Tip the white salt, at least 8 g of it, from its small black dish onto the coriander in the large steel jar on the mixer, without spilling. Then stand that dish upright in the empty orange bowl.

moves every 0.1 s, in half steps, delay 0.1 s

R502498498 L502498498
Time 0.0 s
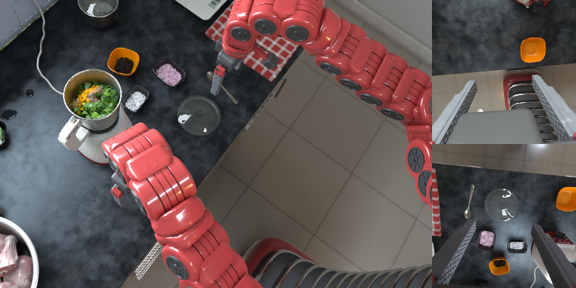C568 R539732379500600500442500418080e586670365 L490733310500600500558500582080e519671270

R502502498 L502502498
R502514498e496514501 L502514498e499514506
R504532497e496534501 L502532500e499532506
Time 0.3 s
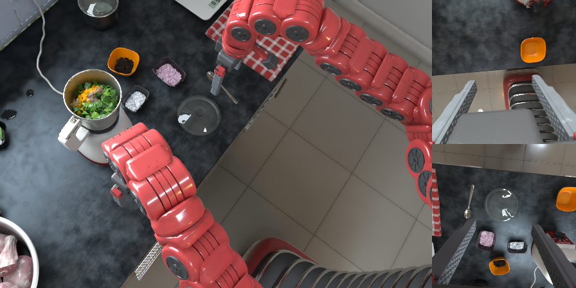C568 R539733379500600500442500418080e586671365 L490733310500600500558500582080e519671270

R504550499e496550501 L502550498e499550504
R502564500e496560501 L502562500e499560504
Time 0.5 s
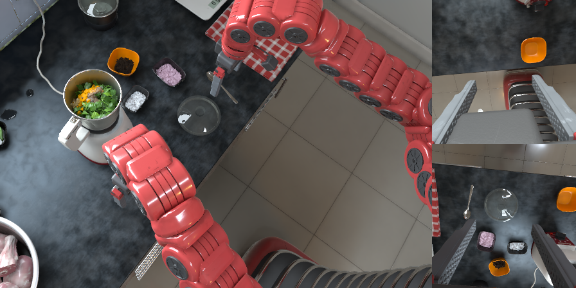C568 R539736379500600500442500418080e586675365 L490736309500600500558500582080e519675270

R502558500e496554501 L502558498e500554502
R502554498e496554501 L502554498e499552504
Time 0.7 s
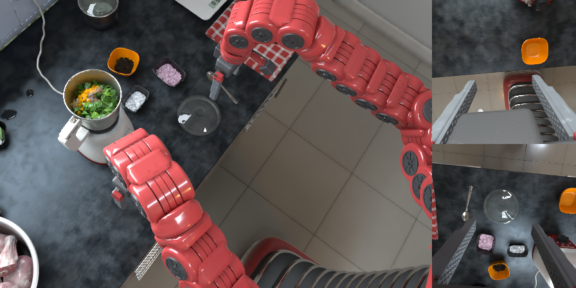C568 R539740379500600500442500418080e586678365 L490741310500600500558500582080e519678270

R504544499e496546501 L504544497e499546504
R504544499e496546501 L504544497e499548504
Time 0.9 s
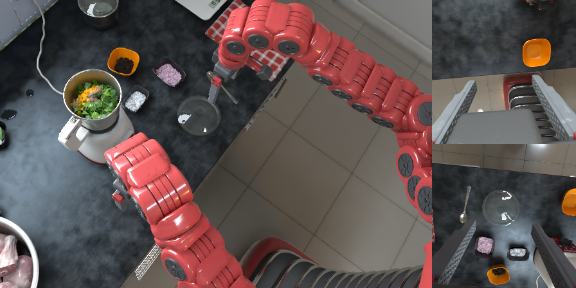C568 R539746379500600500442500418080e586685365 L490747310500600500558500582080e519685270

R504548499e496548501 L502548498e499550504
R502550500e496552501 L502550498e499552504
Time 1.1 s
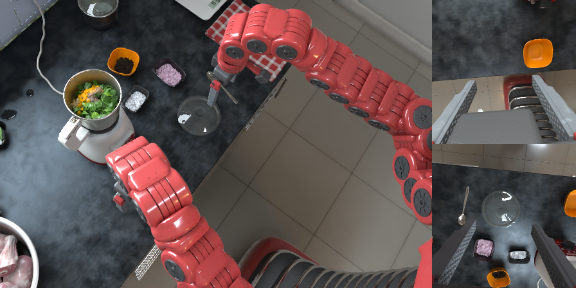C568 R539749379500600500442500418080e586686365 L490749310500600500558500582080e519687270

R502544498e494548501 L502544500e499550506
R502528498e494534501 L502528500e499534506
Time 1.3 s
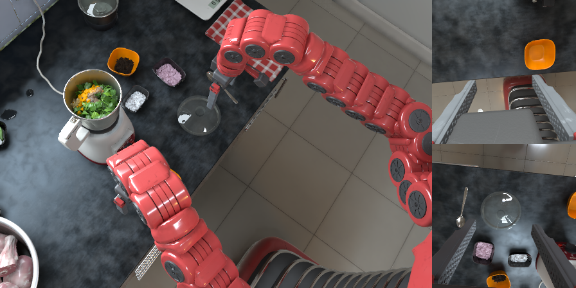C568 R539754379500600500442500418080e586691365 L490754309500600500558500582080e519691270

hold
hold
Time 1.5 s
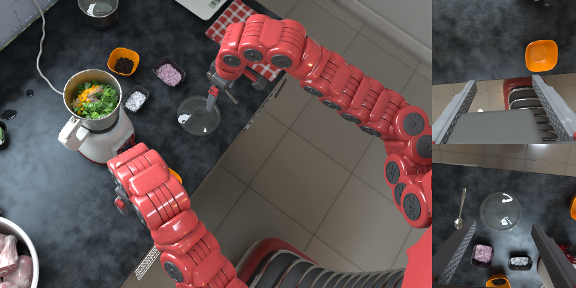C568 R539757379500600500442500418080e586695365 L490757310500600500558500582080e519695270

hold
hold
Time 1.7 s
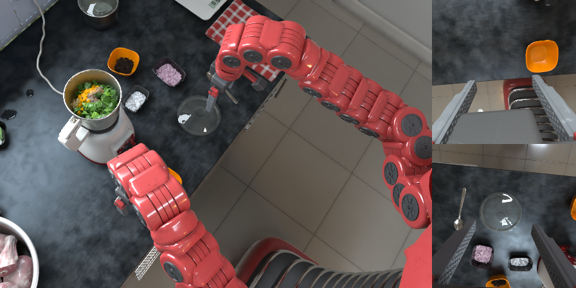C568 R539757379500600500442500418080e586695365 L490758310500600500558500582080e519696270

hold
R496502501498504502460 L499500494
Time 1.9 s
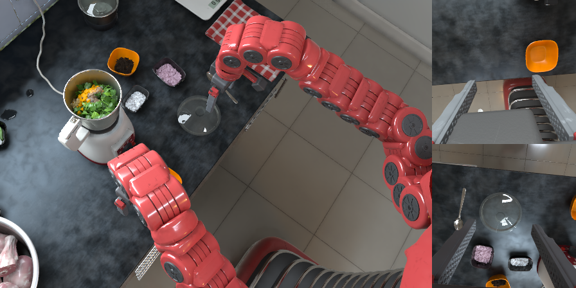C568 R539757379500600500442500418080e586695365 L490758310500600500558500582080e519696270

R488508502499510504460 L497502490500498500500
R476516503495518509460e487516508 L491506481500496500500
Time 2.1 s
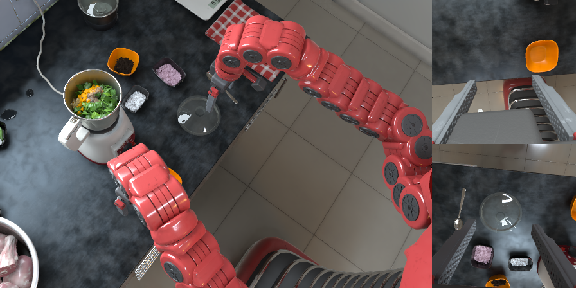C568 R538758379499600499441499419080e586696366 L490758309500600500558500582080e518696270

R464524505493526511460e485528510 L488510473500494500500
R457530508492534515460e484544514 L481514464500492500500
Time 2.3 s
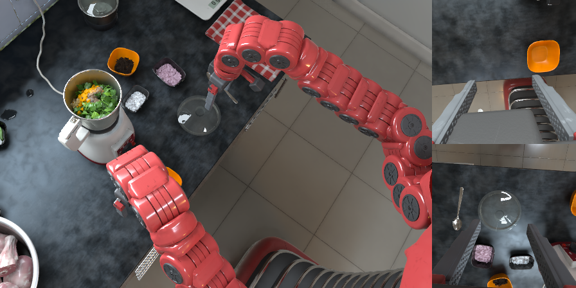C568 R536759379497600498437497422052e585698367 L489759308500600500557500582080e518697268

R451532511490538518500 L476516457500490500500
R449536509490540518500 L472518447500486500500
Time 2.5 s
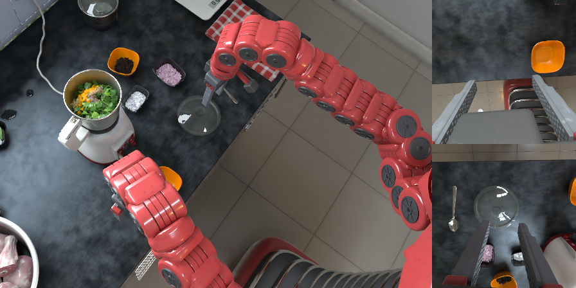C568 R532762380493600496430492429033e583701368 L487760305500600500555500584080e517698266

R447534511490542518500 L469520440500486500500
R447534511490542518500 L467516436500484500500
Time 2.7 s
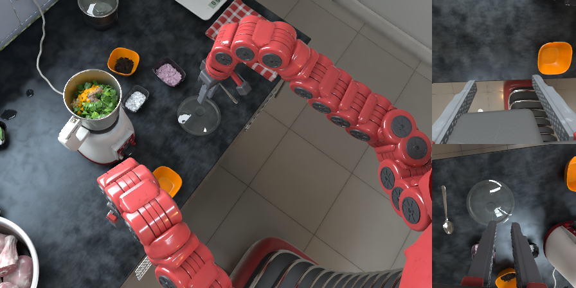C568 R529764381489599494424488436019e583703368 L485761302500600500552500585080e516698264

R447534511489542520500 L468512434500484500500
R447532513489542520500 L471506435500484500500
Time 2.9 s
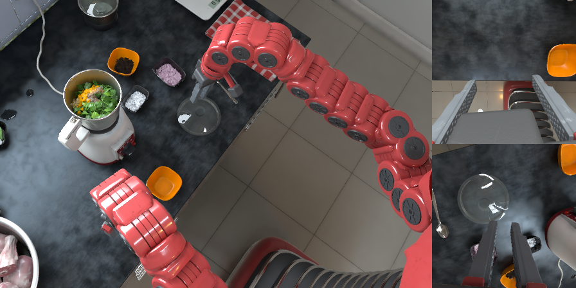C568 R523768382482598493416481449019e581706370 L482763295500600500547500588080e514700258

R445528514491542519500 L476502441500486500500
R445524514490542518500 L479500450500490500500
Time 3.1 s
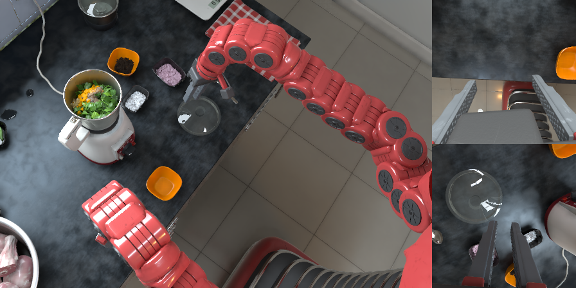C568 R520771383478597492413476457019e581708370 L480764291500600500544500590080e514701256

R445524514490542518500 L482498458500492500500
R447524513488542518500 L488498471500494500500
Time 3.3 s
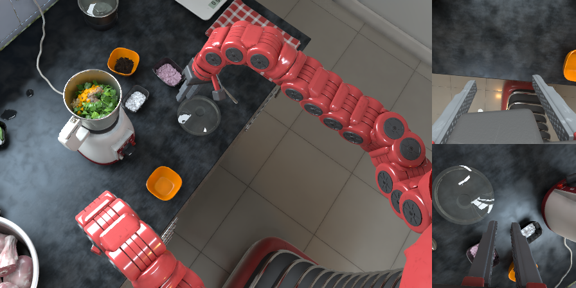C568 R515773384472596492410471469019e580710370 L477764287500600500541500591080e513701253

R447524513488542516500 L493498479
R450520515488542516500e477548497 Le495500497
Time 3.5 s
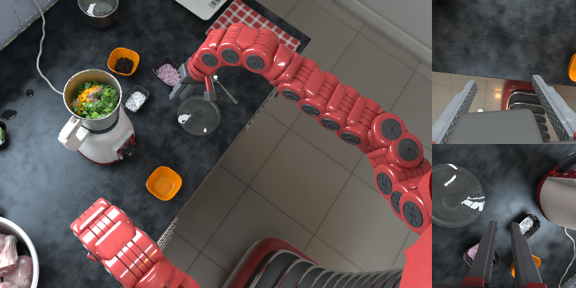C568 R510776386467594493408466481019e579712370 L476764284501600500539500592080e512702251

R448518517488542516500
R452522515488542516500
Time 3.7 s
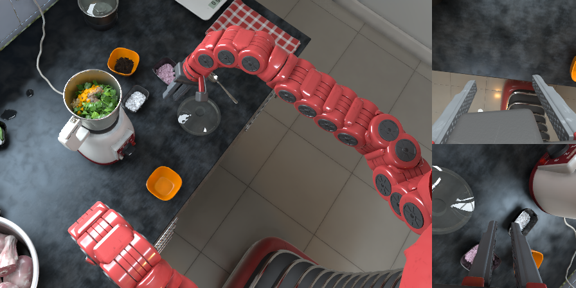C568 R504778387461592494408461497019e576717370 L475764282501600500538500592080e512702250

R454524515488542514500 L502496500
R457530512486542514500
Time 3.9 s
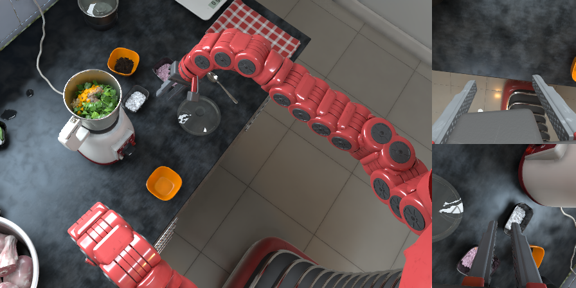C568 R500780389457590495410457510019e575719370 L475764282501600500538500592080e512702250

R457534510488542516500
R463540509488540516500 L502498500
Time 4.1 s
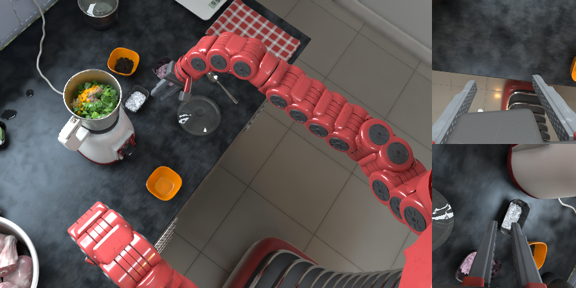C568 R496783390453588496413455522019e573720369 L475764282500600500538500592080e512702250

R468544504490536516500
R478540503494528513500
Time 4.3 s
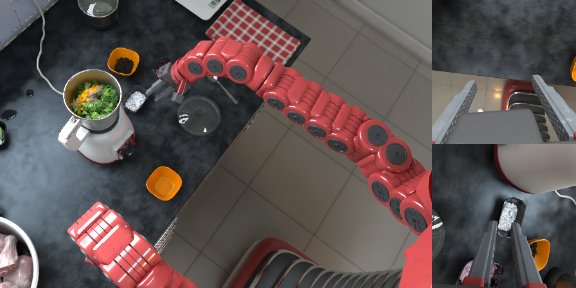C568 R493787390449586499419453534019e573723368 L475764282500600500538500592080e512702250

R486530502495522509500
R496516501
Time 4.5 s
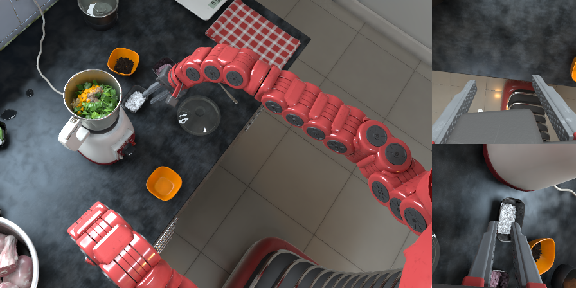C568 R491791391446584502423451541019e572725368 L475764282501600500538500592080e512702250

hold
hold
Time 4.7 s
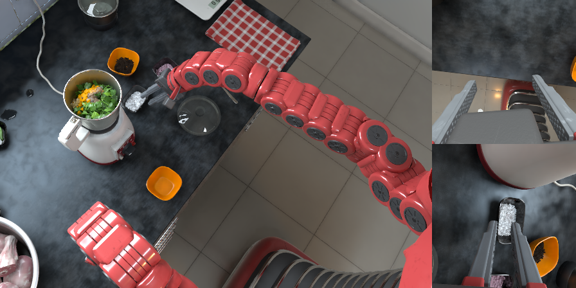C568 R490792391446584503425450544019e572725367 L475764282501600500538500592080e512702250

hold
R504496499500500502500
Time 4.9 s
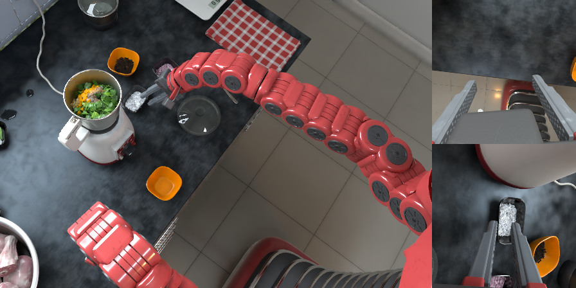C568 R490792391446584503426450545019e572725367 L475764282501600500538500592080e512702250

hold
L504496499
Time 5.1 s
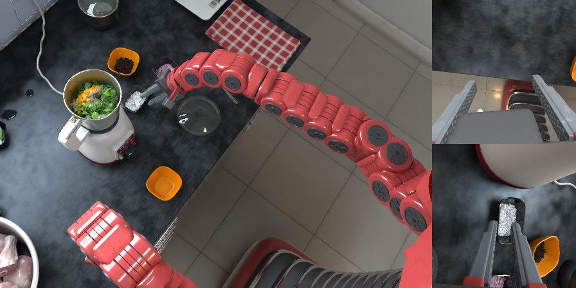C568 R490792391445584503426450545019e572725367 L475764282501600500538500592080e512702250

L506496499
hold
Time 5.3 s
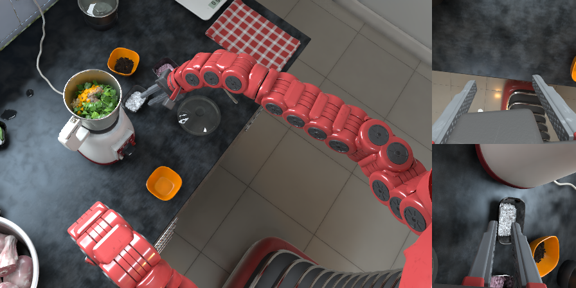C568 R490792391445583503426450545019e573725368 L475764282501600500538500592080e512702250

hold
hold
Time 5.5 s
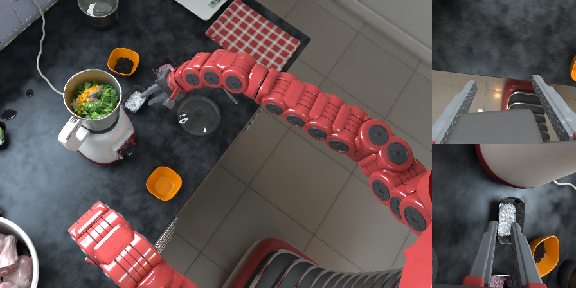C568 R490792391445583503426450545019e573725368 L476764282501600500538500592080e512702250

R500502498
R498510498
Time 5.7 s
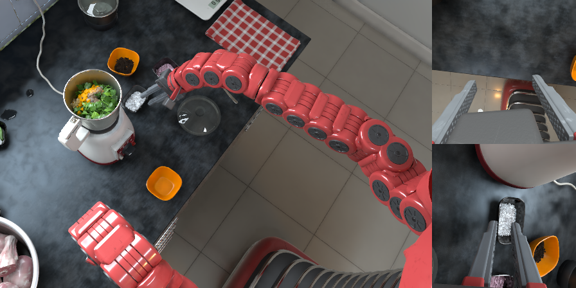C568 R490792391445583503426450545019e573725368 L476764282501600500538500592080e512702250

R494522499
R492532499
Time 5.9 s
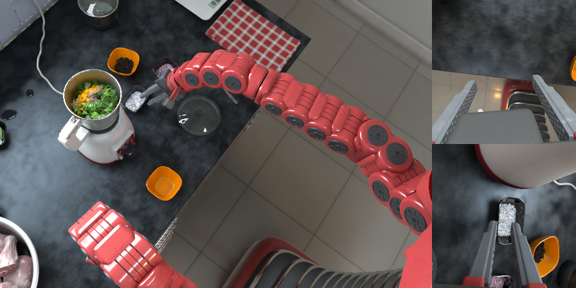C568 R490793391445583503426450545019e572726367 L476764282501600500538500592080e512702250

R490540499
R490540499502502500500
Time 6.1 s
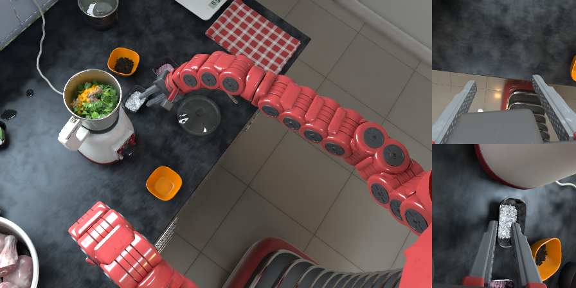C568 R488796391445583503426450545019e570730366 L476764282500600500538500592080e512702250

R492530501
R496520501
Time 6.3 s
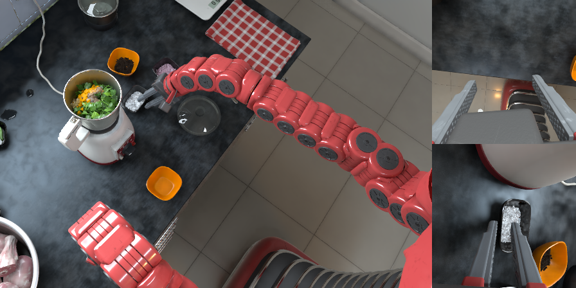C568 R487800391445584503426450545019e568733365 L476764282501600500538500592080e512702250

hold
hold
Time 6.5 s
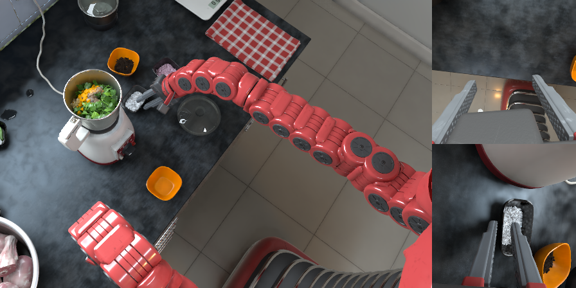C568 R487802392445584504426450545019e567734364 L476764282501600500538500592080e512702250

hold
R506498497500500500481
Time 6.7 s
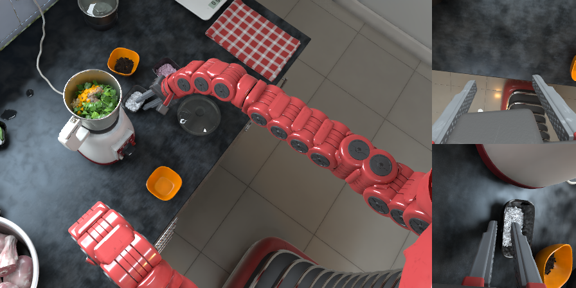C568 R486802392445584504426450545019e567734364 L476764282501600500538500592080e512702250

hold
hold
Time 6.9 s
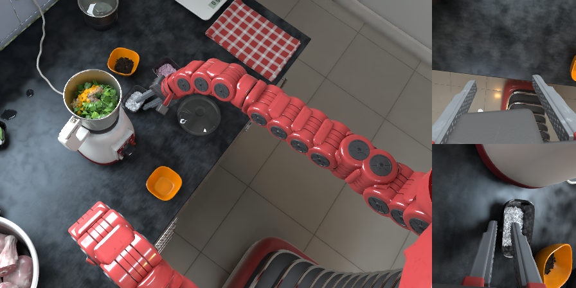C568 R486803392445584504426450545008e566734363 L476764282501600500538500592080e512702250

hold
hold
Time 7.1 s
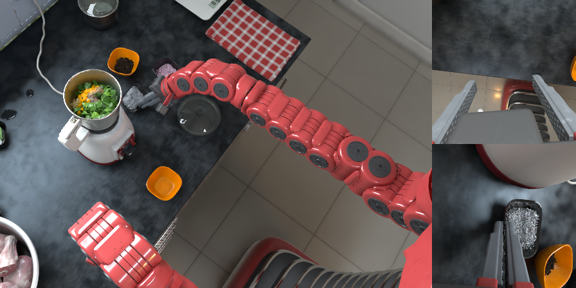C568 R486803391445584504426450545003e566734363 L476764282501600500538500592080e512702250

hold
hold
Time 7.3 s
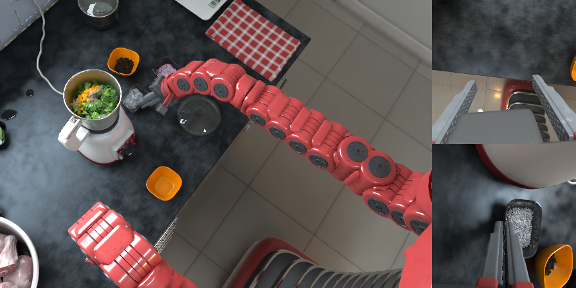C568 R486803391445584504426450545003e566734363 L476764282501600500538500592080e512702250

hold
R508486497
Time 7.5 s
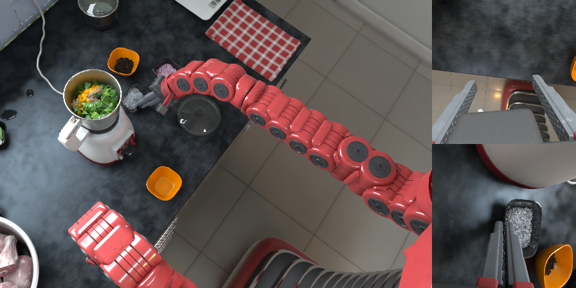C568 R486803391445584504426450545002e566734363 L476764282501600500538500592080e512702250

R509474495e509500509
R511450492498502500500e515500508
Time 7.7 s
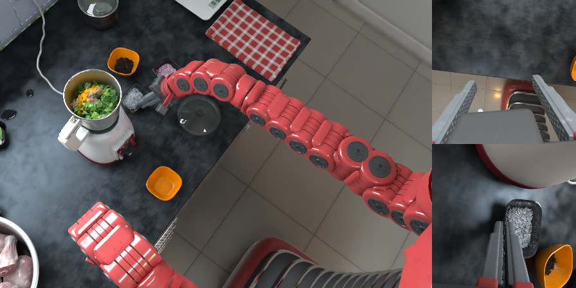C568 R486802392445584504426450545002e567733364 L476764282501600500538500592080e512702250

R513430490496504503500e521504505 L504496499
R510410486492510503500e514490500
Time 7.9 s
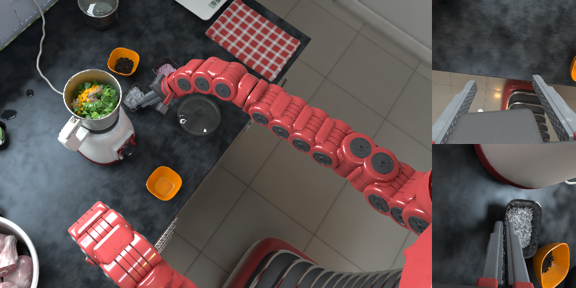C568 R487799391446584504426450545003e568734364 L476764282501600500538500592080e512702250

R508394485486516504500e506476497 L502496498500498502500
R505386479482522502500e495458495
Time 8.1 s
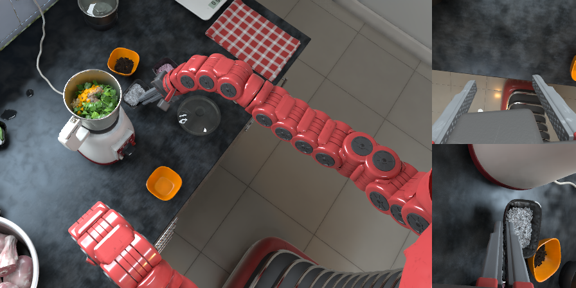C568 R488790390445583504428450549003e570735363 L476764282501600500538500592080e512702250

R503378475478526503500e493444495
R501372476477530505500e496432501 L502498500500500500500
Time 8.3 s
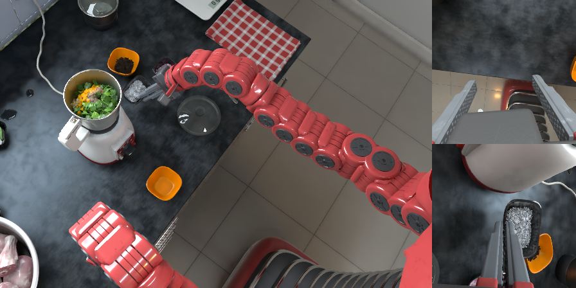C568 R488781388444583503432452556003e570731362 L476764282500600500538500593080e512702250

R503370475473534506500e496428501
R500366474473536506500e496418501 Le498492502
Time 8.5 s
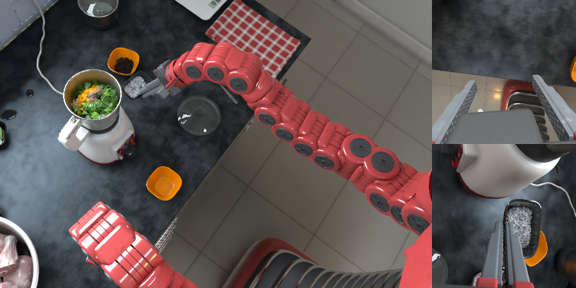C568 R488773387444583503437455563003e570729362 L476764282500600500538500593080e512702250

R502368471470536504500e494412501 Le498494502
R500364472470536504500
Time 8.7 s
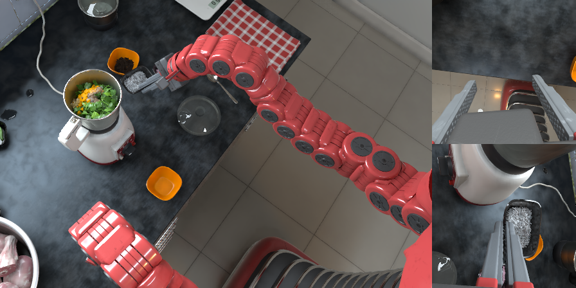C568 R488763385442582502445459573003e570723362 L476764282500600500538500593080e512702250

R502364471471536506500
R498370470473536506500
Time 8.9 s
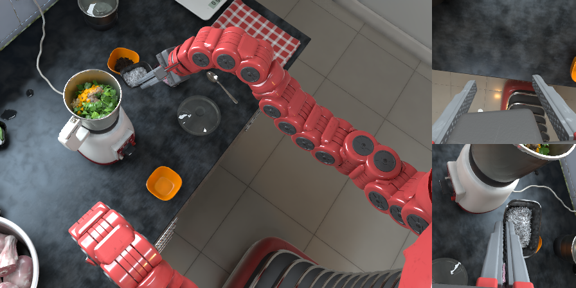C568 R488751382442581501454465581003e569716362 L476764282500600500538500593080e512701250

R491376463473534508500
R479390452473534508500
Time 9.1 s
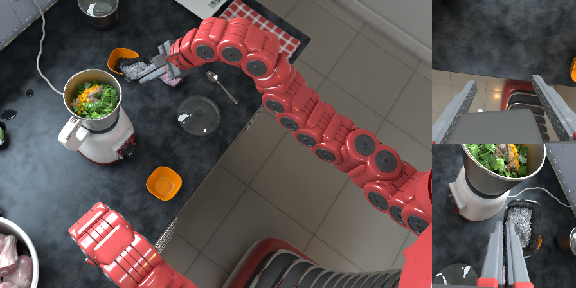C568 R488740380440580501463472589003e569708361 L476764282500600500538500593080e512701250

R466402442473534510500
R452426430475530512500
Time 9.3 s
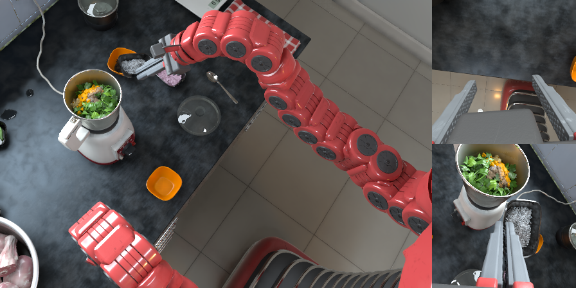C568 R487731377439579501473478594003e569701360 L476764282500600500538500593080e512701250

R441440425480528513500e463468439
R437464424484524512500e456492429
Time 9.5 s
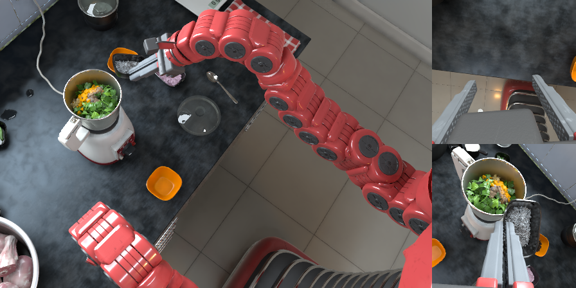C568 R481722370436577501485487598003e565694353 L476764282500600500538500593080e512701250

R433478425486520512500e451498424
R431490425488518512500e452502420
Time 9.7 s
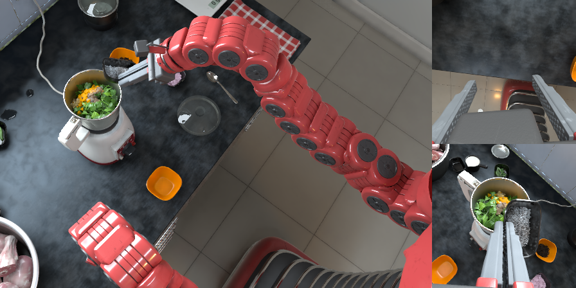C568 R476719363433574501492491599003e561693347 L476764282500600500538500593080e512701250

R433496427490516512500
R438496430491516511500
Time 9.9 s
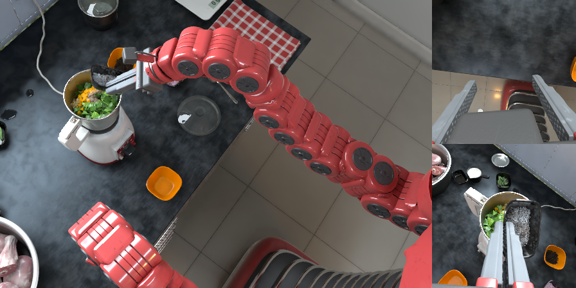C568 R471719359432573501496494600003e559693344 L476764282500600500538500593080e512701250

R443494437491514511500e470488433
R457494450493510509500e478484445
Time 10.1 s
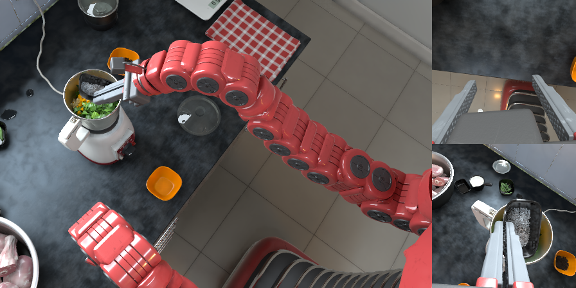C568 R464719351429571503502498600003e555693335 L476764282500600500538500593080e512701250

R469496464495508507500 L504496499
R485496482
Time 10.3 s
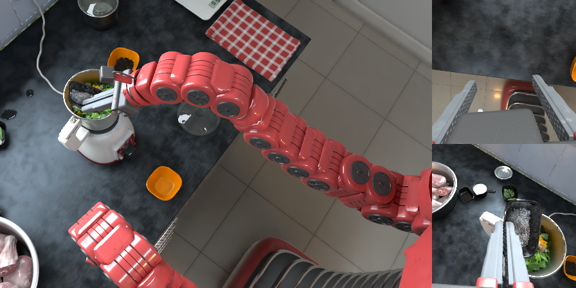C568 R460719347428569503505501600003e553691331 L476764282500600500538500593080e512701250

hold
R502498500500500502500
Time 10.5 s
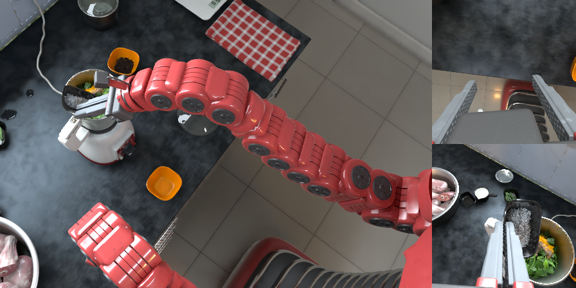C568 R458719345427568504506501600003e553691329 L476764282500600500538500593080e512701250

hold
R504498499
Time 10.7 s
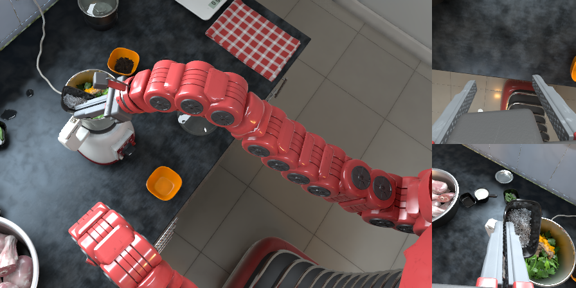C568 R458719345427568504506501600003e553691329 L476764282500600500538500593080e512701250

hold
hold
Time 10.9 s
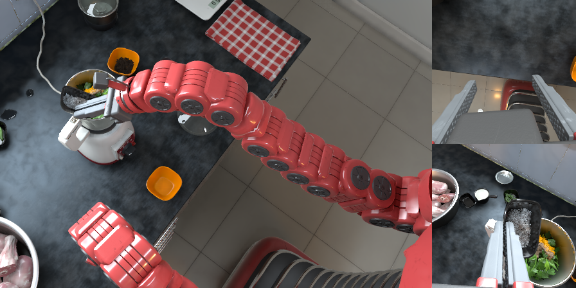C568 R458719345427568504506501600003e553692329 L476764282500600500538500593080e512701250

R501496504499500506500
R497494508494500513500
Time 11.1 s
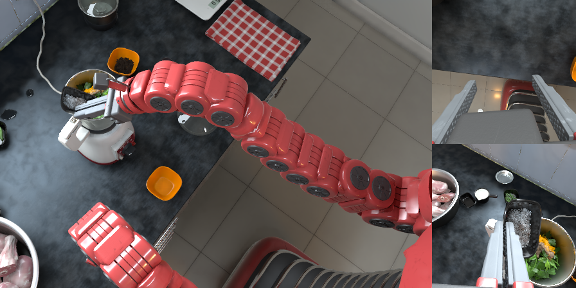C568 R458719345427568504506501600002e553692329 L476764282500600500538500593080e512701250

R492492517489500524500
R489488524484500532500
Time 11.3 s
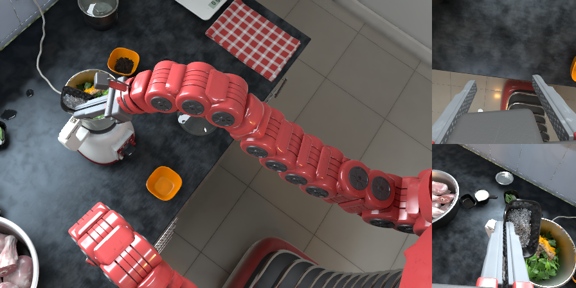C568 R457719345424565503506503600002e553697331 L476764282500600500538500593080e512701250

R489490526481500539500
R491488525482500543500
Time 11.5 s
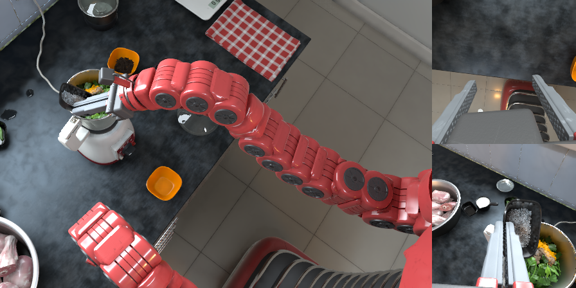C568 R456718347420560501506507600002e553701333 L476764282500600500538500593080e512701250

R497488525480500543500
R503492522480500543500
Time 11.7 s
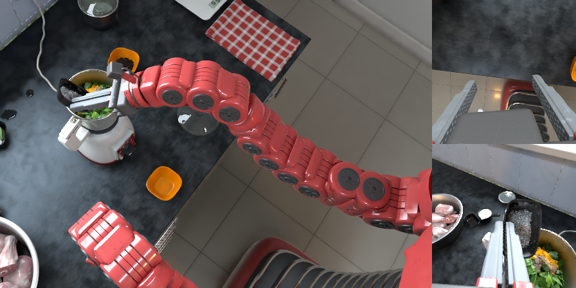C568 R455717349413550498505513599003e555710337 L476764282500600500538500593080e512701250

R508488517480500545500
R514492514480498545500
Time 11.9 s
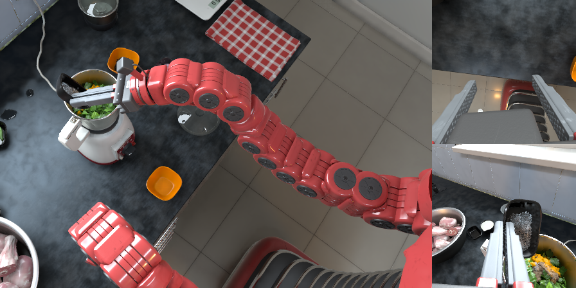C568 R455717352407536495503520598003e558723342 L476764282500600500538500593080e512701250

R518492512480498543500
R520490511480498541500
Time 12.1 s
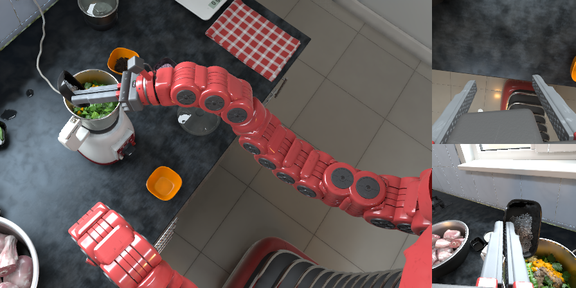C568 R456716353403523493499526597003e561731344 L476764282500600500538500593080e512701250

R522494511481500539500
R522492511483500539500
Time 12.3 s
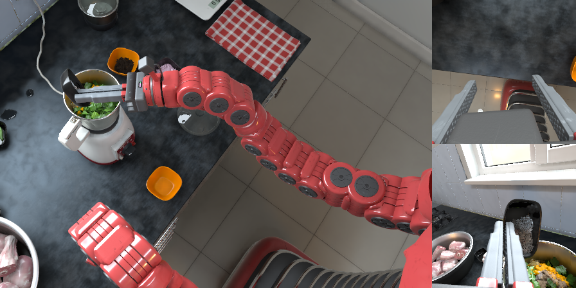C568 R457716354401511492496531595003e564739345 L476764282500600500538500593080e512701250

R523494509483500539500
R524492511483500537500
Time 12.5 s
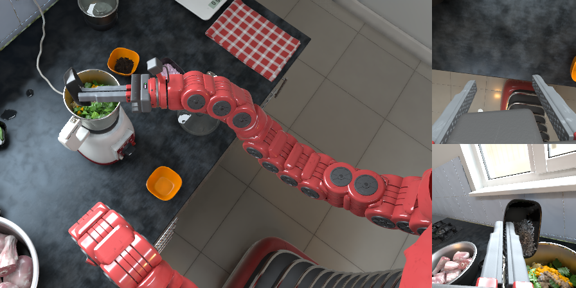C568 R459715354400500492492535593003e566745345 L476764282500600500538500593080e512701250

R523496509483500537500
R523496509483500537500
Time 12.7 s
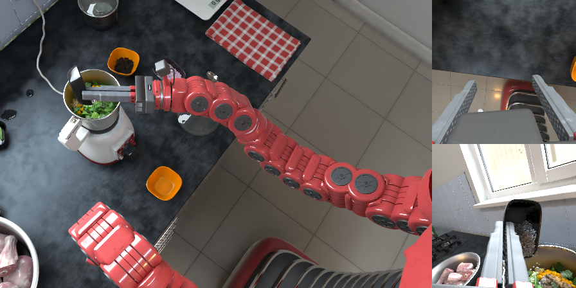C568 R460715355401492492489538592003e567748345 L476764282500600500538500593080e512701250

R523498509483500537500
R524498511483500535500
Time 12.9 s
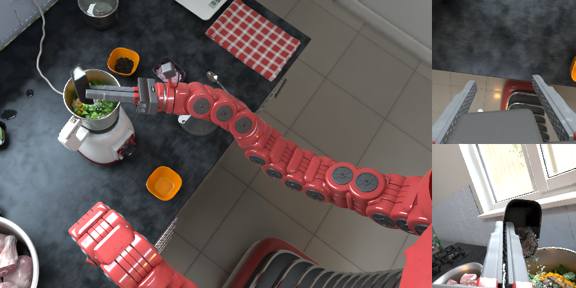C568 R462715356403478492484542589002e569756343 L476764282500600500538500593080e512701250

R523498509485500534500
R524498511486500532500
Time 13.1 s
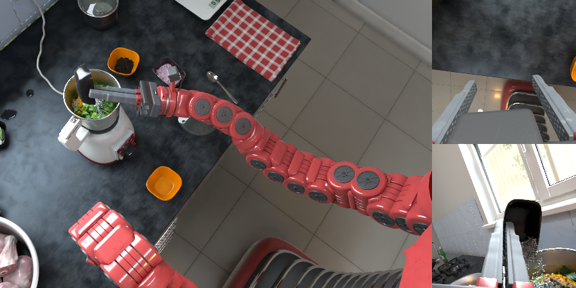C568 R464715356405471493480544588002e570758343 L476764282500600500538500593080e512701250

R521500507487500526500
R517498508491502519500
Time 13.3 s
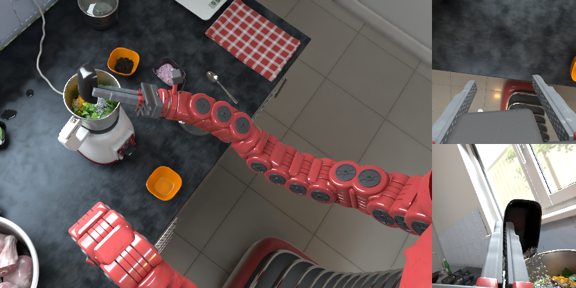C568 R465716358409459495475546585002e571762342 L476764282500600500538500593080e512701250

R511498505
hold
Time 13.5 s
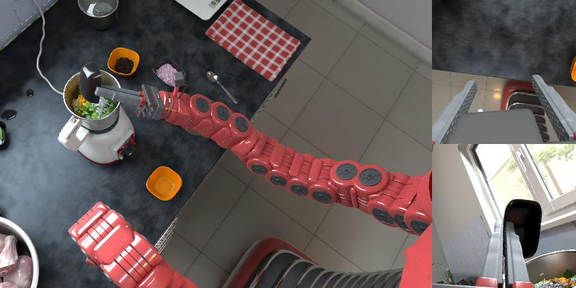C568 R466716358411455496473547584002e571763341 L476764282500600500538500593080e512701250

R506496501500500502500
R506496499500500502500
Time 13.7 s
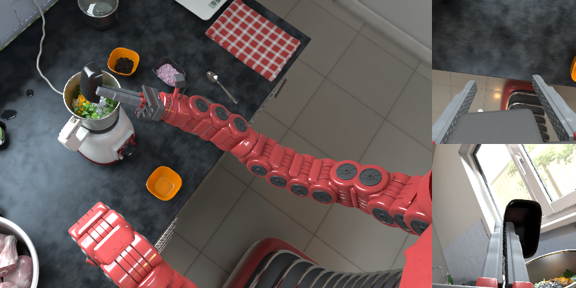C568 R467716358411454497473547584002e571764341 L476764282500600500538500593080e512701250

hold
hold
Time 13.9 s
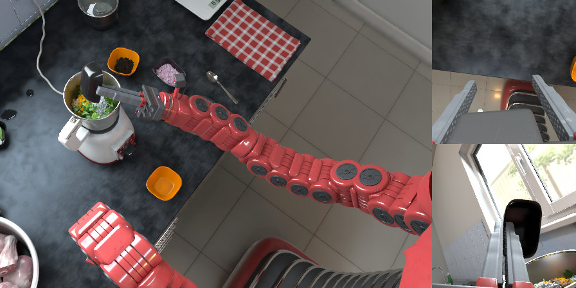C568 R467716358412453497473547584002e571764341 L476764282500600500538500593080e512701250

hold
hold
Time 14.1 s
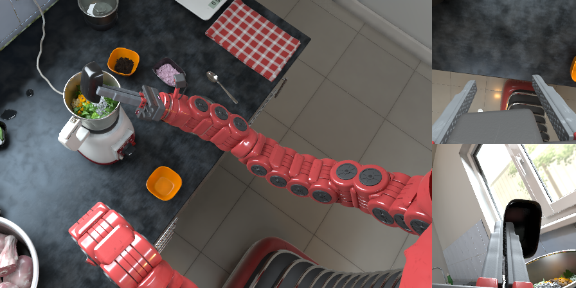C568 R467716358412453497473547584002e571764341 L476764282500600500538500593080e512701250

R502494498503500495500
R497494494505500489500
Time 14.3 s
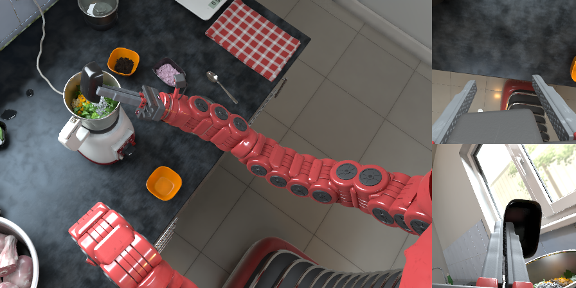C568 R467716358412453497473547584002e571764341 L476764282500600500538500593080e512701250

R491494491511498480500
R486496488514498472500
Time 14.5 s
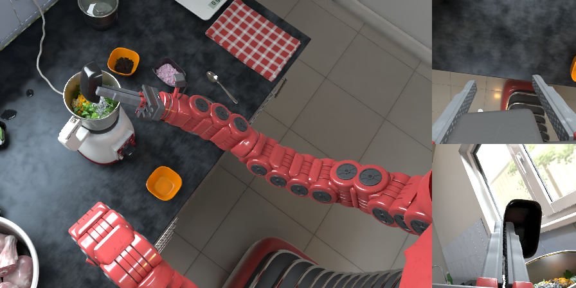C568 R466715358410456496474546585002e571762341 L476764282500600500538500593080e512701250

R482498488517500465500
R480496489518500459500
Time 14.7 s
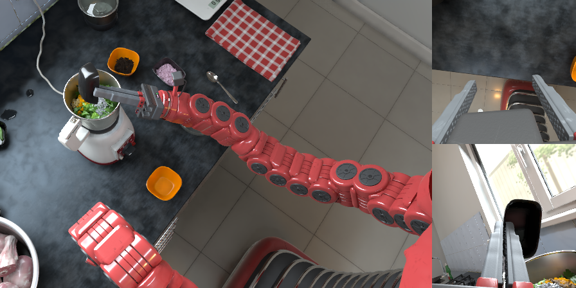C568 R464716357407464494477544587002e570759342 L476764282500600500538500593080e512701250

R479496491520500457500
R479498493520502457500
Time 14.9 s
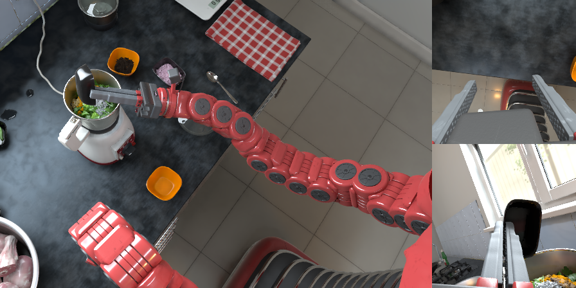C568 R463715356404472492481542589002e569757343 L476764282500600500538500593080e512701250

R481500493520502457500
R487500492520500457500
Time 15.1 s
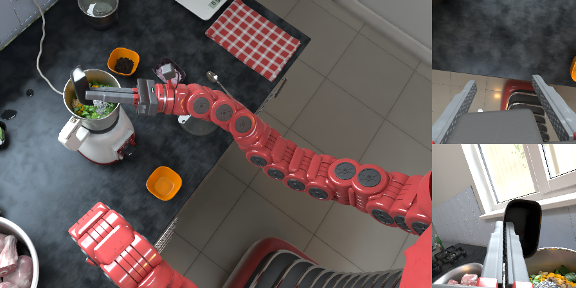C568 R460716355401489491487538592002e567748344 L476764282500600500538500593080e512701250

R497494490522498458500
R509496489525496460500
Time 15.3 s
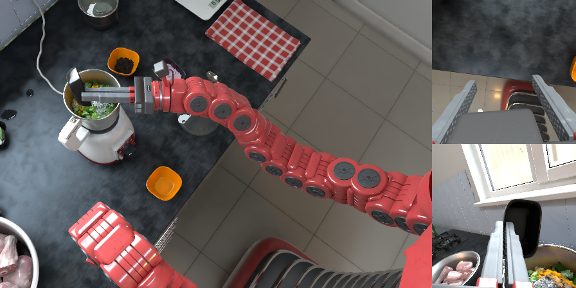C568 R459716354400501491492534594002e565741345 L476764282500600500538500593080e512701250

R528496484527492464500
R550498481530488468500
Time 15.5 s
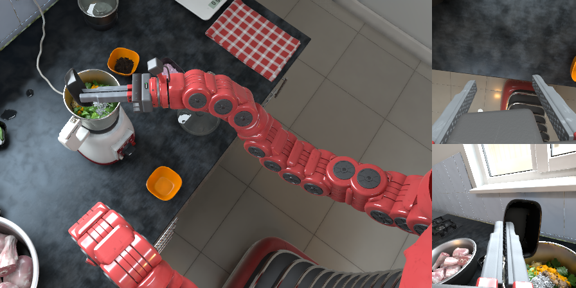C568 R459716353401511490494529595002e564738346 L476764282500600500538500593080e512701250

R576502479533480475500
R597508474534474481500
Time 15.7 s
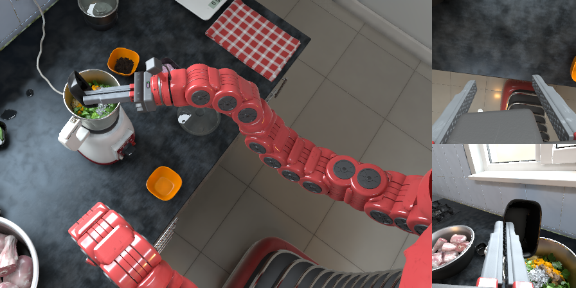C568 R462715352403521489494521597002e564733346 L476764282500600500538500593080e512701250

R611514472534470485500
R617526467535468487500 L504498501
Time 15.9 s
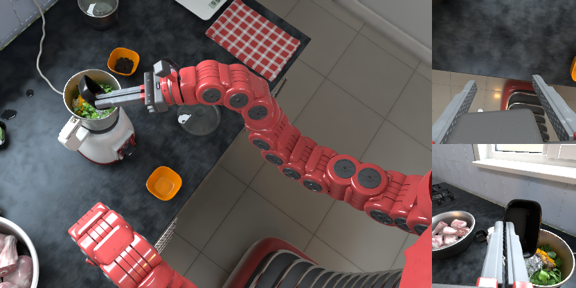C568 R472716349406529485487510599002e569733349 L476764282500600500538500593080e512701250

R614538464534468485500
R612552462536468485500e548520528
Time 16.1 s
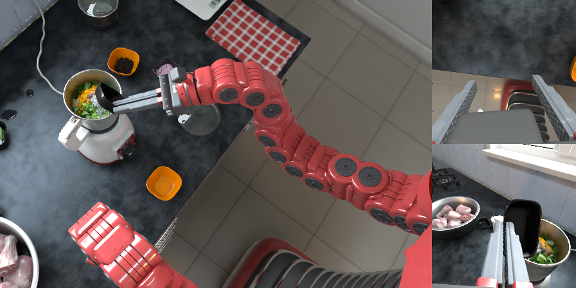C568 R481718347408534480479501598002e574735351 L476764282500600500538500593080e512701250

R605570459536470481500
R601584458536472481500
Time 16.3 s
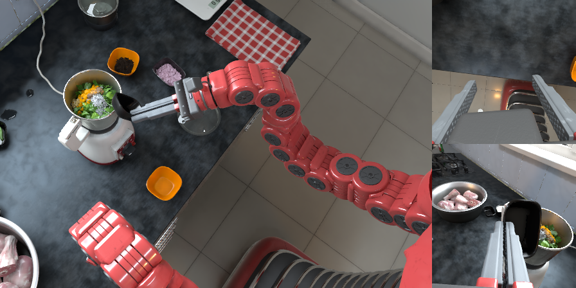C568 R491723344412541477471492595002e578737353 L476764282500600500538500593080e512701250

R595592456535476479500e538540501
R589604455535478477500e543540504
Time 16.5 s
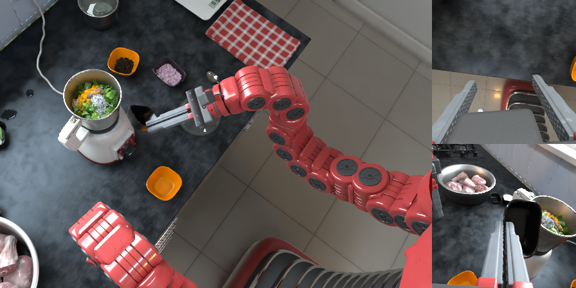C568 R497728341415546476466485593002e580739353 L476764282500600500538500593080e512701250

R581610456535480475500e548534509
R573616456535480475500e550528509
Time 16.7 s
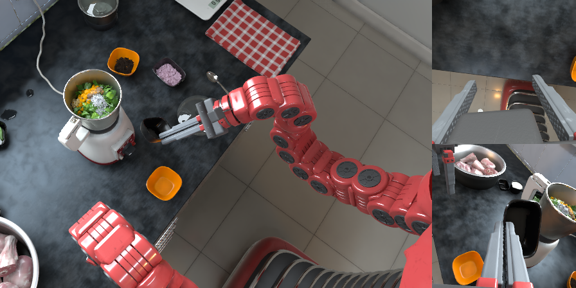C568 R506739337420555477458476588002e585744353 L476764282500600500538500593080e512701250

R565620457535480473500e547522507 Le498498502
R557618460534478471500e541512504 Le498498502
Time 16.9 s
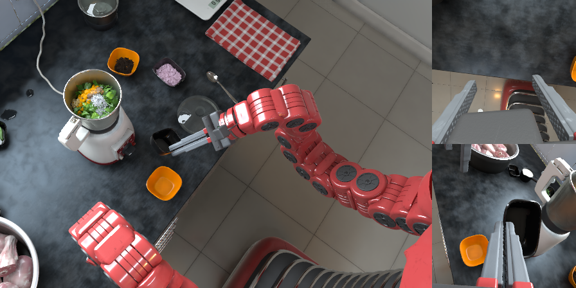C568 R512749333425563479452471583002e590746354 L476764282500600500538500593080e512701250

R545614463532478469500e527502494
R532610469530478470500e510496484
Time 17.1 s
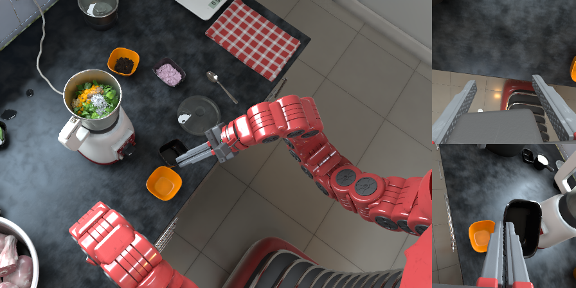C568 R516759330432571482445467576002e593747354 L476764282500600500538500593080e512701250

R513602476528480468500
R498594484528480468500e472484459
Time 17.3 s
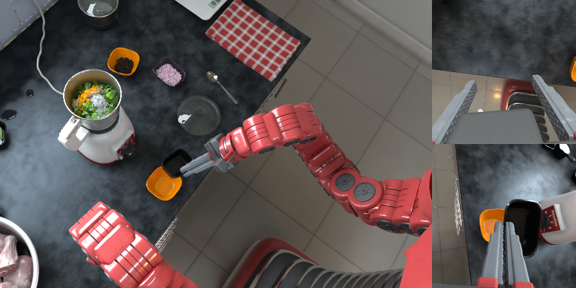C568 R518767328438577483439466571002e593747353 L476764282500600500538500593080e512701250

R483582492526482468500
R474568500524484470500
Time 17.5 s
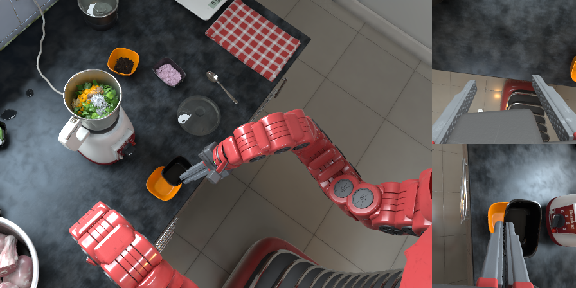C568 R518775326447584486431467565002e591747350 L476764282500600500538500593080e512701250

R474552502519488475500
R480538501514492482500
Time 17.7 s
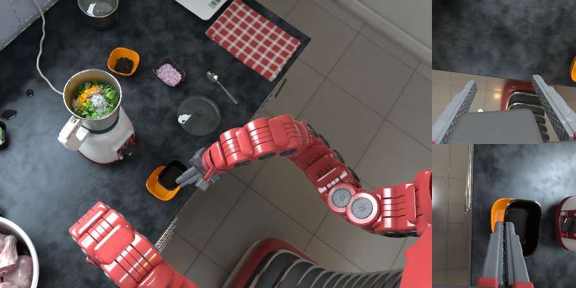C568 R516782326455589489425470559002e587745345 L476764282500600500538500593080e512701250

R488520500507496489500
R496508501503498495500
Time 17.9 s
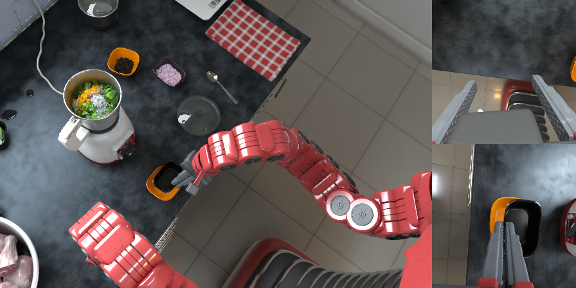C568 R513786326462592492421472555002e582745340 L476764282500600500538500593080e512701250

hold
hold
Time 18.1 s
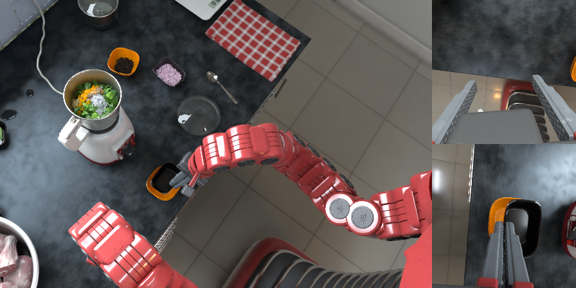C568 R513787326464593493420473554002e580745339 L476764282500600500538500593080e512701250

hold
hold
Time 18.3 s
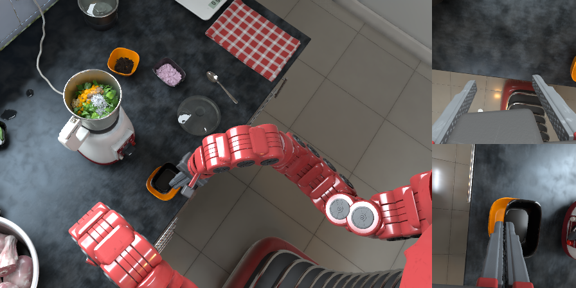C568 R513787326464593493420473554002e580746338 L476764282500600500537500593080e512701250

R504496499
R506494501
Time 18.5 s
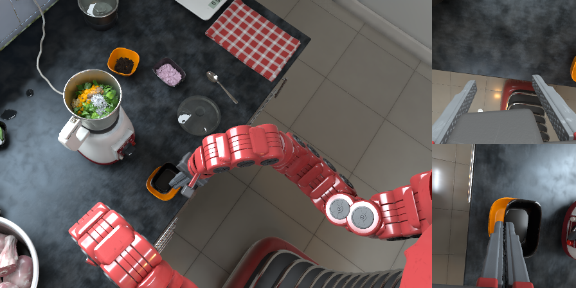C568 R513787326464593493420473554002e580746338 L476764282500600500538500593080e512701250

hold
hold
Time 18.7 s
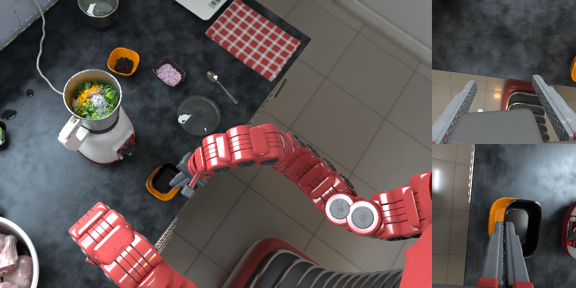C568 R513787326464593493420473554002e581745339 L476764282500600500538500593080e512701250

hold
hold
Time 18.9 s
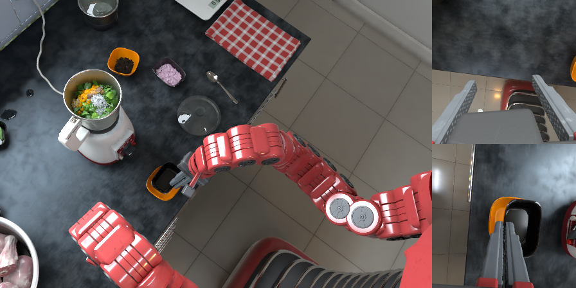C568 R513787326464593493420473554002e581745339 L476764282500600500538500593080e512701250

R500504498
R498512498
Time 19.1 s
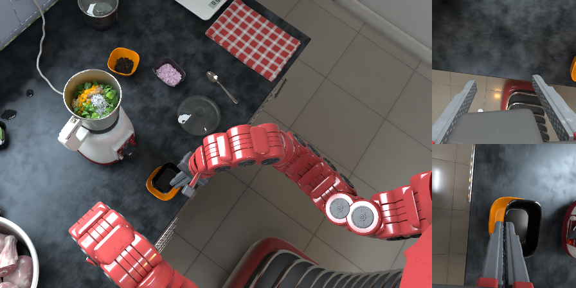C568 R513787326464593493420473554002e581745339 L476764282500600500538500593080e512701250

R494524499
R494534499
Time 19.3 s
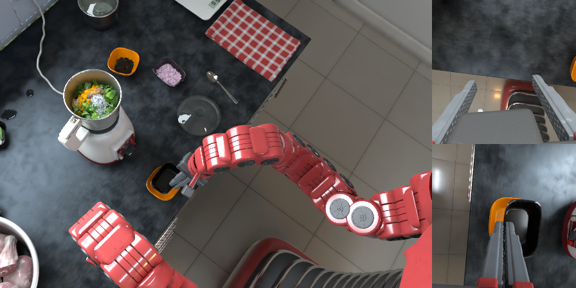C568 R513788326464593493420473554002e580746338 L476764282500600500538500593080e512701250

R494538499
R498534500
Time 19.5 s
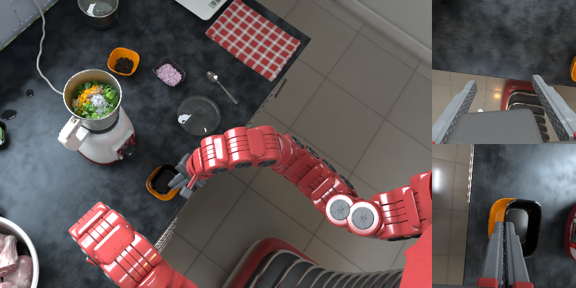C568 R512791326464593493420473554002e580749337 L476764282500600500538500593080e512701250

R502526502
R504518501
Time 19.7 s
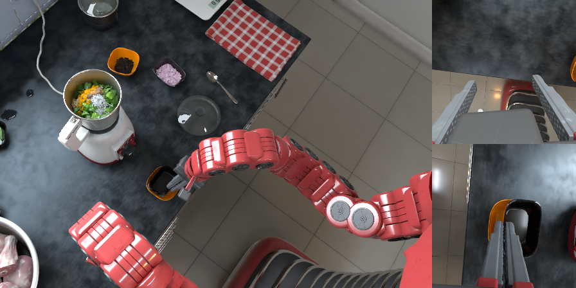C568 R511794326464593493420473554002e580750337 L476764282500600500538500593080e512701250

hold
hold
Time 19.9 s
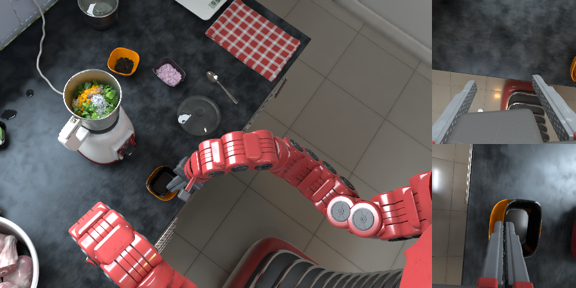C568 R511796326464593493420473554002e581751337 L476764282500600500538500593080e512701250

hold
hold
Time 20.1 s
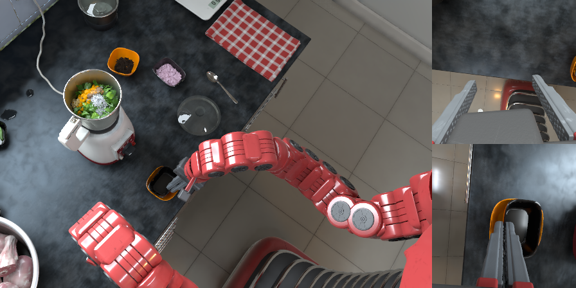C568 R511796326464593493420473554002e581752337 L476764282500600500538500593080e512701250

R502498500500500500510
R502498500500500500507
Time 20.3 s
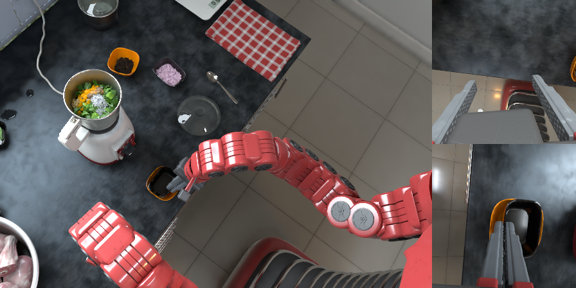C568 R511796326464593493420473554002e581752337 L476764282500600500538500593080e512701250

hold
hold
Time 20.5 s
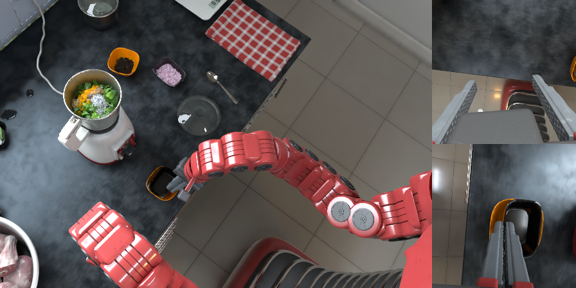C568 R511796326464593493420473554011e581752337 L476764282500600500538500593080e512701250

R504494501
R508486501
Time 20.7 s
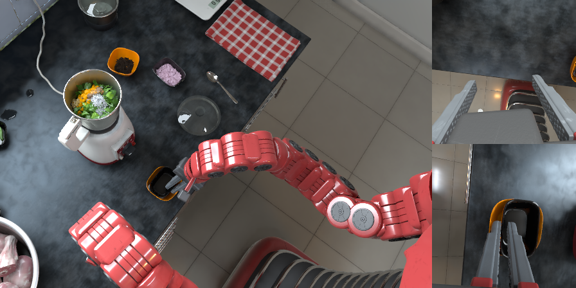C568 R511796326464593493420473554009e581751337 L476764282500600500538500593080e512701250

R512472500
R518456497
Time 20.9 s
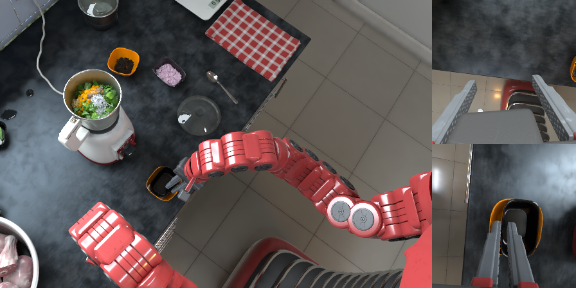C568 R511796326464593493420473554009e581751337 L476764282500600500538500593080e512701250

R530446496500500500540
R547442491500500500540e524466529
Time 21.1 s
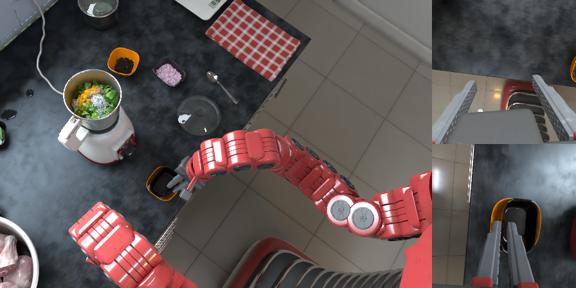C568 R513792326464593493420473554009e582748339 L476764282500600500538500593080e512701250

R567448489500500500540e542464539
R581456487500500500540e551460543
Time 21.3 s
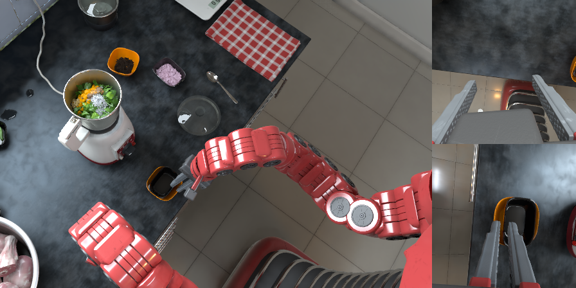C568 R515788325463593493420473554018e583747340 L476764282500600500538500593080e512701250

R579466485500500498540e552466541
R563476489498500498533e537474533
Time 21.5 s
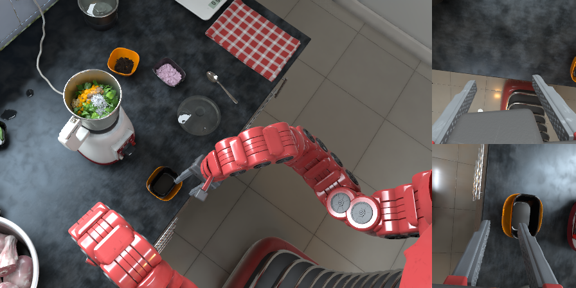C568 R522784324463593494421472554047e587744344 L476764282500600500538500593080e512701250

R543486492e521484519
R522492495
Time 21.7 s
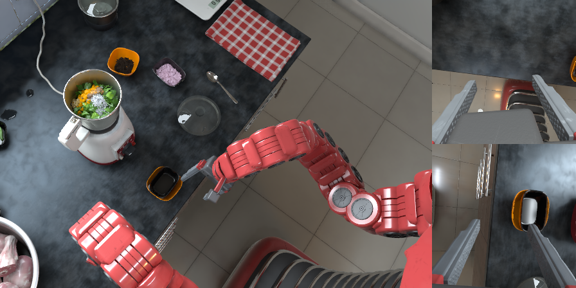C568 R528782323463593494421472554076e591741347 L476764282500600500538500593080e512701250

hold
hold
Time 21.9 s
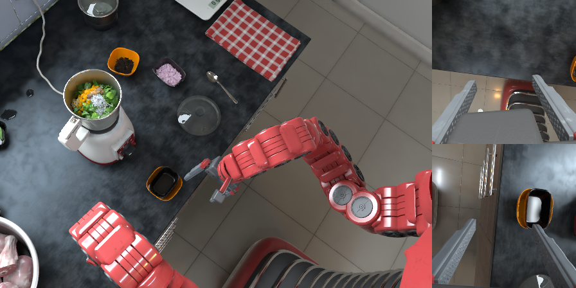C568 R530781323463593493421473554080e593740348 L476764282500600500537500593080e512702250

hold
hold
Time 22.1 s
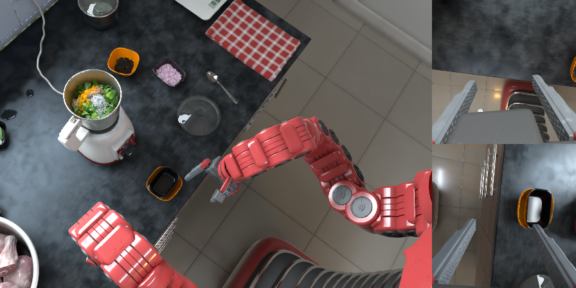C568 R530781323464593493421473554080e593740348 L476764282500600500538500593080e512702250

hold
hold
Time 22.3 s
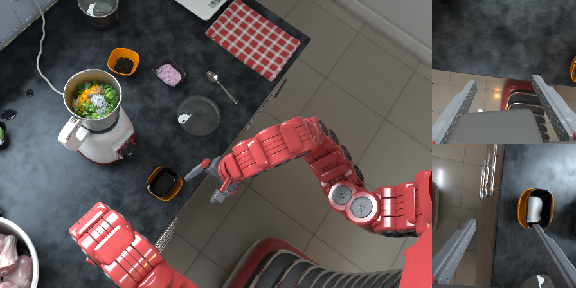C568 R530781323464593493420473554080e593740348 L476764282500600500538500593080e512702250

hold
hold
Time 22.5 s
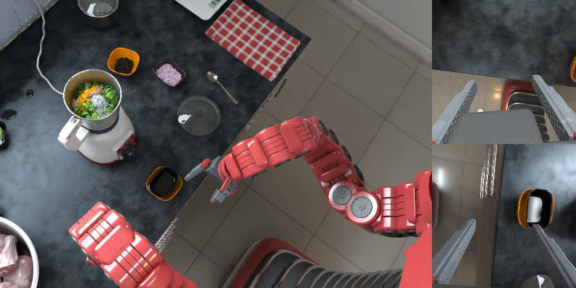C568 R530781323464593493420473554080e593740348 L476764282500600500538500593080e512702250

hold
hold
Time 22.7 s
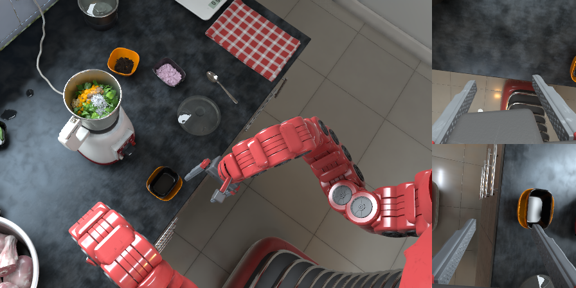C568 R530781323464593493420473554080e593740348 L476764282500600500538500593080e512702250

hold
hold
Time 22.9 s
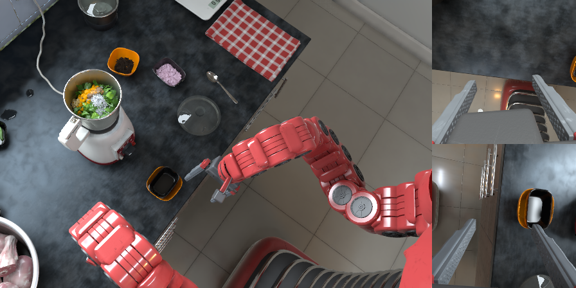C568 R530781323464593493420473554080e593740348 L476764282500600500538500593080e512702250

hold
hold
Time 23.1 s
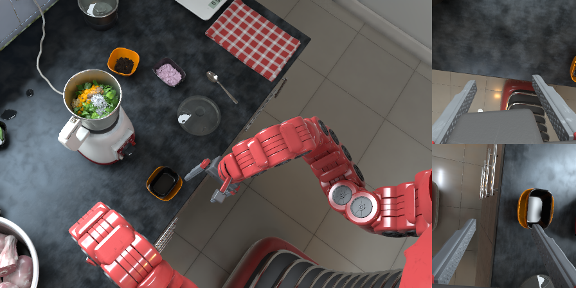C568 R530781323464593493420473554080e593740348 L476764282500600500538500593080e512702250

hold
hold
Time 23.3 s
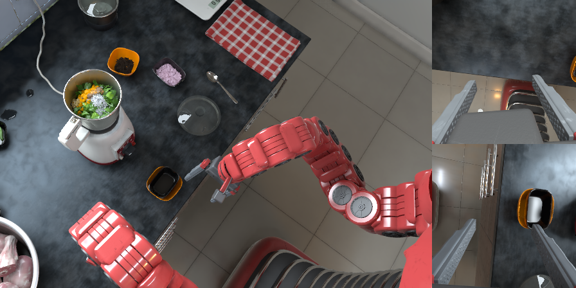C568 R530781323464593493420473554080e593740348 L476764282500600500538500593080e512702250

done
